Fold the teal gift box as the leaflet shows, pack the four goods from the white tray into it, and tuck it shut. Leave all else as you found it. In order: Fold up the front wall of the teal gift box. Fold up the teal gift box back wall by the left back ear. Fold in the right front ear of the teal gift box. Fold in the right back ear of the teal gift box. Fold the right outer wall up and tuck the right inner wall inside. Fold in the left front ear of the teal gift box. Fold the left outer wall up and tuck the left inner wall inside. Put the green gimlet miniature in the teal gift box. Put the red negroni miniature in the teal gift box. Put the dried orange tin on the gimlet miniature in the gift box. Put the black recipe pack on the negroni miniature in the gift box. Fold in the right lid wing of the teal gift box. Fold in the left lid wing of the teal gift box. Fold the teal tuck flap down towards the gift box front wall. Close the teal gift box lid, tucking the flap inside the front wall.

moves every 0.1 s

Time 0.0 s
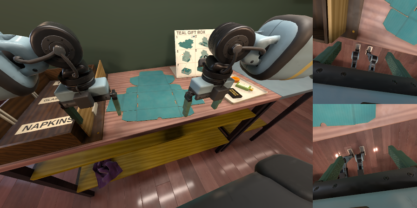C544 R537576316500600500595500531110e612532301 L452575308500600499595500530110e392530260

hold
R500498500e500502501 L500498500
R500492500e498508504 L500492500e500503502
R500485500e497507505 L500484500e501503503
R500479500e496500504 L500478500e502495502
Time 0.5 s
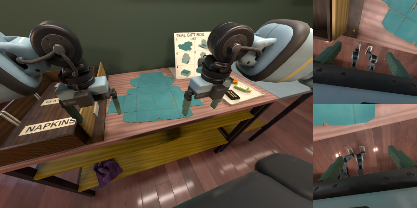C544 R537576317500600500595500531110e611539303 L452574309500600499595500530110e391535262

R500473500501500500500e495495503 L500473500501500500500e503488501
R500472499e495493503 L500472500e503486501
R500478500e495492501 L500478500e503487501
R500479500e496490501 L500479500e503486499
R500479500e497489500 L500479500e503484499
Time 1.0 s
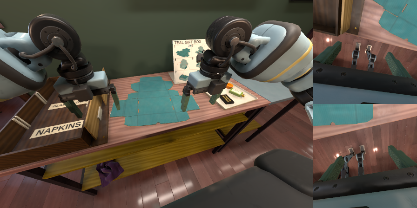C544 R536573320499600501595500531110e607546307 L451572312501600500595499530110e392539265

R500480500e497488499 L500480500500500501500e503483498
R500479500e497487499 L500479500e504482498
R500479500e496487499 L500478500e503482497
R500482500e496489498 L500481500e503484497
R500484500e497490497 L500485500e503485496
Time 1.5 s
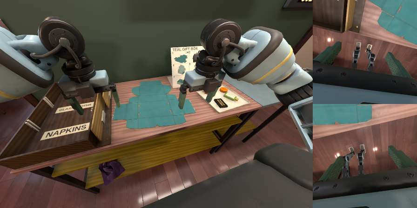C544 R534575325499600501595500531110e604552312 L449574317500600500595500530110e393543269

R500489500e498491496 L500490500e503487496
R500498500499500500500e497501498 L500499500499500499500e502497498
Re497506500 Le501503500
hold
L500498500
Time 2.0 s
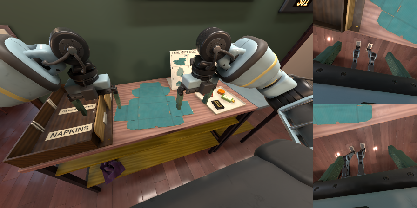C544 R533579327499600500595501531110e602557313 L448578319501600499595500530110e393546270

hold
hold
B505497497
B514491492
B526483486
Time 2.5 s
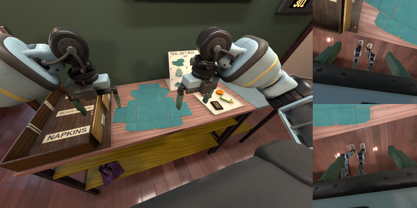C543 R533578328500600501595500531110e602557313 L449578319501600500595499530110e392546269

R502502505499500500500 B537476480
B544471475
B549467472
R500500499 B551466472
B549467473
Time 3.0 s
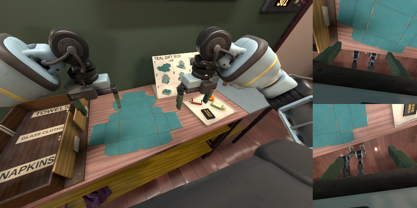C544 R533579327500600500595501531110e600557311 L448578319501600500595499530110e391545265

B544471475
B538475478
B529481483
B518488490
hold
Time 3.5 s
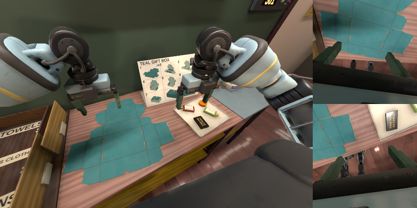C544 R533579327499600499595501531110e601557312 L448578319500600499595500530110e392545268

hold
R496500494500500500492 L499501496500500500500 B500500500
R483513485e496493503 L500513501496500499500e500498500
R469528475500499500489e490484506 L502527506493500498500e501498501
R461532468501499500500e481485510 L500531506492500497500e503506503
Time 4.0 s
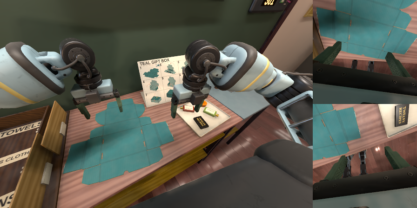C544 R524587319500600500595500531094e599554314 L449585320502600492595500530110e393545269

R459531463501499501492e472497513 L499530503492500497494e505513504
R460532463501499501500e464510514 L500532502491500497500
R461533465500498501491e457516513 L501531504492500497500
R461533467e454518511 L501531505492500498500
R461533465500499501492 L500532504492500498500
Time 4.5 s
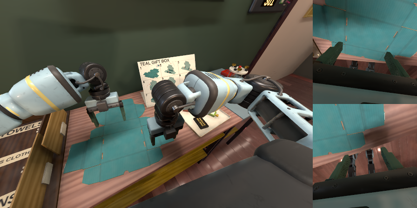C544 R503605300499600500594501533070e579558322 L449603322508597476595500530104e397553273

R460532464501499501500 L500531503492500497500
R460532465501499501492 L500530503492500497500
R461532466 L500530504491500498500
R464530468500499500500 L501528504492500498500
R478518480 L501518502496500498500
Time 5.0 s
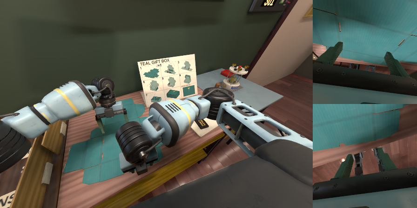C544 R483621282499600501594500535061e551570321 L449618324512591462595500530104e405563276

R493506493
R500500499500500501500
hold
R500502501 L500503500
R499514499 L501517499499500501500
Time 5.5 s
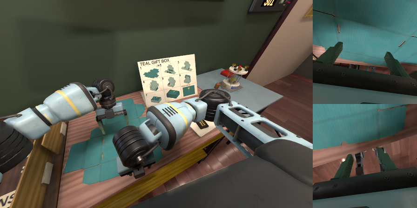C544 R482623281498600502594501535061e549571321 L449620324513592462595500530104e406564277

R498526497 L503532498
R498528497 L503535498
R498523498500500501500 L500530499
R499516499 L500523499
R500511501 L500516499
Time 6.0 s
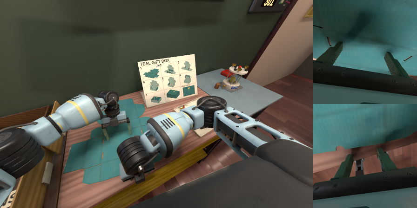C544 R481635280498600501594502535061e549578319 L450634324513591461595500530103e409572277

R500507501 L499514499
hold
hold
R499502504
R498500507
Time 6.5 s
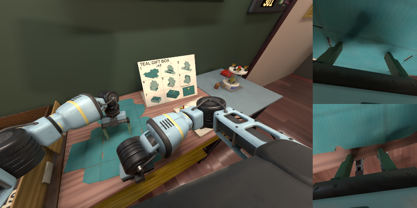C544 R481635281499600501594501535060e548579319 L450634324513591461595500530103e409572277

R497499510
R496499511
hold
hold
R499498505502500496500
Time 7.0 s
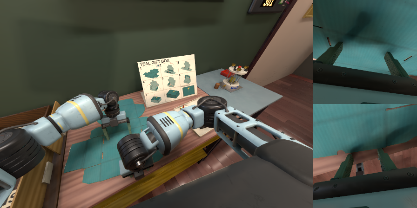C544 R480635283499600501594501535060e549578319 L450634324513591461595500530103e409572277

R499498505503501493500
R498498504503505494500
R498499504501509498500
R498499503500507504500
R499499504499503508500
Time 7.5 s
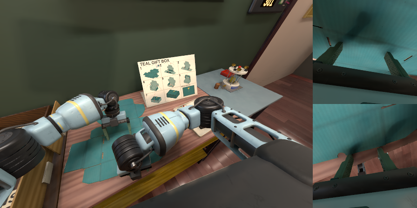C544 R480635283502600502597498526060e546578319 L450634324513591461595500530103e409572277

R499499504498501509500
R499499505499500509500
R498500505503495507500
R498500506508491504500
R498498507513494502500
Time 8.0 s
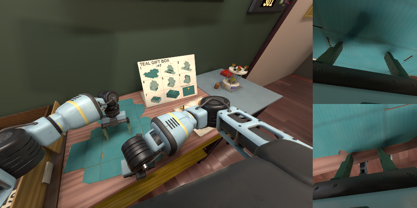C544 R480635283490599506594507534061e552578320 L450634324513591462595499531103e408572277

R498496509517499501500
R497494510519502501500
R496493509518503502500 L500514497499501501500
R498495503511502501500
hold
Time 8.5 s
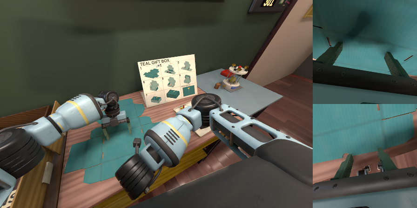C544 R479632286489594532595500531061e543575319 L450634324513591462595500531104e409572277

hold
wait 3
R499501502
hold
hold
hold
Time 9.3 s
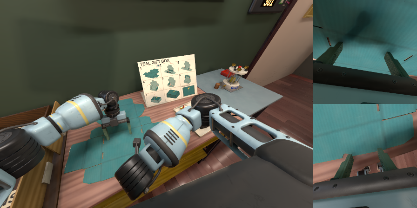C544 R479632286489594532595500532061e543575319 L450634324513591462595500531104e409572277

R501500499494499498500
R503499495488498496500
R504499494485497496500
R503499494485497496500
R503500495486498496500
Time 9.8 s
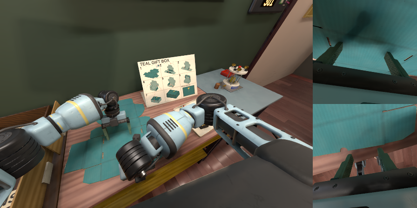C544 R481631283495599511593501535061e548575320 L450634324513591462595500531104e409572277

R502502495488498496500
R502506497492499497500
R500508501
R499509504
R498508506
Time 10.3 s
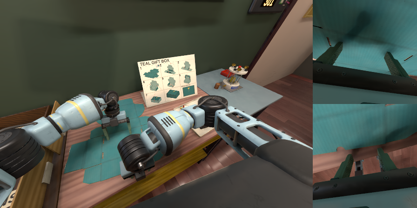C544 R481634282498600501593502536061e550578319 L450634324513591462595500531104e409572277

R498505508
R497502509
hold
R498500506
hold
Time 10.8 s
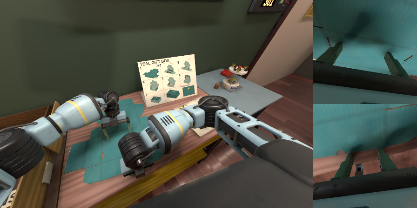C544 R481635284498600500593502536060e550578320 L450634324513592462595500531104e409572277

hold
R498499505502499499500
R498499505503500496500
R498499506503500495500
R498499506503500496500
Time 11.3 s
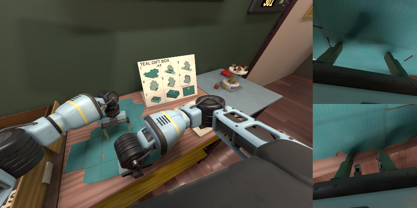C544 R481635284504600502593496535061e547577319 L450634324513592462595500531104e409572277

R498499505503502498500
R497499505502504499500
R498500504501505500500
R498500504501505501500
R498500504500504504500
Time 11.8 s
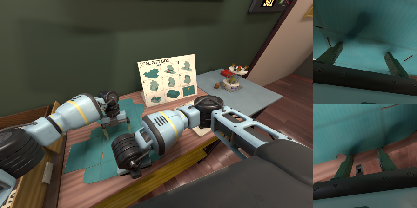C544 R480635284505600502596494528060e545577319 L450634324513592462595500531104e409572277

R498499505499502508500
R498499505499501510500
R498499505499501509500
R498500506501498506500
R498500506504496504500
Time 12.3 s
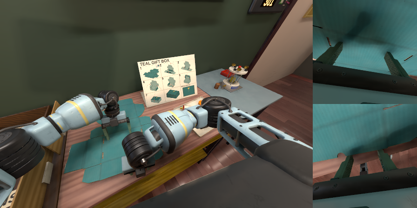C544 R480635284492600500595508530060e553579320 L450634324513592462595500531104e408572277

R499500506505495503500
R499500506506495502500
R498500507508497501500
R498499507509499501500
R498498508510500501500
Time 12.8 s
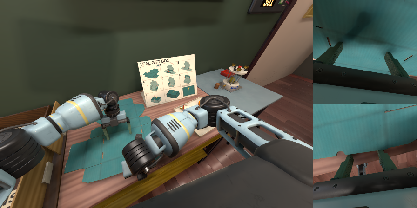C544 R480634284489599511593506536060e552578320 L450634324513592462595500531104e409572277

R497497508511500501500
R497496508511501501500
R497495508510501501500
R497495508510501501500
R497496508510501501500
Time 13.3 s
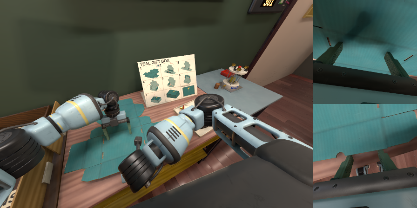C544 R480633286489595528594501533061e546576320 L450634324513592462595500531103e408572277

hold
hold
R498499505502499500500
hold
hold
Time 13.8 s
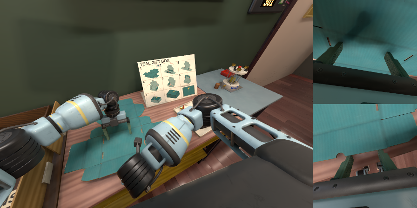C544 R480632286489594531594500533061e544576319 L450634324513592462595500531103e408572277

R496489509504500502500
R494480515507501503500
R493479518504501501500
R493483520498500499500
R492487522494500498500
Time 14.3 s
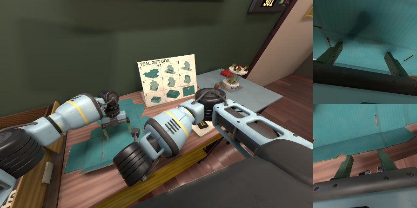C544 R478624293489594533595500532061e545570321 L450634324513592462595500531103e408572277

R492491523492500498500
R492495525493500498500
R492499525495500498500
R492504526
R491506526502500501500
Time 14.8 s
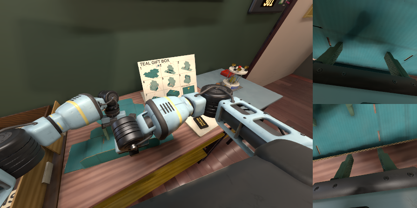C544 R474622304492597524595500532061e549567322 L450634324513592462595500531103e409572277

R492511525505500502500
R493515523506500502500
R495518518505500501500
R496519514503500501500
R498521512
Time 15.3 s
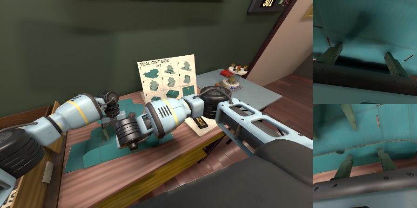C544 R470628312489594532595501532060e548569323 L449634325513592463595500531103e408572278

R499524510501500500500
R500523509
hold
hold
hold
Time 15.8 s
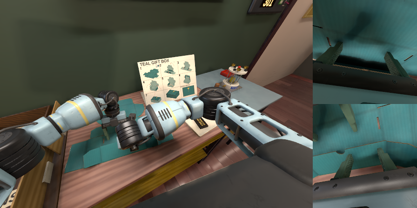C544 R470629313488593535595501532060e548570322 L450634325513592463595500531103e408572278

hold
hold
hold
L499499498
L497487500499501501493
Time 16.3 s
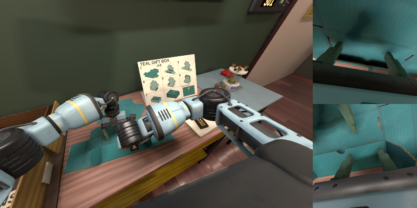C544 R470631313488593534595501532060e549570321 L450633323512591461595500531103e408571277

L485483504504499501500
L470488508510497501491
L459497510513495502500
L455500511515494502490
L454502511516494502500
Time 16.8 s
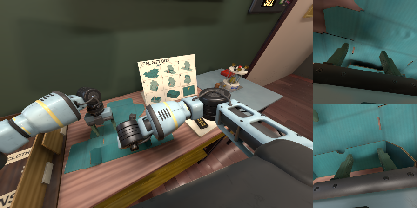C544 R470631313488594533595501532060e549571321 L431628328511598483592496538077e393567269

L453503511515494502492
L457504511514494501500
L463506509513495501500
L478513506508497501500
L493518503
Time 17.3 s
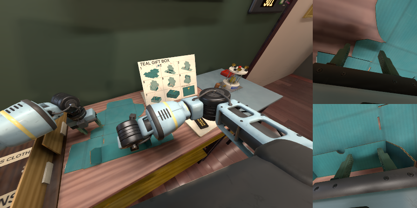C544 R471631313488594533595501532060e549571321 L413632332510599505589489544069e380568258

L501514502
hold
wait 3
L500502501
L500503502
hold
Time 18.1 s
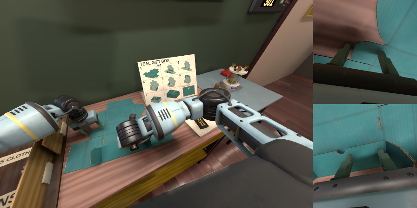C544 R470631313488594533595501532060e549571321 L413634332510599505589489544069e381569258

hold
L505501503
L509501504
L507501504
hold
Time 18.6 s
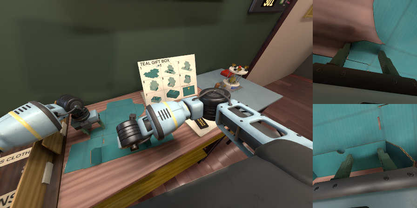C544 R471631313488594533595501532060e549571321 L415634333509599505589490544070e382569259

hold
L502501502493500497500
L502501502487501495500
L503500501485503494500
L503500500486507493500
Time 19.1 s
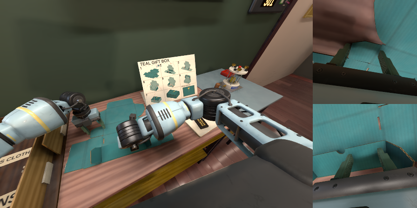C544 R470631313488594533595501532060e549571321 L415634333514598489590492544070e389569265

L504499499491511492500
L504498498498513491500
L503495499503509489500
L503492500504504486500
L503489501505501484500
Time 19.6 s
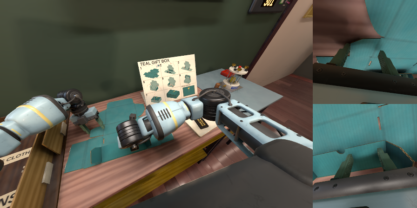C544 R471631313488594533595501532060e549571321 L416632332529594482593477529070e390570266

L503487502505499483496
L504486502505497482500
L506485503504497484486
L511488506500499495500
L516493510496502507487
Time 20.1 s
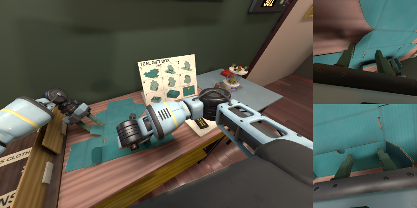C544 R471631314489594533595500531060e550571321 L418624333550586489584455530053e387571263

L514496512495502514500
L509498511495502516486
L504499508494501517500
L503499507494500517486
L501499506494500517500
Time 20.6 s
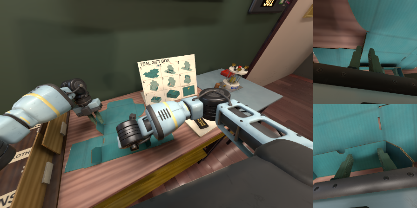C544 R471631314488594533595500531060e549571321 L422623338523595478594485531012e399565273

L500499505495500516500
L500499503497500510500
hold
hold
hold
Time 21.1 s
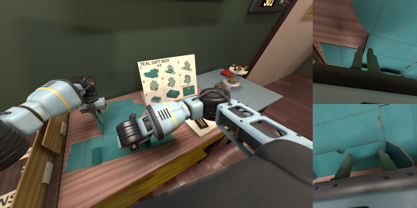C544 R471631314488594533595500531060e549571321 L422622339508596474595501531012e405562277

hold
L500501501500500500497
hold
L500501501500500500497
hold
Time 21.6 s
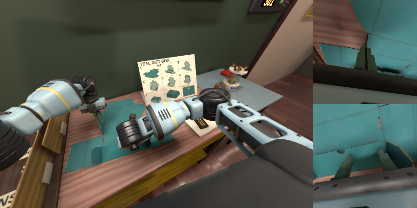C544 R470631314488594533595501532060e549571321 L422622339508596474595500531002e405562277

hold
hold
L499499497505500502500
L501496493511500504496
L502495489514499505500e461492477
L502494487515499506500
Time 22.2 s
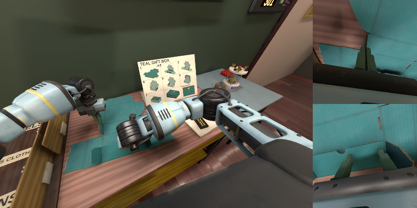C544 R470631313488594533595500532060e549571321 L423620336504599488595500531001e393560271

L503494486515500506509
L504495486515501506500
L506496484514501505500
L507497482513501504500
L508500481509501502500
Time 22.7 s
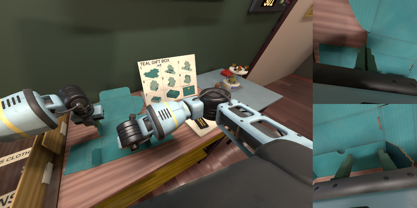C544 R471631313488594533594500534060e549570321 L425617329493598519595501532003e380558259

L509503480505501501509
L510507478502501500500
L509512479
L508517480
L508521482
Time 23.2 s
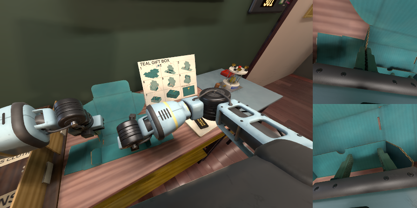C544 R470631314488594533594501534060e549571322 L428619319491596526595500532003e375559253

L506519487
L503514495
hold
hold
L500507501
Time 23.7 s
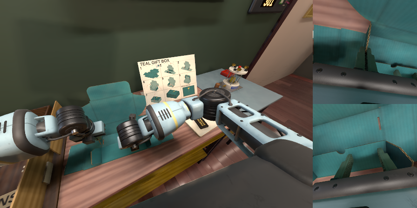C544 R470631314488594533594501534060e549571322 L430622315491596525595500532003e375561253

L501512500
L501520498
L501526498
L500528501
L499528503
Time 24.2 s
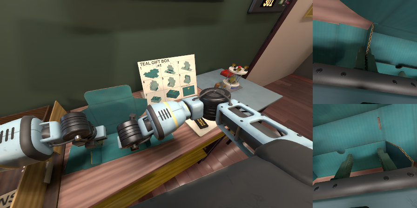C544 R470631314488593533594501533060e549571322 L430629313492597525595500532003e375565252

L498527504
L498522505
L498514504
hold
hold
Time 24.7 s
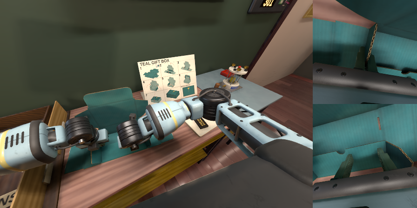C544 R470631314488593534595501532060e549571322 L430634314492597525595500531003e375567252

R498499508495501498500 L498513502500500501505
R495490516491501497495 L498514501
R494484523491501497500 L498515500
R496485518491501497495 L499516499
R503484500491500497500
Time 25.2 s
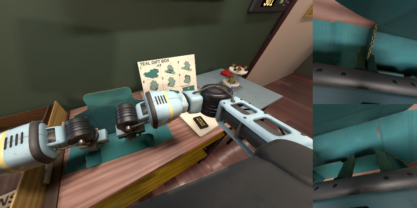C544 R469625320492597521595501532050e549567322 L430634313492596525595500532003e375567251

R511484483492500497495
R514489477495500498500
R513495479498500499495
R513498481
R512498482499500500495
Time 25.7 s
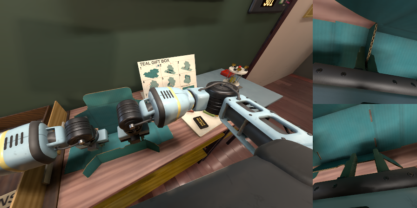C544 R476619309495599514595500532040e553565323 L430634313492596525595500532002e375567251

R510489487
R511482491499500501495
R521488485499500503500
R531501477498500504495
R528517479498500503500
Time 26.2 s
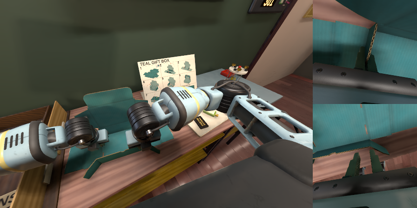C544 R486615300491599512595505532025e562564324 L430634313492596525595500531002e375567252

R518528486499500502495
R509538493499500501500
R504541499499500500495
R501528501
R500510501500500500495 L498516499
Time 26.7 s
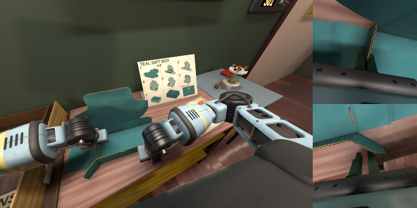C544 R492632295489599511595507532015e569574321 L430634313492596525595500531002e375567251

hold
R499500501500500500497
hold
R499501502500500500497
R504502508
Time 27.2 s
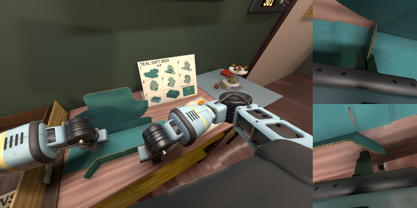C544 R492632296488599511595507532000e569575321 L430634313492596525595500531002e375567251

R513503520
R515503527
R511503526
R504501524498500500500
R499498522496500500500
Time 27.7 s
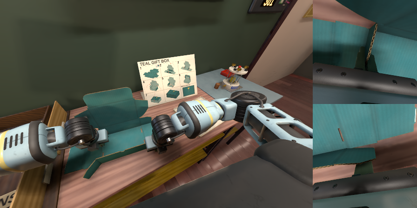C544 R498633307488599510595508532000e579572320 L430634313492596525595500531002e375567251

R492495521493499502500
R485494522488499504500
R477495521486499504500
R467496516487498502500
R459498508489498498500
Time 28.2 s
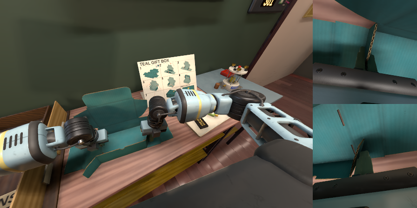C544 R488630317484598490593519531000e574571321 L429634313492596525595500532002e374567251

R458502499490498494500
R465503489493498494500
R477503480497499496500
R489502478
R496502483
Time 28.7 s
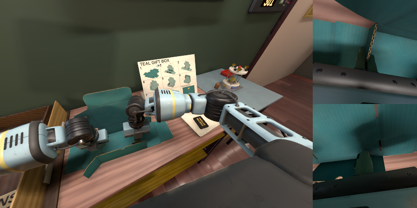C544 R474630310492598479594514532000e555573321 L430634313492596525595500532002e375567252

R499501497502501504500
R498499514505502509500
R500497527508503513500
R502497532509503515500
R507499535508503516500
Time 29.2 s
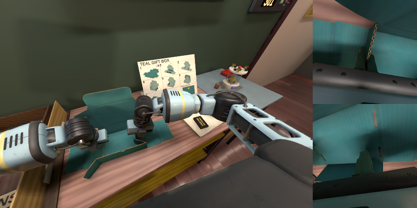C544 R474629318474596490591527530000e565574321 L430634313492596525595500532002e375567251

R514501538506503516500
R523501538505504515500
R532501536505504512500
R538501534505504510500
R540502533504504510500
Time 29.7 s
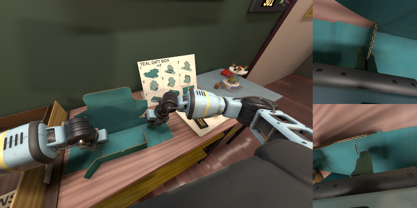C544 R488629337451587503584547528000e589576316 L430634313492596525595500532002e375567251

R527501537504504509500e528498488
R503501544503503507500
R482501536501502508500
R472502512497501513500
R478502491499502512500
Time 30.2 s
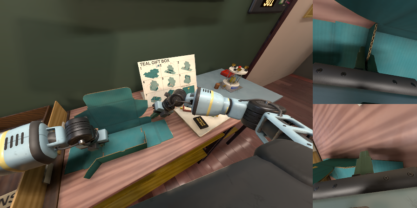C544 R488629353435576507575561525000e592579314 L430635313492596525595500532002e375567251

R492502476504505505500
R497501470508505497500
R493502470509504491500
R488502476509503488500
R485502480508503486500
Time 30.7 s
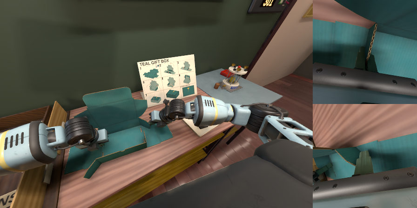C544 R486629339441578522580553528000e593580312 L429635314492596525595500532002e375567252

R482502482507502485500
R481502483507501485500
R480503484507501485500
R478504486507501485500
R475505492507501487500
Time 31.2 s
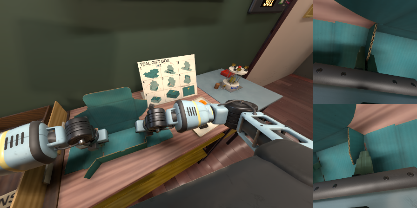C544 R476630330464587534591526531000e572581318 L430635314492596525595500532002e375567252

R474506498505501490500
R477504504503501493500
R483502509
R490501509
hold
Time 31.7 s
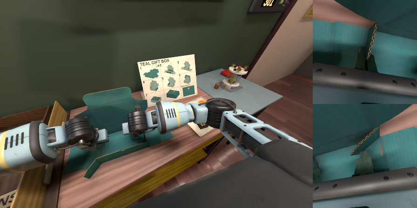C544 R466632331474588539594514531000e557580319 L430635314492596525595500532002e375567252

hold
hold
R499501502
hold
R497487496497499499500
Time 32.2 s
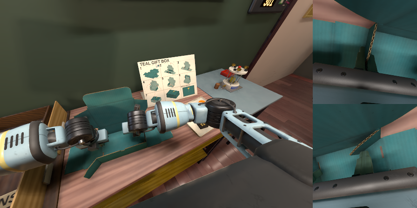C544 R466632332474588539594514531000e557580319 L430635314492596525595500532002e375567252

R494467489493499498500
R501457489489498496500
R515461493486498494500
R531473500486496491500
R542488507488494489500
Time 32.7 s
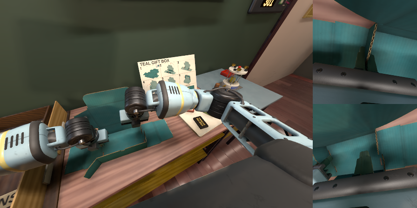C544 R472613328481596521594512533000e559569323 L430635314492596525595500532002e375567252

R548498512489492489500
R550503514490491488500
R550509515491491489500
R547514515492493490500
R543522515495496493500
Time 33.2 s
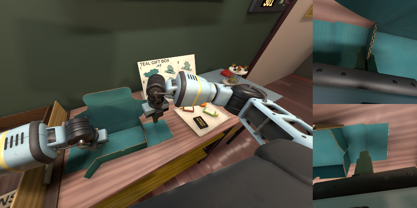C544 R498615334499600502589500546000e575567322 L430635314492596525595500532002e375567251

R539529515
R537535514
R534535514500500500500
R523531510
R510525505
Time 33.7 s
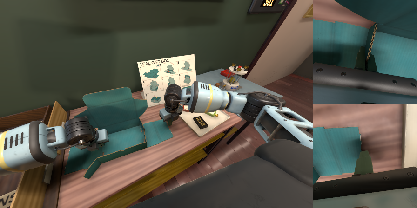C544 R517632341501600500588499547000e589572317 L429635313492596525595500532002e375567251

R501516502
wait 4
R499502501
R498502501
hold
hold
R493502499
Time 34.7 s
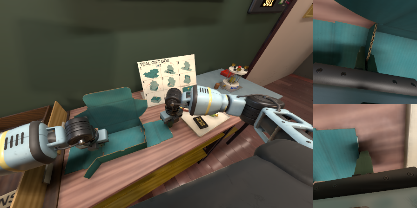C544 R517636341501600501588498547000e589574316 L429635314492596525595500532002e375567252

R489502498
R491501498
hold
R492502499
hold
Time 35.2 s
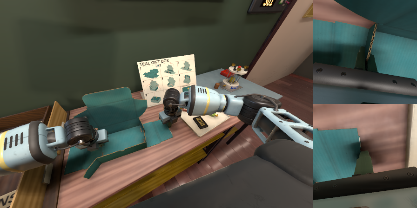C544 R516636341503600501589497546000e587574317 L429635314492596525595500532002e374567251

R492502499500499502500
R494501500506499504500
R495500500512499507500
R495500501515499508500
R496500500515501508500
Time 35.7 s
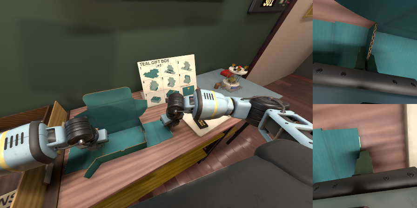C544 R516635341496598519589495545000e592574315 L429635314492596525595500532002e375567251

R496500500515503508500
R495500500514504508500
R495500499507508509500
R495499499500510510500
R493492499496506510500
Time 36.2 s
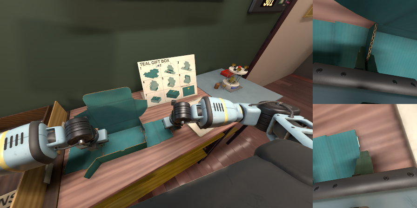C544 R516634340486593534595503532000e599576311 L429635313492596525595500532002e375567251

R490484499494501511500
R487483498492497512500
R484484497490496513500
R481487496488497514500
R478489495488497513500
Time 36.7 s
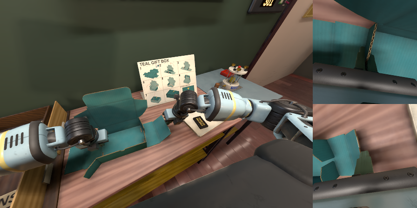C544 R510625339465592517590528533000e604574309 L429635314492596525595500532002e375567251

R477493494487497513500
R479495495487497512500
R481502496488496511500e496505502
R483510496489496511500
R485521496491497508500
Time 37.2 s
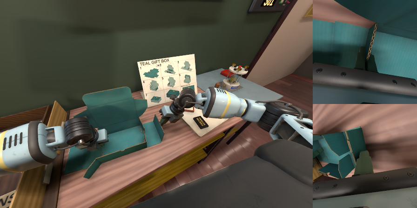C544 R501625335446584495580553529000e602576309 L430634313492596525595500532002e375567251

R489528497494498505500
R493521499
R497510500
R498505500
hold
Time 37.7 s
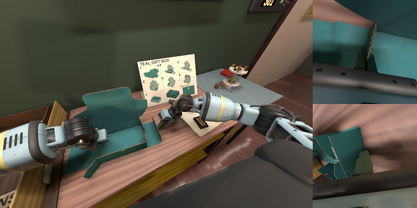C544 R499631335443582491577557528000e600580309 L429634313492596525595500532002e375567251

R497502500500500499509
R494491499499499500500
R488477497500500501540
R481472494502502504539
R475476492503504507538
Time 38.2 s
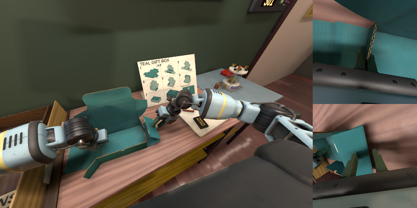C544 R494622333440580493576559528044e599578310 L430634313492596525595500532002e375567251

R471482491507506507500
R470488491510508504500
R470492491511508500500
R469494490511507498500
R471497491510505495500
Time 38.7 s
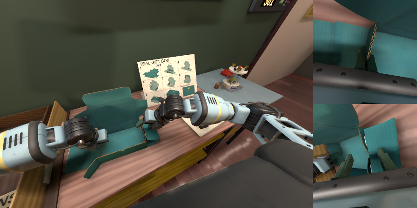C544 R479616327439578516578555529060e591580313 L430634313492596525595500532002e375567251

R477500493509504491500
R486502497508503488500
R493505499507501486500
R497506501506500484500
R498507502505500483494
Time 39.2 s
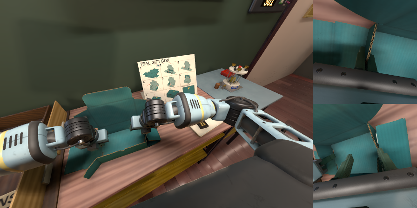C544 R474618325461587529590529533060e573578319 L430634313492596525595500532002e375567251

R499508502505500484500
R501511503506500484480
R504516505508501487500
R506521507509501491492
R505528511511501495500
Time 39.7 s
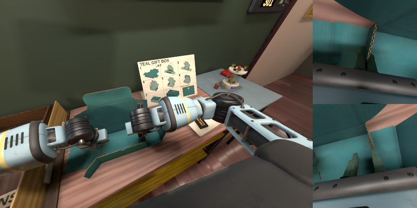C544 R475622327481587545594503535032e561575322 L429634314492596525595500532002e375567252

R502534513512500499500
R501528511507500502500
R504514503501500501468
R506511502
R502509499
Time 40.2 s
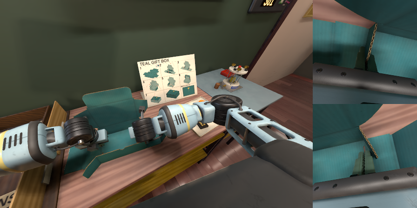C544 R477627331481582554594499534000e561577320 L429634313492596525595500532002e375567251

R500506497
R500505497498500501500
hold
R501504498
hold
hold
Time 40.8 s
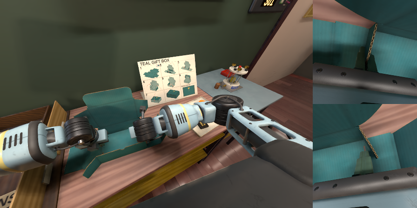C544 R477627330481583553594500534000e563577320 L430634313492596525595500532002e375567251

R498496501497500500500
R497487505494500500500
R498474506490500500500
R501467503485499500500
R509471502484498502500
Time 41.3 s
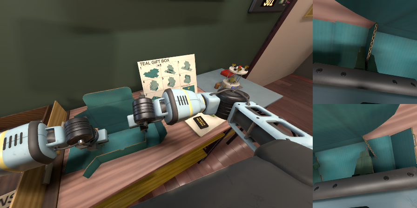C544 R477615331480591537594506535000e564571322 L430634313492596525595500532002e375567251

R519480503484498504500
R528489504485498506500
R533495506485498508500
R536499506485498508500
R534499506487498507500
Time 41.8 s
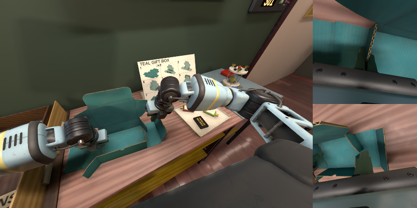C544 R494610333467594511590527534000e585569319 L430634313492596525595500532002e375567251

R520499504492499504500
hold
R499501501499500500500
hold
R498504503501501500500
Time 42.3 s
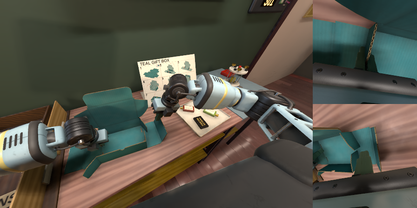C544 R498610334465593506589531533000e592570316 L430634313492596525595500532002e375567251

R489516505506502498500
R479528507510502497500
R475533508513502496500
R475532508514503497500
R473527501512503499500
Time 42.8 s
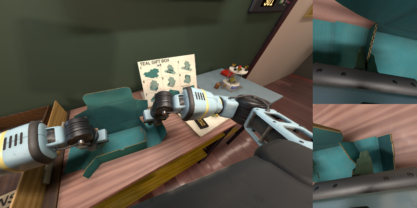C544 R487624337470592527592520534000e582576318 L430634313492596525595500532002e375567251

R471522492510503501500
R467516486508502500500
R464515486506501498500
R464513494503500497500
R469503504502500499500
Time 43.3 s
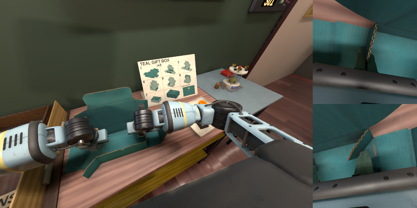C544 R469631331472588538593515534000e563582318 L430634313492596525595500532002e375567251

R479501510
R488501511
R494500507500500500500
R498500503
hold
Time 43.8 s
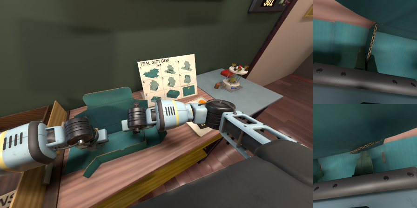C544 R465630334472588538593514534000e557582319 L430634313492596525595500532002e375567251

hold
hold
hold
R500502502
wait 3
R497483490496501498500
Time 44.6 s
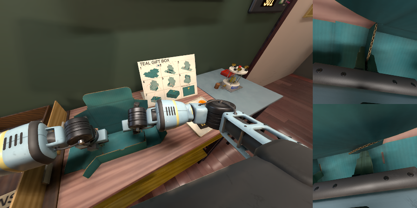C544 R465630334472588538593515534000e557582319 L430634313492596525595500532002e375567251

R498465480492501497500
R506458482488500495500
R519464491486499494500
R532474501488498498500
R541486508490498503500
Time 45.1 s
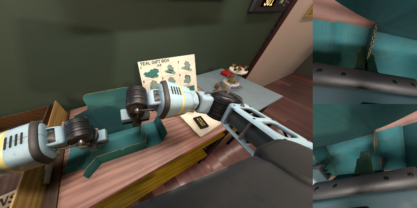C544 R473612328478595521594515532000e561572322 L430634313492596525595500532002e375567251

R545494512491498505500
R546498514493498507500
R546501515493498508500
R544505515493498508500
R540511514492497510500
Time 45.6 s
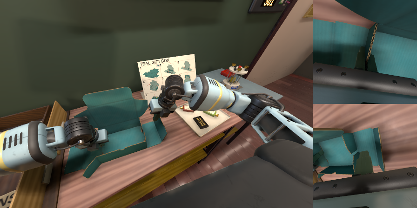C544 R497611334465593506589531532000e591574316 L430634313492596525595500532002e375567251

R534518512490497513500
R524526509491498512500
R512532506493499510500
R496537500495500508500
R486538496497500506500
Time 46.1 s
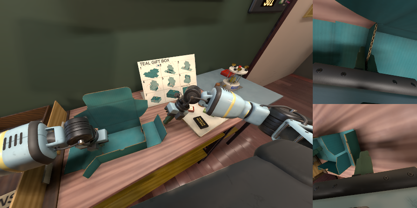C544 R508625338446584492579553529000e605581306 L430634313492596525595500532002e375567251

R488526496
R495510500500500501500
hold
hold
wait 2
R499500502
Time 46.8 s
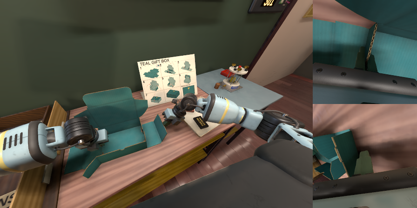C544 R505632336444582491578556529000e603584305 L430634313492596525595500532002e375567251

hold
R499500501
hold
hold
R492504499
R485505496
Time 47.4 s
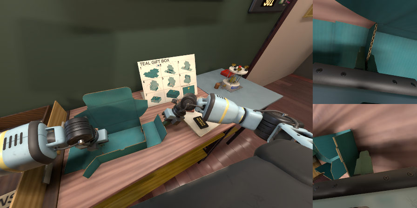C544 R503632336444582491578556529000e602585305 L430634313492596525595500532002e375567251

R486497496
R491487499
R492483499
R492485499
R494491500
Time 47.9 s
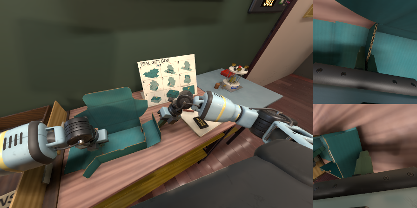C544 R498626334444583491578556529000e599584308 L430634313492596525595500532002e375567251

R497497501
hold
hold
R493494500499500502500
R488488498
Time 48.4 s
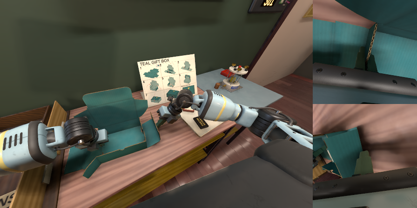C544 R497624334443582491577557528000e599583308 L430634313492596525595500532002e375567251

R485487497499500502500
R485489497499500502500
R490494499
R496499500500501501500
hold
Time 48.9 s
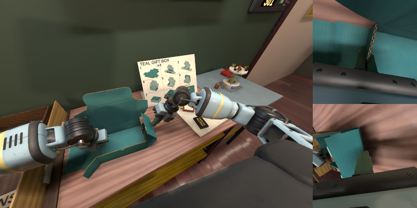C544 R492619332441580490576559528000e596583310 L430634313492596525595500532002e375567251

hold
hold
R498501501500501501519
R497501501501501502539
R497502501502502503500
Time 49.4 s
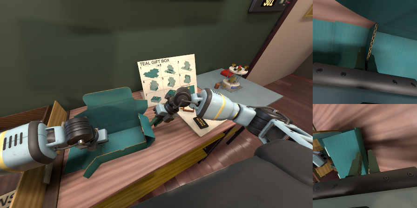C544 R492619332439579492575560527023e597584309 L430634313492596525595500532002e375567251

R495502500503503503540
R490500498504504503529
R484497496506505502500
R477495493509506501500
R471494491511507499500
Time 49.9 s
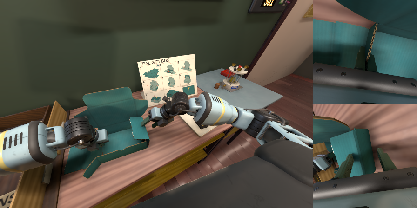C544 R484617329436577508575560528060e595586309 L430634313492596525595500532002e375567251

R468495490511507496500
R471497491511506495500
R482499495507504496500
hold
hold
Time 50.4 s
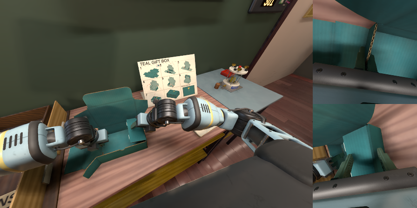C544 R475616325442578522581552529060e582588313 L430634313492596525595500532002e375567251

hold
hold
R497503501503500493500
R496505501505500486500e475488512
R496505500506500483500e470485513
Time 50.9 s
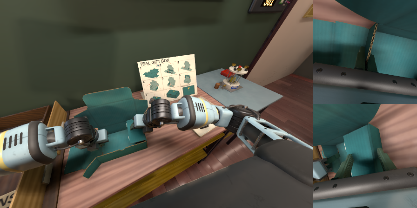C544 R474617325452584526586539531060e577586315 L430634313492596525595500532002e375567251

R497506501506500482495e469488510
R499508501506500482500
R500510502506500483479
R503516504507500486500
R501523505508500490490
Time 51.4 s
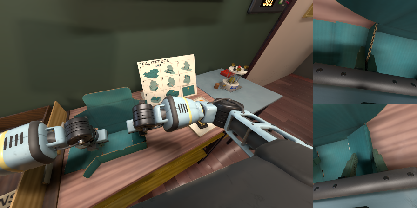C544 R476622327480590539594506534033e563580320 L429634314492596525595500532002e375567252

R500529508511500495500
R497528510514500501500
R499517508510500502500
R502506505503499501468
R503500504
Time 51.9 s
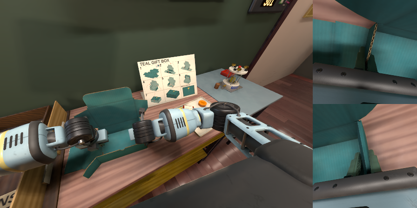C544 R477630329481583553594500534016e562584318 L429634313492596525595500532002e375567251

R501499502
R498498501
R498498501500500500500
hold
hold
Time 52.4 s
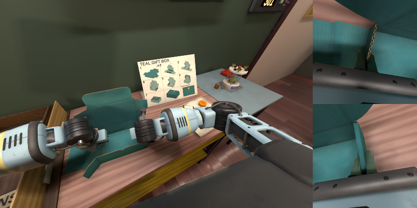C544 R478629330481583553594500534008e563583318 L430634313492596526595499532002e375567251

hold
hold
R498504501499500501509 L499516499499500501509
R500510502
R501516502 L500511500
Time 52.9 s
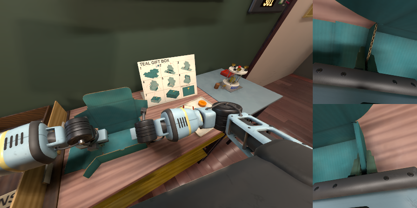C544 R478630330480583553594501534009e564584318 L429634314492596525595500532002e375567252

R502521502500500499509 L500506501
R502524502 L500502501
R502523502 L500500502
R502520502 L500499502
R502520503
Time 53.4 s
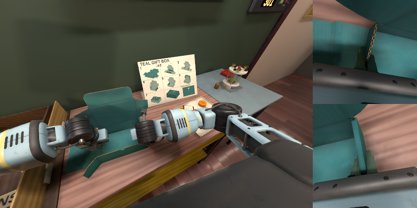C544 R478632330481584551594501534010e564585318 L430634314492597525595500532003e375567252

hold
hold
R501515503502499500507 L500500502500501500507
R501510503
R500505503
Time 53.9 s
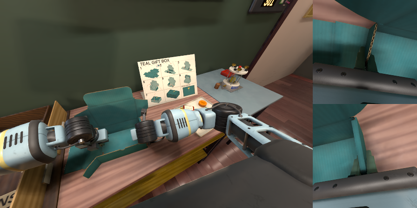C544 R479632329481584551594500534009e564584317 L430634313492597524595500531003e375567252

R501501503 L502500502
R512500506 L513500505
R524500509 L525501508
R531501510 L532502510
R529502509 L530502509e522501523
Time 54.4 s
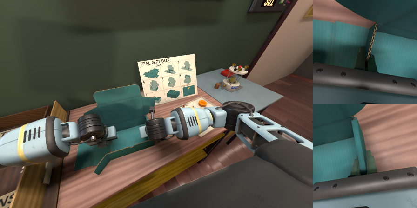C544 R489631333481583552594500534009e574582317 L440634317492596525595500531002e381568258

R517502505500500500500 L518502505
hold
hold
L500501500
R499502501501500501490 L501501500501500501511
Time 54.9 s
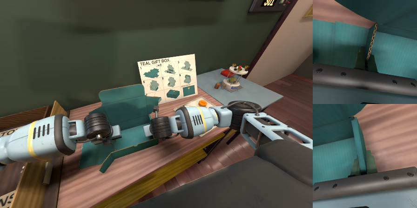C544 R492631334481584552594500534009e578581316 L443634318492596525595500531003e384568261

R500505501501500500500 L503499501506499503500
R501509502501500499500 L505497502512498505518
R502510502502500499500 L508496503514498505500
R502510502 L510496504512499503518
R502511502 L513498507508499501500
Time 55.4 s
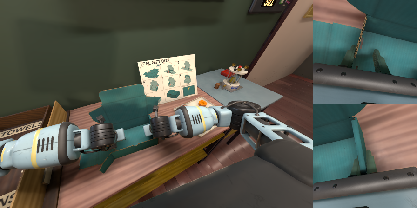C544 R492632334482584551594500535009e578581317 L447632319485589543594499534045e386569263

L517500510503499499514
L520500513501500497500
L521499516501500496500
R502511502503500499500 L520499520502500495500
L517500523502501495500
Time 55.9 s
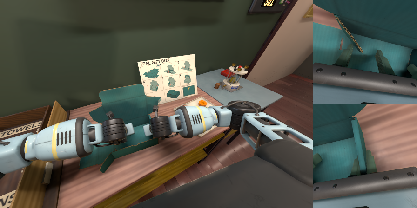C544 R492632334482584551594500534009e578581317 L458631327490588546594492534056e393571268

L510500520501501497500
L503496514500500498484
L501480498495500497500
L500464482490501496460
L497460469487502494500
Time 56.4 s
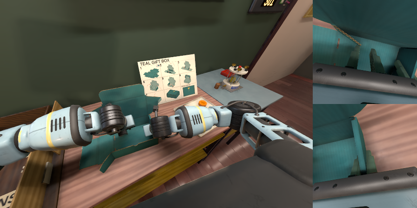C544 R492632334482584551594500534009e578581317 L460621326497592538593489534018e394567270

L493467461486502492474
L491479454488502494500
L491490449491501498500
L492498446492500501500
L492502446493500502500
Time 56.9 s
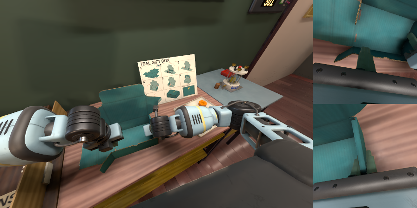C544 R492632334482584551594500535009e578581317 L455613300503598521593490534000e382562261

L493508450494500502500
L494515457494500501500
R502511501 L495530473
L496542489e497519490
L491540498
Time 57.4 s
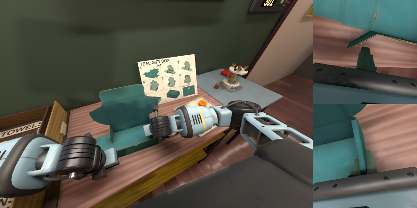C544 R492632334482584551594500535009e578581317 L452627285501599515594493535000e378569254

L484530503
L477519507
L473508511
L477501515499501500500
L485497518498501498500
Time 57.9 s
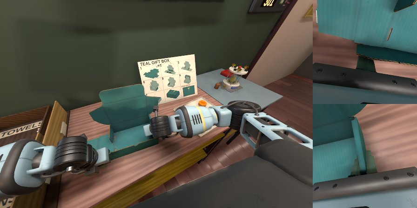C544 R492632335482584551594500534009e578581317 L441634290502599514594493534000e372570246

L492495523495501494500
L498494527493501490500
L507494532491501489500
L516496533490502491500
L527499530489502495500
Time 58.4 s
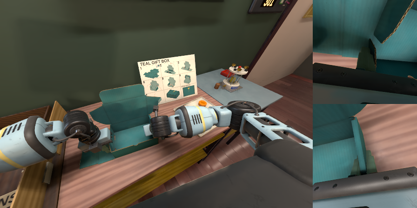C544 R492632335482584551594500534009e578581317 L444631305519598499593483533000e376569252

L533502523489501499500
L534502509492501500500
L530502495
L520502489499500501500
L511501489
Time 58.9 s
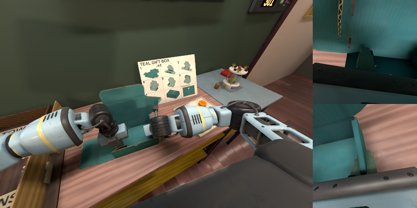C544 R492632335482584551594500535009e578581317 L459631306518598488593487534000e388571264

L505500494
hold
hold
hold
hold
hold
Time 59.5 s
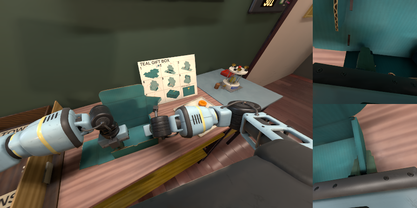C544 R492632334481584551594500535009e578581317 L460631305518598488593487534000e388571264

L500500500
hold
hold
hold
hold
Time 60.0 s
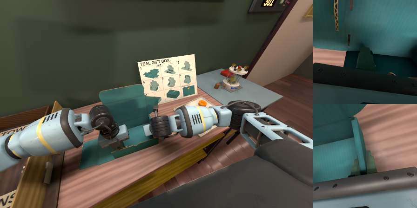C544 R492632334481584551594500535009e578581317 L460631305518598488593487534000e388571264

L500482512505499501500
L498464523509499503500
L488457522510499505500e495470503
L475464513508499505500
L462477503504501505500
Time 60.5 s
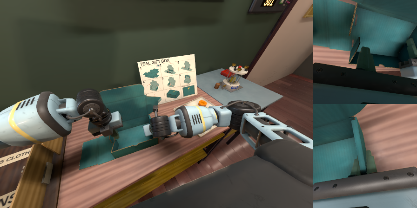C544 R492632334482584551594500535009e578581317 L452614312511599503594488533000e386560264

L454490495500504506500
L450499491499506507500
L448504489498506507500
L450510488498506507500
L454516488498504505500
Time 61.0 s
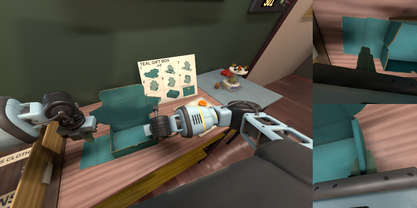C544 R492632334482584551594500535009e578581317 L425615307499600500597501523000e374558251

L459525487498502503500
L463530487
L465533487e487508474
L469533489e489507477
L481528494
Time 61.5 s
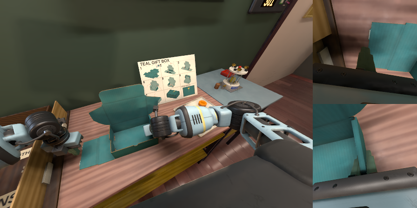C544 R492632334482584551594500535009e578581317 L406632300498600499597502523000e366562237

L493522498
L499511501
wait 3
L500502501
L500503501
hold
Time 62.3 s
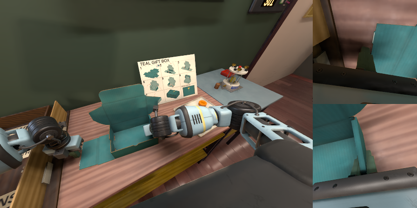C544 R492632334482584551594500535009e578581317 L406635300498600499597502523000e366564236

hold
L501503501
L503502502
L505501503
L508500504
L507499503
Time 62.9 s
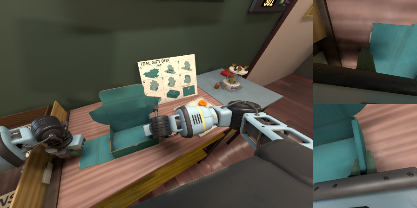C544 R492632334482584551594500535009e578581317 L407635300497600499597503523000e367564238

L505499502
hold
hold
L503499502507501501500
L503499502514501504500
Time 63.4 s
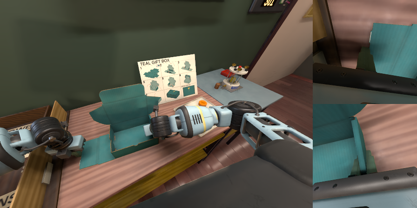C544 R492632334482584551594500534009e579581317 L408635300494600506597504523000e366564237

L503498501516500505500
L504498501516499504500
L504498501516497504500
L504498501516495503500
L504499501512492498500
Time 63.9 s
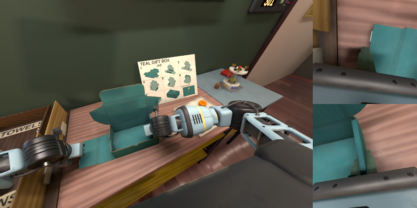C544 R492632334482584551594500535009e579581317 L408634300484593532595505532000e364566229

L504498500507490493500
L506491502504494489500
L509484505503500487500
L512482506502503485500
L515484507500504483500
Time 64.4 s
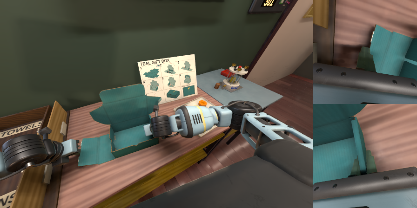C544 R492632335482584551594500534009e579581317 L410628302502593537592483537000e361564223

L517487508499504482500
L520489509499503482500
L522493509499503482500e501499503
L519496509498503483500e501500504
L517503509498504485500
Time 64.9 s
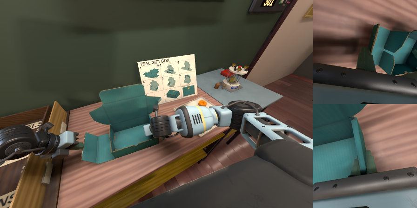C544 R492632335482584551594500534009e578581317 L420623305533588533584456532000e361563222

L515512507497504488500
L512522505497503493500
L508529504497502497500
L504522502
hold
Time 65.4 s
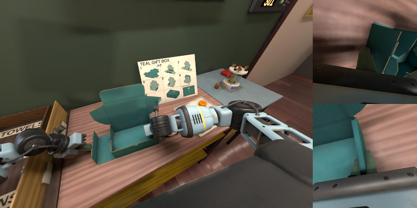C544 R492632335482584551594500534009e579581317 L424632307543586528581450531000e363568226

hold
hold
hold
L508488503501500497500
L513476504502500494500
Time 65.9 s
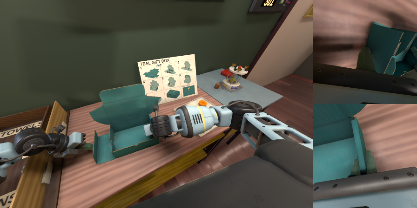C544 R492632335482584551594500535009e579581317 L425629308545585529579447530000e363568226

L510480504502500495500
L505493502
hold
hold
L504497502501500498518
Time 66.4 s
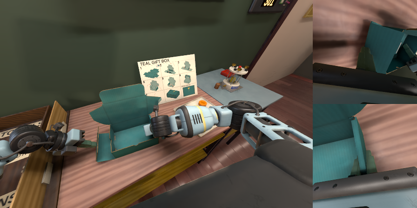C544 R492632335482584551594500535009e579581317 L427625308548583530578445530000e363567226

L507493503501500497534
L509492504502499497500
L510494505503498498537
L511496505504498499500
L511498505505497499500e500498501
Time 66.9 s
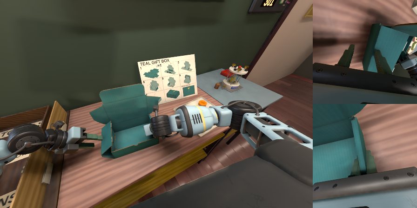C544 R492632335482584551594500534009e579581317 L431620310551579536574439528050e362567226

L507500503
hold
L501503501
hold
hold
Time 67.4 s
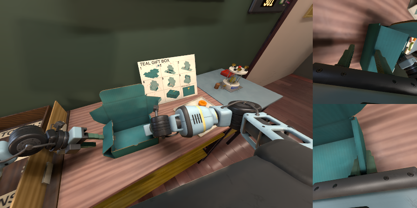C544 R492632335482584551594500534009e578581317 L433620310551577538573438528050e362566226

hold
hold
hold
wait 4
L512498505504496503510
L524493510508493506500
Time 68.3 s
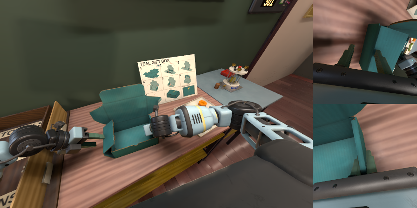C544 R492632335482584551594500535009e579581317 L434619311549577541573438528057e363566226

L529493512508493509500
L528494511506493511500
L525497510504494512500
L520499509502496513500
L512502506498498515500
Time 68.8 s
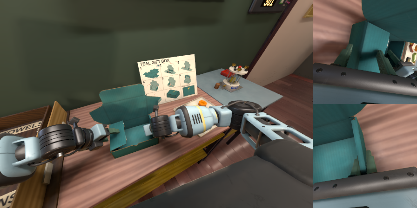C544 R492632335482584550594500535009e578581317 L448617316528580553582451531060e370569242

L505504503495499516500
L502506502494500516500
L500507501493500516493
L499509500493500516500
L498511500494500516482
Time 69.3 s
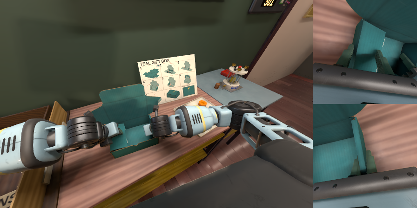C544 R492632335482584551594500534009e578581317 L450619317502590544592481535053e380566257

L495517500497500514500e516497517
L495523502501500511492
L494527505506500510500
L494524508510500508500
L494513505508500505500
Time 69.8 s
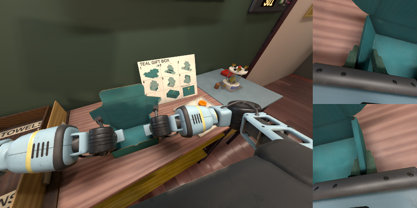C544 R492632335482584550594500534009e578581317 L446629318481585549593500536032e386568263

L495504501503500501467
L494500499
L496499500500500500500
L499498501
L499497501
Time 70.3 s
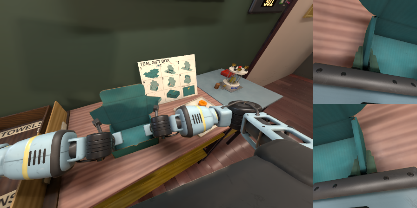C544 R492632335482584550594500535009e579581317 L444630317481583552594500534009e384569261

hold
hold
L500498502
hold
hold
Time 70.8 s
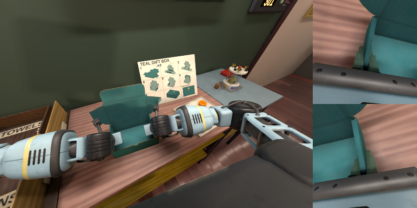C544 R492632335481584550594500535009e579581317 L444630317480583552594501534008e384568261

hold
L499504502500498500509
L498510501
L497515500
L497520499500499501509
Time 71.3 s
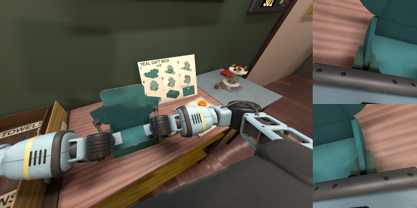C544 R492632335482584550594500534009e578581317 L444630318481583553594500535009e384569261

L496523499
L496523498
hold
hold
hold
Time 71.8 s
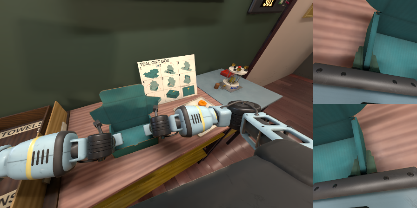C544 R492632335482584550594500534009e578581317 L444633317481584551594500535009e384570261

R500507501502500500510 L497513500501499501510
R500503501501500500523 L498507501501500501522
R499496501499500499500 L500498500501500501500
R500485502496500499500 L502487498501500501500
R501463502489500497500 L506469491500500500500
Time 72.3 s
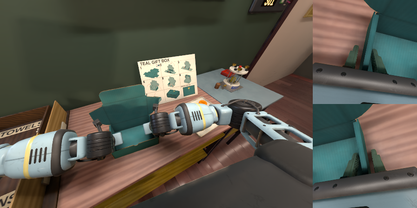C544 R492629334483587547594500535032e578579317 L445630316481586548594500535031e384568260

R506448498482501494517 L507456484498500499500
R519454491480510495500 L503456480496500498500
R535470487481522497520 L495462480496500496505
R548487492485533498500 L479475481497500494500
R555497501489540499500 L463486481498500492507
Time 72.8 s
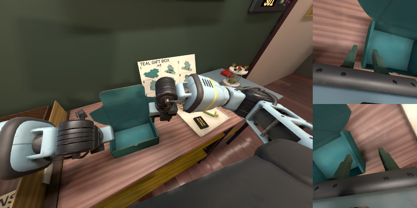C544 R506610331497598519600502506066e583568319 L442610306487589544594497535036e377558255

R554501517493544499500 L456492482498500491500
R550501531497545499500 L461494485499500492500
R549503536500545500500 L477498492499500495500
R550505535500545500500e525495489 L493500498
R553507530500545500500
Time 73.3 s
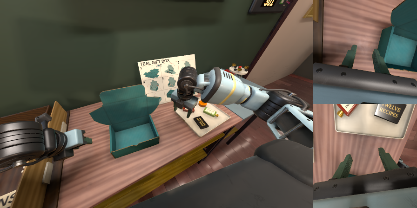C544 R534611346509599510570500429066e600567313 L427607300497591542593487535040e364556234

R554508526500544499500
R554508523500544499500
R553509522500545500500
R553509522500545500500
R553509522500544499500
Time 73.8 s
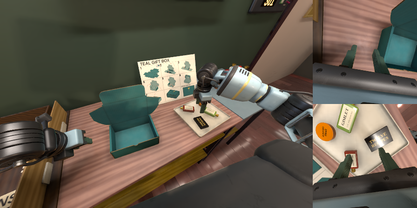C544 R563615360513599498492499400066e611566306 L427606300497591542593487535040e364556234

R553509522500544499500
R549508520501541499500
R530505512501525499500
R510502504500508500500
hold
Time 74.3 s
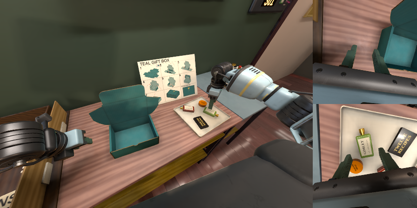C544 R583618368510599491440499420066e613566304 L427607300497591542593487535040e364556234

hold
hold
hold
hold
R500500499 L500500499
hold
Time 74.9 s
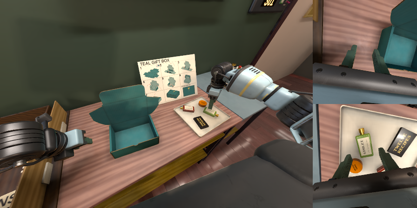C544 R583618368511599491440499420066e613566304 L427607300497591542593487535040e364556234

hold
hold
R506513496500502500496
R512524493
R510526495500502500500
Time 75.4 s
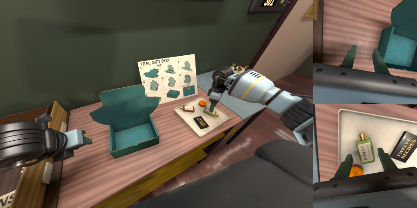C544 R586624366510599491439499421062e615568302 L427607300497591542593487535040e364556234

R504522499
R500522500
R499520500
R500513499
hold
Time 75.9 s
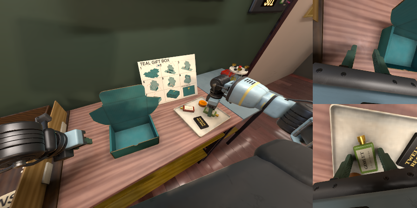C544 R586633366510599491438499421062e614571302 L427607300497591542593487535040e364556234

hold
R500500500500500500496
hold
R500500500500500500496
hold
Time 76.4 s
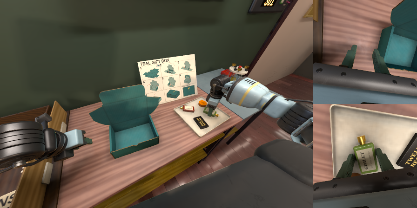C544 R586633366510599491438499421054e615571302 L427607300497591542593487535040e364556234

R500500500500500500496
hold
R500500500500500500496
hold
R500500500500500500496
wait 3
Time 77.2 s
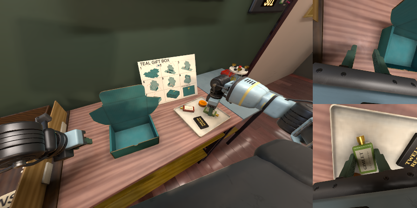C544 R586633366510599491438499421045e615571302 L427607300497591542593487535040e364556234

R498479499500500500496
R493461498500497500500
R475463492501486500500
R457477483500473500500
R447485479499467499500e491497509
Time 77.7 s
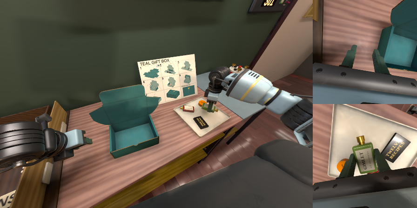C544 R576620362512599494456500410045e615568302 L427607300497591542593487535040e364556234

R443487479499467500500
R442488479500467500500
R442488479500466501500
R442488478499466501500
R442489477499467500500e471492519
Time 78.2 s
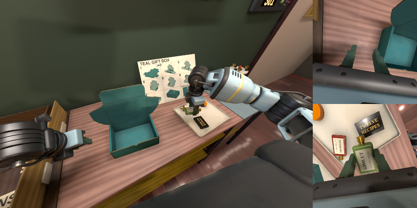C544 R545612349513599503519500402045e604568310 L427606300497591542593487535040e364556234

R444491474500467500500e471489518
R447493469500467501500e472487516
R450497464500468500500e471491514
R450498463500468500500e466497513
R447500468499467500500e460500513
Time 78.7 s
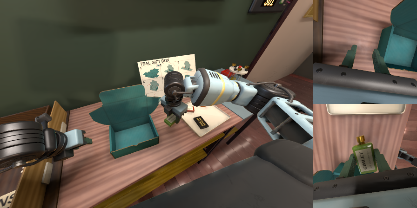C544 R516610332510599511573500432045e587563319 L427606300497591542593487535040e364556234

R444501474499467500500e454502512
R440500482500466501500
R438500487500466501500
R437500489500466500500 L500500500
R437500488500466500500
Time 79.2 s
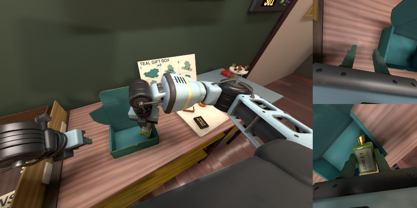C544 R483610322502599514599500489045e559563323 L427606300497591542593487535040e364556234

R439502489500465501500
R446507490500467501500
R464520494500479501500
R482533498500492501500
R494542500
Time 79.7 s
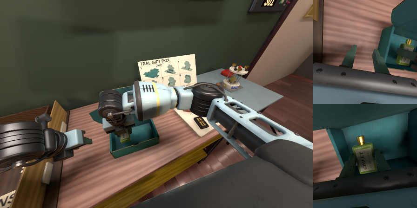C544 R460618317495599513594500535045e539565320 L427606300497591542593487535040e364556234

R500542500
R501533500
R501522501501500500512
R500510500
R500503500
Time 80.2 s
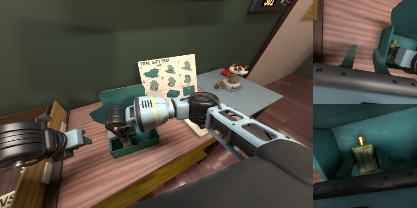C544 R459633317495599513594500535057e539573318 L427606300497591542593487535040e364556234

hold
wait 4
R501499500
hold
hold
hold
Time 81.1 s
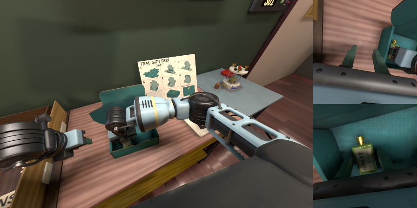C544 R460633317495599513594500535057e539573318 L427606300497591542593487535040e364556234

R501473499
R504447499500501500500
R510442500500505500500
R519454501499510500503
R538473507499520500500
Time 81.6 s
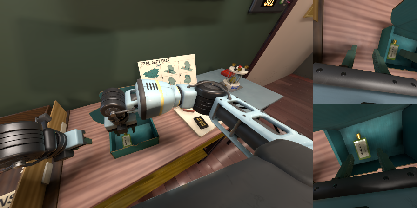C544 R464612317495599514596501527059e543562321 L427606300497591542593487535040e364556234

R555491511500531500500
R563500513500536499500
R564501513499536499506
R564502513499537500500
R562501515500537500500e555497493
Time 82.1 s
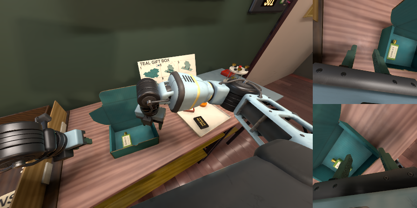C544 R497609324504599513594501465066e571563323 L427606300497591542593487535040e364556233

R559500521500536499500e551489491
R555500528500534499500e545490489
R551501535500533500500
R548502540500533500500
R545505543500532500500
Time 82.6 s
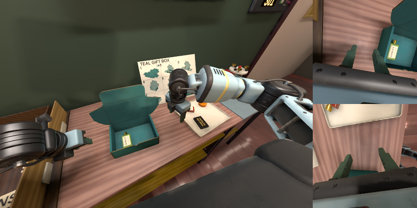C544 R526610340511599507553500415066e594560317 L427607300497591542593487535040e364556234

R542507545500530500500
R540510546500529499500
R539512547500529499500
R538513547500529500500
R536512544501527500500
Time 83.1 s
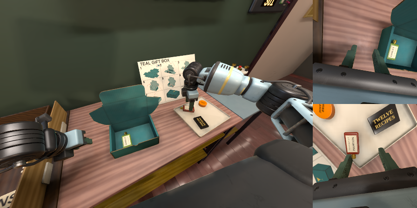C544 R548616366513599499498499400066e598561315 L427607300497591542593487535040e364556234

R521507527501516500500
R506502509501505499500
R499500501
hold
R499503501500500500496
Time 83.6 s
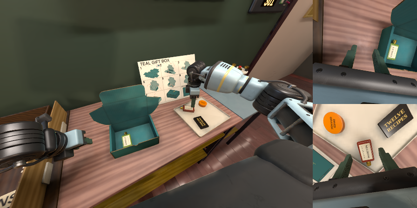C544 R554617373514599498483500401066e596562316 L427607300497591542593487535040e364556234

R495518502
R492534503500501500500
R494537502
R498529501
R500516500
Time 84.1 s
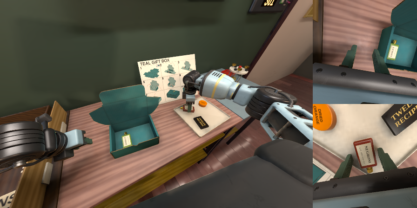C544 R551632374514599497482500402062e593568316 L427607300497591542593487535040e364556234

R500505500
hold
R500500500500500500496
hold
R500500500500500500496
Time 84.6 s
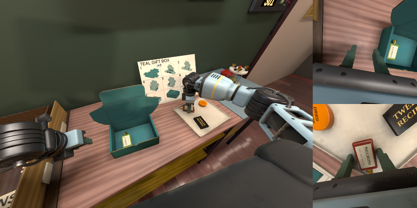C544 R551633374514599498482500402058e592568316 L427607300497591542593487535040e364556234

hold
R500499500500500500496
hold
R500500500500500500496
hold
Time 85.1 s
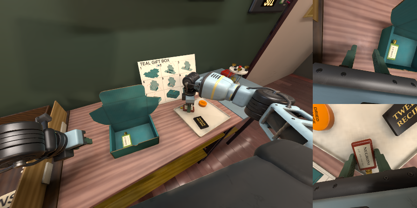C544 R551633374514599498482500402046e592568316 L427607300497591542593487535040e364556234

R500500500500500500496
hold
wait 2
R499479499
R496460494500498500500e508480501
R485459479500486501500
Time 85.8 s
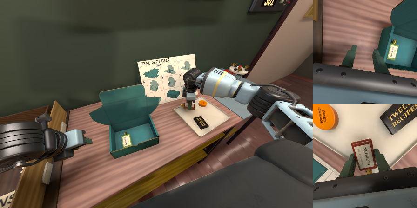C544 R550624373513599498483500401045e594564316 L427606300497591542593487535040e364556233

R474472462499472500500
R467478455500466500500
R465481452500466500500
R462484452499465500500
R460486453499463500500
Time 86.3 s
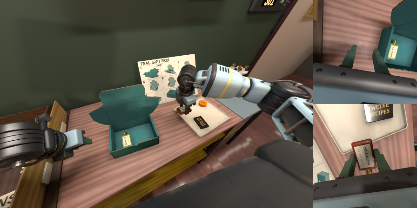C544 R534612349512599506541501409045e598560315 L427606300497591542593487535040e364556234

R456491455500461500500
R452496457500459500500
R448500464499458500500
R445500474499458500500e458498513
R441501487500459500500e452496512
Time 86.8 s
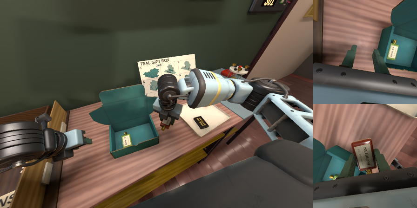C544 R508609328505599513593500464045e582560321 L427606300497591542593487535040e364556234

R437501497500459500500
R436501502500458500500
R439503504500460501500
R459518503500474501500
R481534501500489501500
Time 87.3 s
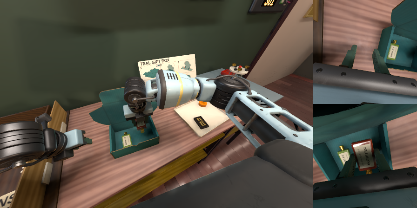C544 R477613328496599513595500532045e557560323 L427606300497591542593487535040e364556234

R495544501500497501500
R500543501
R501534500500500500500
R500522500500500500512
R500510500
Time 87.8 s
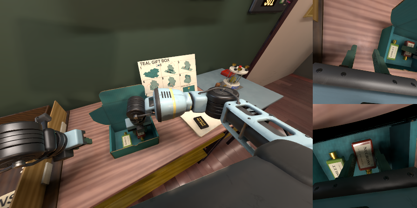C544 R475632328495599513594501534053e555570321 L427606300497591542593487535040e364556233

R500503500
hold
hold
hold
R502472499
R505445499
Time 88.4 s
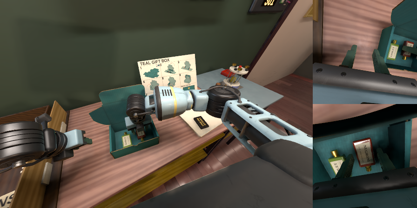C544 R476625328494599513594501534057e556568322 L427606300497591542593487535040e364556233

R513441501
R526456502500501500509
R544476506500502500500
R559493510500503500515
R564501515500503500500
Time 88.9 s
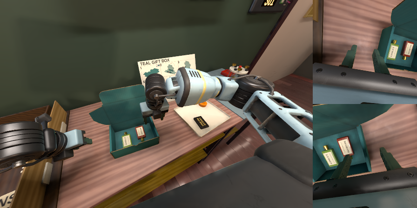C544 R498609332495599514595501531072e574558322 L427606300497591542593487535040e364556233

R560503522500503499500
R551507534499503499500
R544509544
R543510549500502500500
R545509549500503500500
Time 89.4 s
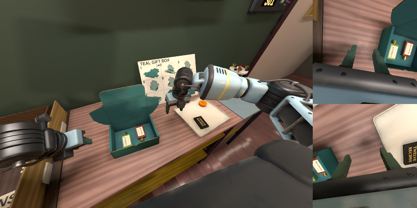C544 R524614353495599513596501527072e597559316 L427606300497591542593487535040e364556233

R549507543500503500500e520497490
R554505537501503499500e522495488
R557503534501503499500
R559504533500503500500
R558503532500503500500
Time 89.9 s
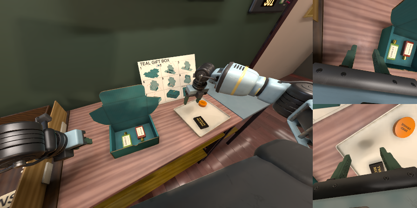C544 R554616373496599513598501522072e607559310 L427607300497591542593487535040e364556234

R559503532500503500500
R558502533500503500500
R554503530
R533502518501501499500
R511501506501501499500
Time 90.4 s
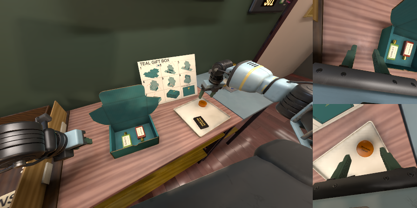C544 R579618387497599513598501518072e609559308 L427607300497591542593487535040e364556233

hold
hold
hold
hold
R499518501
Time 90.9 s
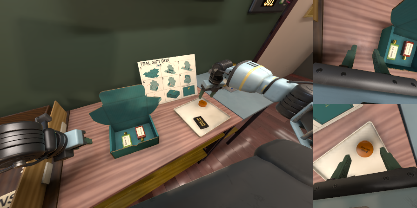C544 R579618387497599514598500517072e609559308 L427607300497591542593487535040e364556234

R498535501
R498538500
R499528501
R500515500
R500505499
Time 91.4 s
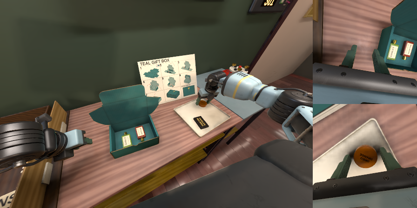C544 R578633388497599514598500517072e607565309 L427607300497591542593487535040e364556234

hold
R500500500500500500496
hold
R500500500500500500496
hold
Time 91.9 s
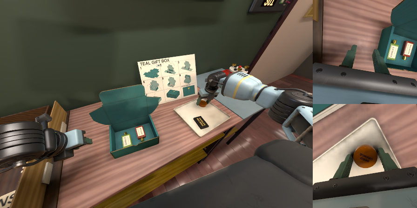C544 R578633387497599514598500517064e607565309 L427607300497591542593487535040e364556234

R500500500500500500496
hold
R500500500500500500496
hold
R500500500500500500496
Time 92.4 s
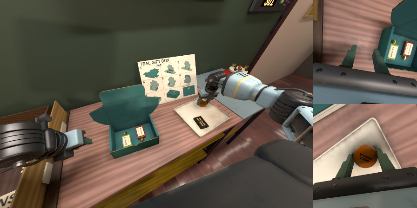C544 R578633387497599514598500517054e607565309 L427607300497591542593487535040e364556234

hold
R500500501500500500496
hold
R500500500
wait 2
R498479499
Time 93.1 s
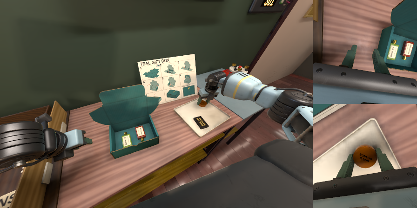C544 R578633388497599514598500517053e607565309 L427607300497591542593487535040e364556234

R492460495
R473464484500499500500e507483498
R455482473500498500500
R445491468500497500500
R442493467
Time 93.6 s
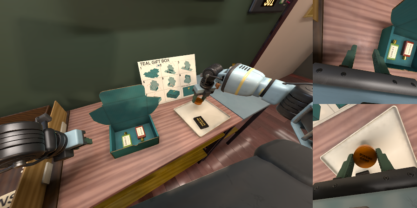C544 R561619377497599514598500520053e610559308 L427607300497591542593487535040e364556234

R442493466499498501500
R442492466499497501500
R443492465500497500500e481497512
R444492463500497500500
R448491459
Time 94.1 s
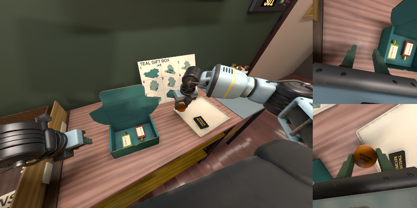C544 R530615358496599514597500525053e600559314 L427607300497591542593487535040e364556234

R454490454499498500500
R456490452499498500500
R455491453500498500500
R450493460500500500500
R444496468500502501500e448498514
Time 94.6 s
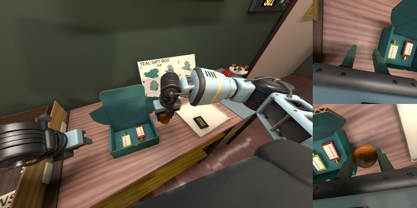C544 R505610333496599514596500527053e584559321 L427607300497591542593487535040e364556234

R439499474499503501500
R437500477499504500500
R436500479500504500500
R438502480501504501500
R447509482500503501500
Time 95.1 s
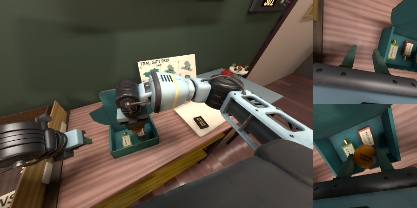C544 R471610320497599514598500520053e549559323 L427606300497591542593487535040e364556234

R459518486500502500500
R477533493
R493542498
R501537501
R501523501500501501512
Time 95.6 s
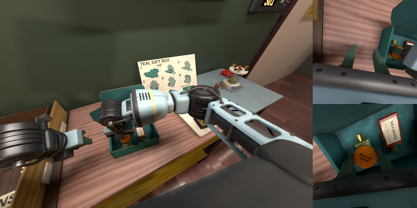C544 R460626316498599513598500518053e537567319 L427607300497591542593487535040e364556233

R500510501
R501504500500500500500
hold
R500500500
hold
hold
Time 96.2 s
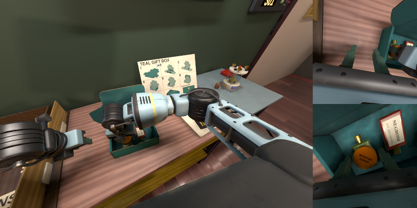C544 R460629316497599513598500517065e538569319 L427606300497591542593487535040e364556234

hold
R502472499
R506447499500500500504
R519450503500498500500
R534470508500497500500
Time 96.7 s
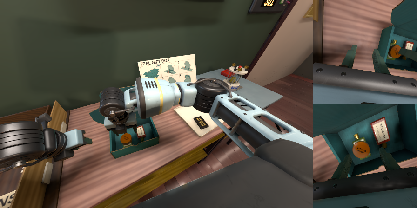C544 R466612317497599514598500519069e542561321 L427607300497591542593487535040e364556234

R549485515500496500500
R559496519500495500500
R562500520500494499500
R562501519499494499500
R562502519499494500500
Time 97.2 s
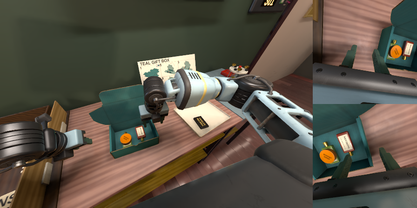C544 R497610327495599513596501529069e573558323 L427606300497591542593487535040e364556233

R562504519500495500500
R562507519
R561510518
R561511518
R562511518
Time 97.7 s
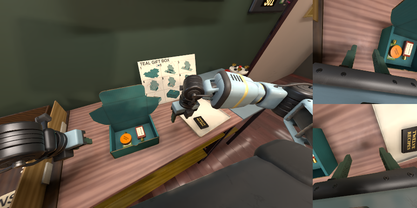C544 R531614337494599513595501532069e606559311 L427607300497591542593487535040e364556233

R562509518500501499500
R562507517e538493468
R563505518e533492468
R558503517e527493471
R536502510
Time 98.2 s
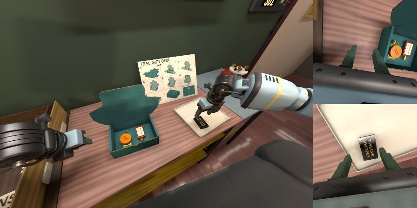C544 R563617347495599513595501531069e625556293 L427606300497591542593487535040e364556234

R512501503
hold
hold
hold
hold
R499519499
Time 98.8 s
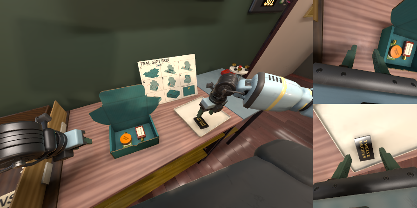C544 R564617347495599513595500532069e627556292 L427606300497591542593487535040e364556233

R498537499
R499539499
R500529500
R500515500
R500504500
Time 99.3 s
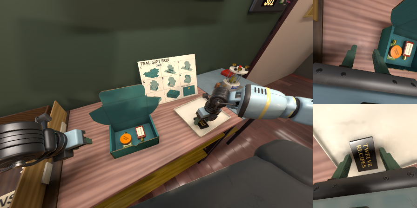C544 R564633347495599513595500532069e625560293 L427606300497591542593487535040e364556233

hold
R500500500500500500497
R500500500500500500496
hold
R500500500500500500497
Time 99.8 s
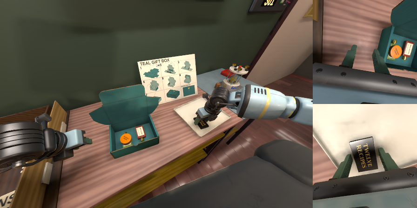C544 R564633347495599513595500532065e625560293 L427606300497591542593487535040e364556234

hold
R500500500500500500497
hold
R500500500500500500497
hold
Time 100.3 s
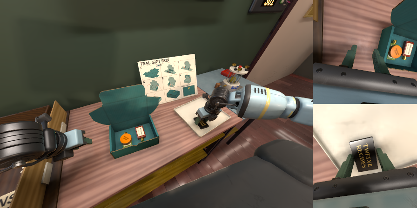C544 R564633347495599513595500532056e625560293 L427606300497591542593487535040e364556233

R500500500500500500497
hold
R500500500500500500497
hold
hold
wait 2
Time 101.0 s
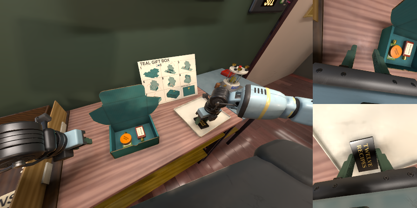C544 R564633347495599513595500532051e625560293 L427606300497591542593487535040e364556233

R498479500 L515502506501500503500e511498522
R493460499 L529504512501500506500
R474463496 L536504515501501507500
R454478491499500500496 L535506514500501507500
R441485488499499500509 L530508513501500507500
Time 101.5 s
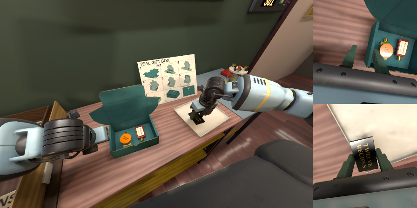C544 R549619344495599513595500532052e621559298 L442609306487589543594497534040e375557253

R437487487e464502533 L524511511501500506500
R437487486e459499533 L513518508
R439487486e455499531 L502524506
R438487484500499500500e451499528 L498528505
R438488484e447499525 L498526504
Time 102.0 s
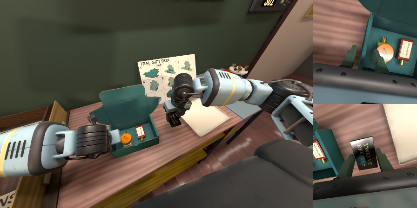C544 R516612336496599513594500533052e598559315 L447621310483588544594501534040e383563261

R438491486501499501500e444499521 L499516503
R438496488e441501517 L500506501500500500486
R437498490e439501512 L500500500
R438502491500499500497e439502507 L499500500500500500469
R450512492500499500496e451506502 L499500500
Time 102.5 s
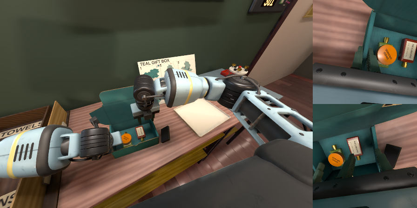C544 R482611330495599513594500534047e565559324 L446624311483588544594501534009e383565261

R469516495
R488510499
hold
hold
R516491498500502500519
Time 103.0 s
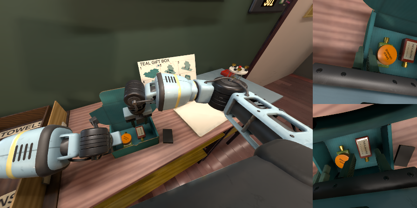C544 R478614329495599513594500534047e557561323 L446624311484588544594500534008e383565260

R533484495500505500500
R542488495500510500500
R544498495500514500500
R544502495500516500500
R543503495499515500500
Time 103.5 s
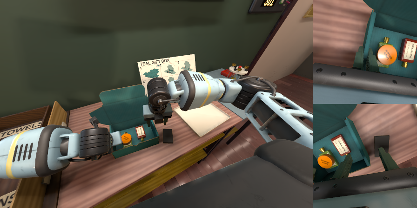C544 R500610326498599514599500512066e577559322 L446624311484588544594500534008e383565260

R540506496499514500500
R534511496500512499500
R521523496500507499500
R509531498
R502522499
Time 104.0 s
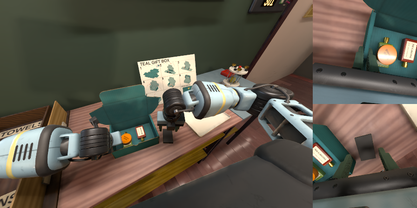C544 R513621324500599514600500498066e590564318 L446624311484588544594500534008e383565260

R500508500
hold
hold
R500516501
R500531501
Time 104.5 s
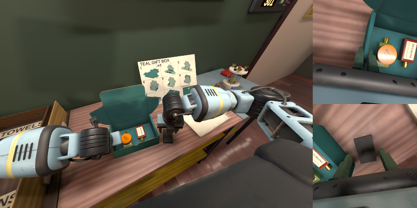C544 R513626325500599514600500498066e590566318 L446624311484588544594500534008e383565260

R500532500
R500522500
R500512500
hold
hold
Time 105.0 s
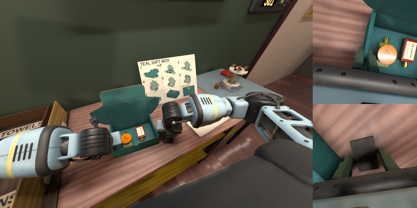C544 R513635325500599514600500498066e589571317 L446624311484588544594500534008e383565260

R500500500500500500497
hold
R500500500500500500497
hold
R500500500500500500497
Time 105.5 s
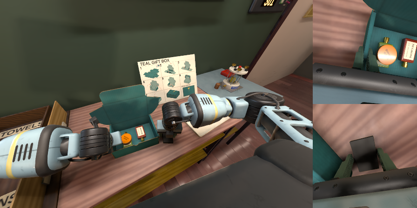C544 R513635325500599514600500498057e589571317 L446624311484588544594500534008e383565260

hold
R500500500500500500497
hold
R500500500500500500497
hold
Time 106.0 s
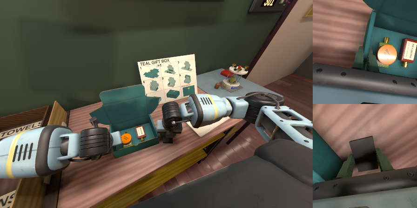C544 R513635325500599514600500498052e589571317 L446624311484588544594500534008e383565260

hold
hold
R500485500
R499471500
R498465500e500481504
R499466500e499481504
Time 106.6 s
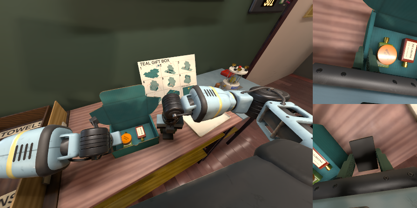C544 R512623325500599514600500498052e589567318 L446624311484588544594500534008e383565260

R499466501e499482504
R499469501
R499480500
hold
R500500500
hold
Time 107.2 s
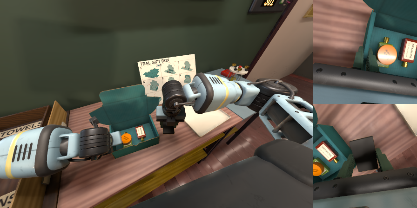C544 R512612324501599514600500498052e589560319 L447623311484588544594500534008e383565260

R497500501500499500500
R482498502500494500500
R465496503500488500500
R457495503500486500500
R457496503500486500500
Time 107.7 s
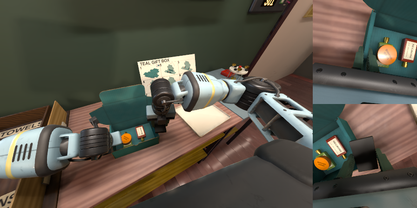C544 R499611326499599514599500512052e577560322 L447623311484588544594500534008e383565260

R457498504500488500500
R458501505500489500500
R461503505500490501500
R465507504500491501500
R479519502501494500500
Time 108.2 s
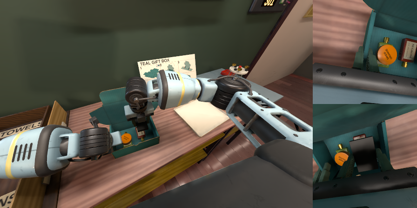C544 R477612328496599512595500533052e557560323 L447623311484588544594500534008e383565260

R493530501501498500500
R500533501
R501530500
R500523500
R500516500500500500512
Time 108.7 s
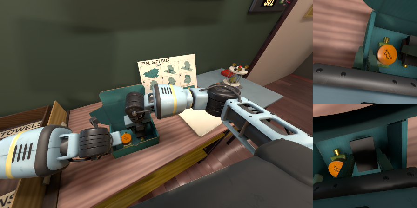C544 R475627328496599513594500534052e555568322 L447623311484588544594500534008e383565260

R500509500
R500503499
hold
hold
hold
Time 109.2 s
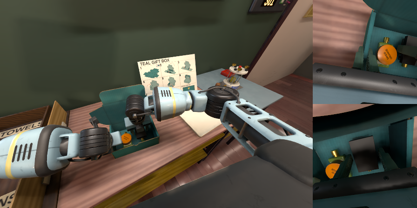C544 R475629328496599513594500534064e555569322 L447623311484588544594500534008e383565260

R501474500 L500502500
R504451499499501501495 L500504499
R510450500497506504500 L499506499
R517466503493513507487 L499507499
R525482508488522512500
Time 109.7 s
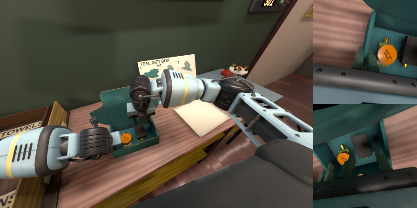C544 R481610329489599507597510521048e562561324 L446624311484588544594500534008e383565260

R531495511484529516489
R534500512483532518500
R534500513483533518489
R533499514483533518500e557510478
R532499516483532517490
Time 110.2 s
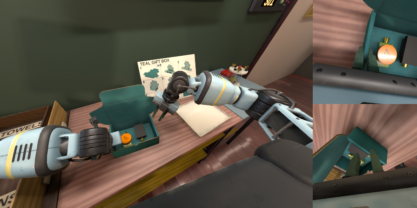C544 R499609336456589493581537455019e593569316 L446624311484588544594500534008e383566260

R525499523481530517500
R517501531478528517500
R506501541475525518500
R496501547474522517500
R484502542480514514500
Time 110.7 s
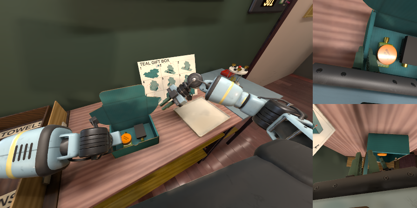C544 R504609356426566486538524411016e601576310 L446624311484588544594500534008e383565260

R475503530489506509500
R469502512496502504500
R468500498
R480500494
R493500497
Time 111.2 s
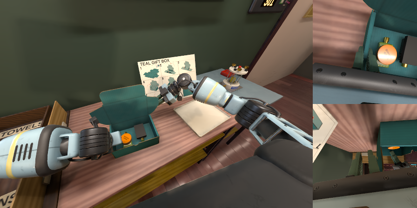C544 R491610360422560484534520408016e589580314 L446624311484588544594500534008e383565260

hold
hold
R501499489497500500533
R502497477494500499540
R498496472493499499540
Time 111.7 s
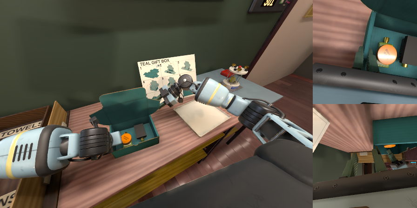C544 R492609354422560482534515407043e591580313 L446624311484588544594500534008e383565260

R491494474492499501528
R483490476491499503500
R479486481491499505496e493500503
R478480486492499508500
R479474492494499510488
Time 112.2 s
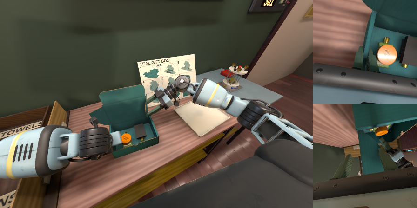C544 R483601344418550472535505406064e590580313 L446624311484588544594500535008e383566260

R481468495497499512500
R485467496498499512462
R491480497499500508500
R497495498501500504462
R500502498502500502500
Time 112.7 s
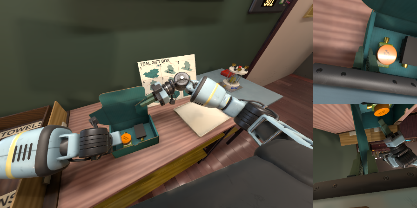C544 R478591342412537470535509407008e588582313 L446624311484588544594500535008e383566260

R500503499502500501500
R499503500
hold
hold
L500505499500500500510
L500502499500500500524
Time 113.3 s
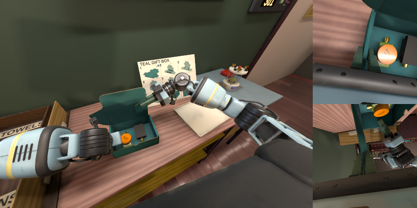C544 R479591341412537470536510407006e589582313 L446625311484588544594500534020e383566260

L500497500500500499500
L500489501500500497500
L500479498498500492500
L499471496496500487494
L493476498496500484500
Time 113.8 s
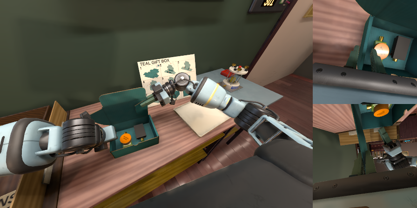C544 R478591341412537470536510407006e589582313 L446614310497591541593488534026e378562256

L487485502498501483491
L482492504500502483500
L480495505502502483493
L479496506502502483500
L479496506501503483488
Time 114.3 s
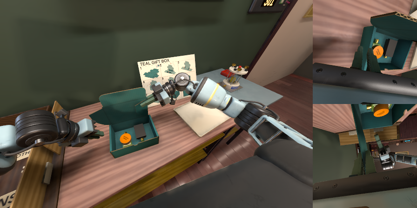C544 R479591341412537470536510407006e589582313 L436610312527587541586458531005e366562237

L479496505501503483500
L479495506502502483500
R499503500501501500500 L480494510501501484500
L480493516501501486500
L482490528501501492500
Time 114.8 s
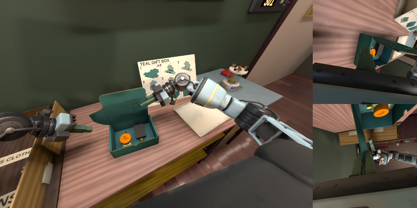C544 R479591341412537470536510407006e589582313 L425607318552574542571435527000e362564225

L487490537
L505492534e511498531
L520497523e511498527
L517499511
L506500504
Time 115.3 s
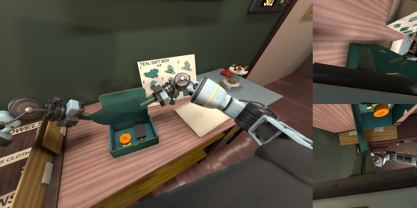C544 R478591341412537470536510407006e589582313 L428603331553574542571435527000e366564238

hold
L500501500
L501501498
L503501489
L507501479
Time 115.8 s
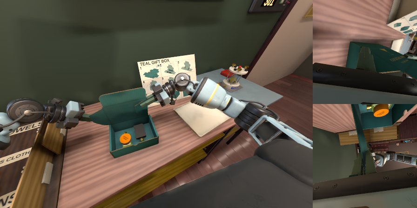C544 R478591341412537470536510407006e589582313 L429604328552574542571435527000e366564236

L512502476
L516502478
L520500484
L524499489
L527497496
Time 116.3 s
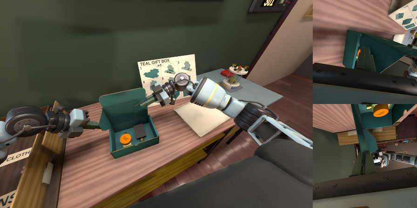C544 R478591341412537469537510408006e589582313 L439604319552574542571435527000e365564233

R500503502501503500500 L526496501500501499500e506498515
R502504498506503502500 L518498500
R503505492512502504500 L510501495
R504506490515502505500 L507502493
R504507490515502505500 L505502493
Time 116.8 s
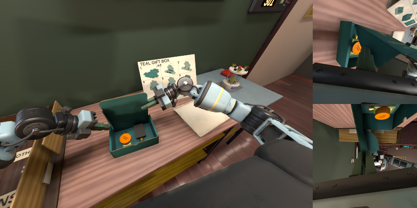C544 R480592337410536476534527410006e593584310 L446604318552574542571435527000e366564236

R504508490515501505500 L504502493
R504509489516501505500 L504502493
R504510489516501506500 L503503494
R504510490515501506500 L503504494
R504511490514500505500 L503505494
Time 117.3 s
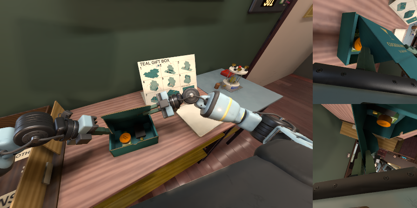C544 R482595331406531487529554421006e601588304 L448606314553574542571435527000e365565235

R503510491513500504500 L503505495
R501508494508500503500
R500505498503500501500
L500499500
hold
L498497498500500501500
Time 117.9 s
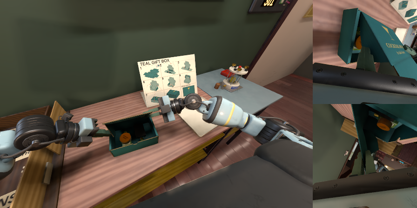C544 R483597329405529490527563427006e604590301 L448607312553574542571434527000e365566234

L486485485497500507500
L476470472494501514500
L484455472490501517500
L499446481487502518500e510457528
L511444490486503519500e521452544
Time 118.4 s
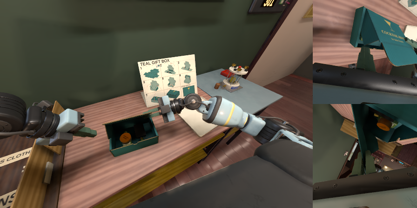C544 R483597329405530490528563428006e604590301 L443589302534589531584457532000e365551236

L518449495486503518500e530455549
L534466504490502510500e536468549
L549484514494501503500e540480547
L558496521495501500500e545490547
L560501523496501498500e547494542
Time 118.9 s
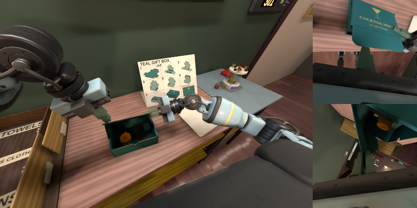C544 R483597329405530490528563427006e604590301 L463573305520597514591476534000e385536262

L554509521
L542513517
L524511510
hold
hold
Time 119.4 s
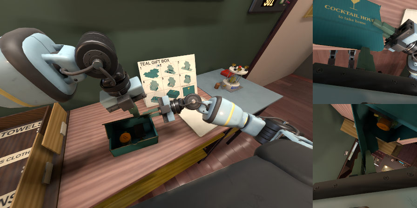C544 R483597329405529490527563427006e604590301 L482577312521597512591476534000e400536274

hold
hold
hold
L498513499
L497525496501501501500
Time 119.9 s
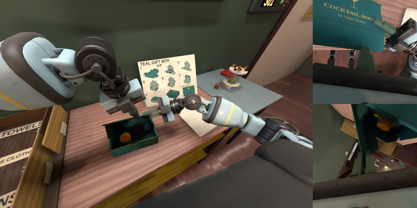C544 R483597329405530491527564428006e604590301 L482579311522597512591475533000e400537274

L498532495503500502500
L499535497506498503500
L498536504508497504500
L498533507509497504500
L495529513511498504500
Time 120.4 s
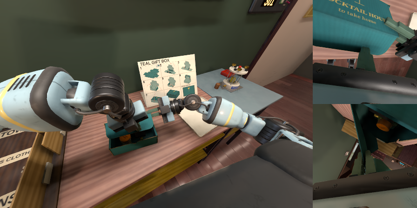C544 R483597329405530491527564428006e604590301 L481595310516596524591476533000e398543273

R502501498499498501500 L493526518511498504500e501506501
R503505495504498503500 L495521513508498503500
R504508491509498505500 L498518504505498502500
R504511490512498505500 L500516498504498502500
R503512490512499505500 L501515497505499502500
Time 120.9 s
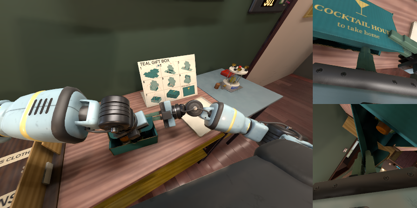C544 R484600327403525495523576439006e607593297 L480605313512593536591476533000e399547274

R503512491512499505500 L501515497505499502500
R503512491512498505500 L501516497504499502500
R503513492512498505500 L501516497504499502500
R503513492513498505500 L501515497503499501500
R502514492513499505500 L502510496500500500500
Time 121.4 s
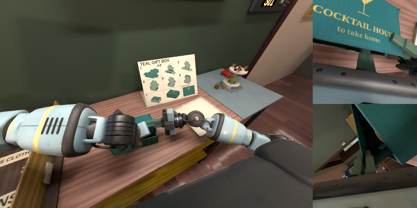C544 R485606323401517500515591460006e609600289 L481614311509591542591476533000e400551275

R502514493513499505500 L502504495498500499500
R502509495508499504500 L501501497
hold
R500502497
hold
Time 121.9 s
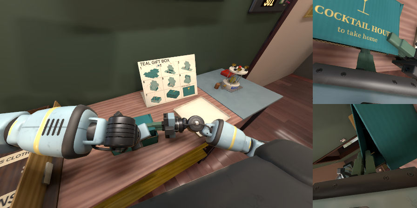C544 R486609322401513502511595470006e608605284 L482614309510591540591476533000e400552275

L499497501500500501500
L498485500497502502500
L496472500495503503500
L494466503494502503500
L492470508493502504500
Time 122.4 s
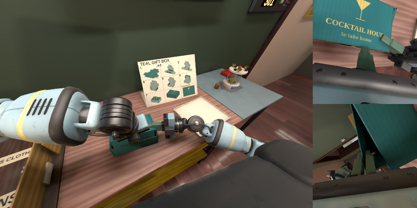C544 R486609322401513502512595470006e608605284 L480603310507595532593482532000e400546275

L488485517492502505500
R500501499499499501516 L485502524492501504500
L489514517495500502500
R500501500 L496517506
L500513500
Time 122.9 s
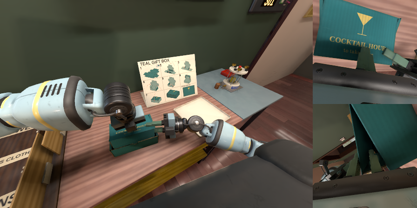C544 R486609321401512501511595470022e608605284 L475606317503597523594489532000e401546275

R502499500 L500507500
R515497500e512492495
R528496500e522488488
R535496500e525489483 L500502500500500501500
R534496499 L500503500
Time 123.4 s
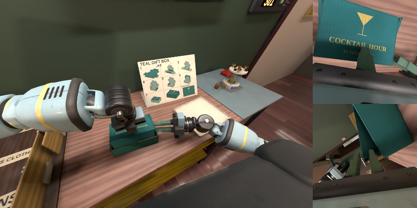C544 R498608321401512501511595470022e615602279 L475607317503597523594490532000e401546275

R526491502 L501508498
R518487505 L501513497
R515486506 L501517497
R515486506 L501515498
R515486506 L500514498
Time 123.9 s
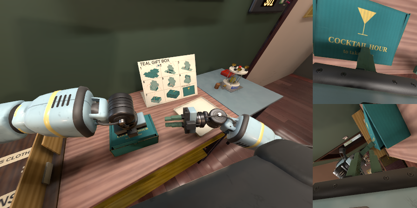C544 R508601324401512501511595470022e623596276 L475613316503597523594490532000e402550276

R514486505 L500513499
R512488504 L500511499
R509491504 L500508500
L500505500
R501499501
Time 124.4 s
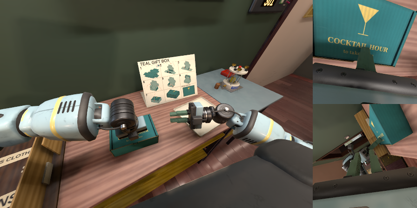C544 R513596326401512501511595470022e626592275 L475617315503597523594490532000e402552276

R500500500
hold
R500500500500500500510 L500498500
R502496501 L499488500e498489499
R505492502500500500518 L496477499500500500512
R506490502 L486475494500500499500
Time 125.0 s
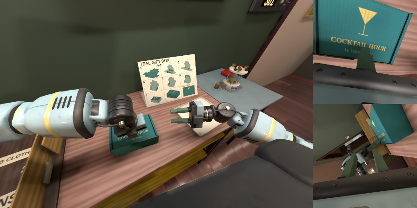C544 R514594326401512501511595470043e626590275 L475612315503597523594490532002e401549275

R506491501500500500510 L475479488499500499525
R505491501 L465483485499500499500
R505490502500500500510 L462485484500500499515
R505490502 L461486483499500499500
R505490502500500500507 L460486483499500499514
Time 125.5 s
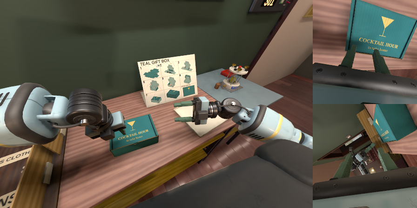C544 R517589327401512501511595470063e629587275 L457603307505597522594488532041e384544262

R505492502 L460486483499500499500
R504493501 L461486483499500499515
R503496501 L461486483499500499500e472495460
L463487484499500499500e478493462
R500500500 L477492490e487497476
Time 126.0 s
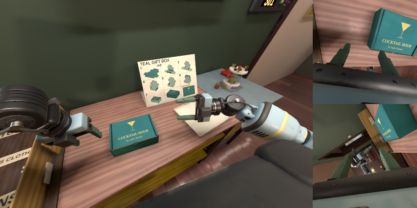C544 R519586328401512501511595470070e630585275 L435595298507597521594486532070e368542241

hold
hold
hold
hold
hold
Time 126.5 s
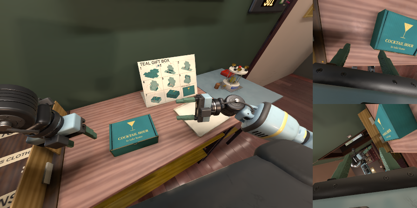C544 R519586328401512501511595470070e630585275 L433595297507598521594486532070e367542240

hold
hold
hold
hold
hold
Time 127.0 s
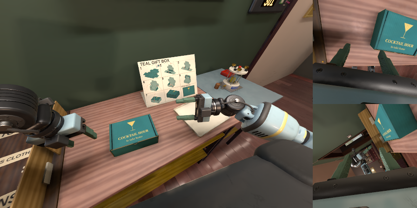C544 R519586328401512501511595470070e630585275 L433595298507598521594486532070e367542240

hold
hold
hold
hold
hold
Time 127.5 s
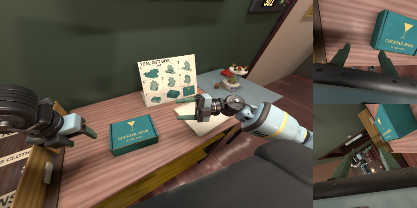C544 R519586328401512501511595470070e630585275 L433595298507598521594486532070e367542240

done
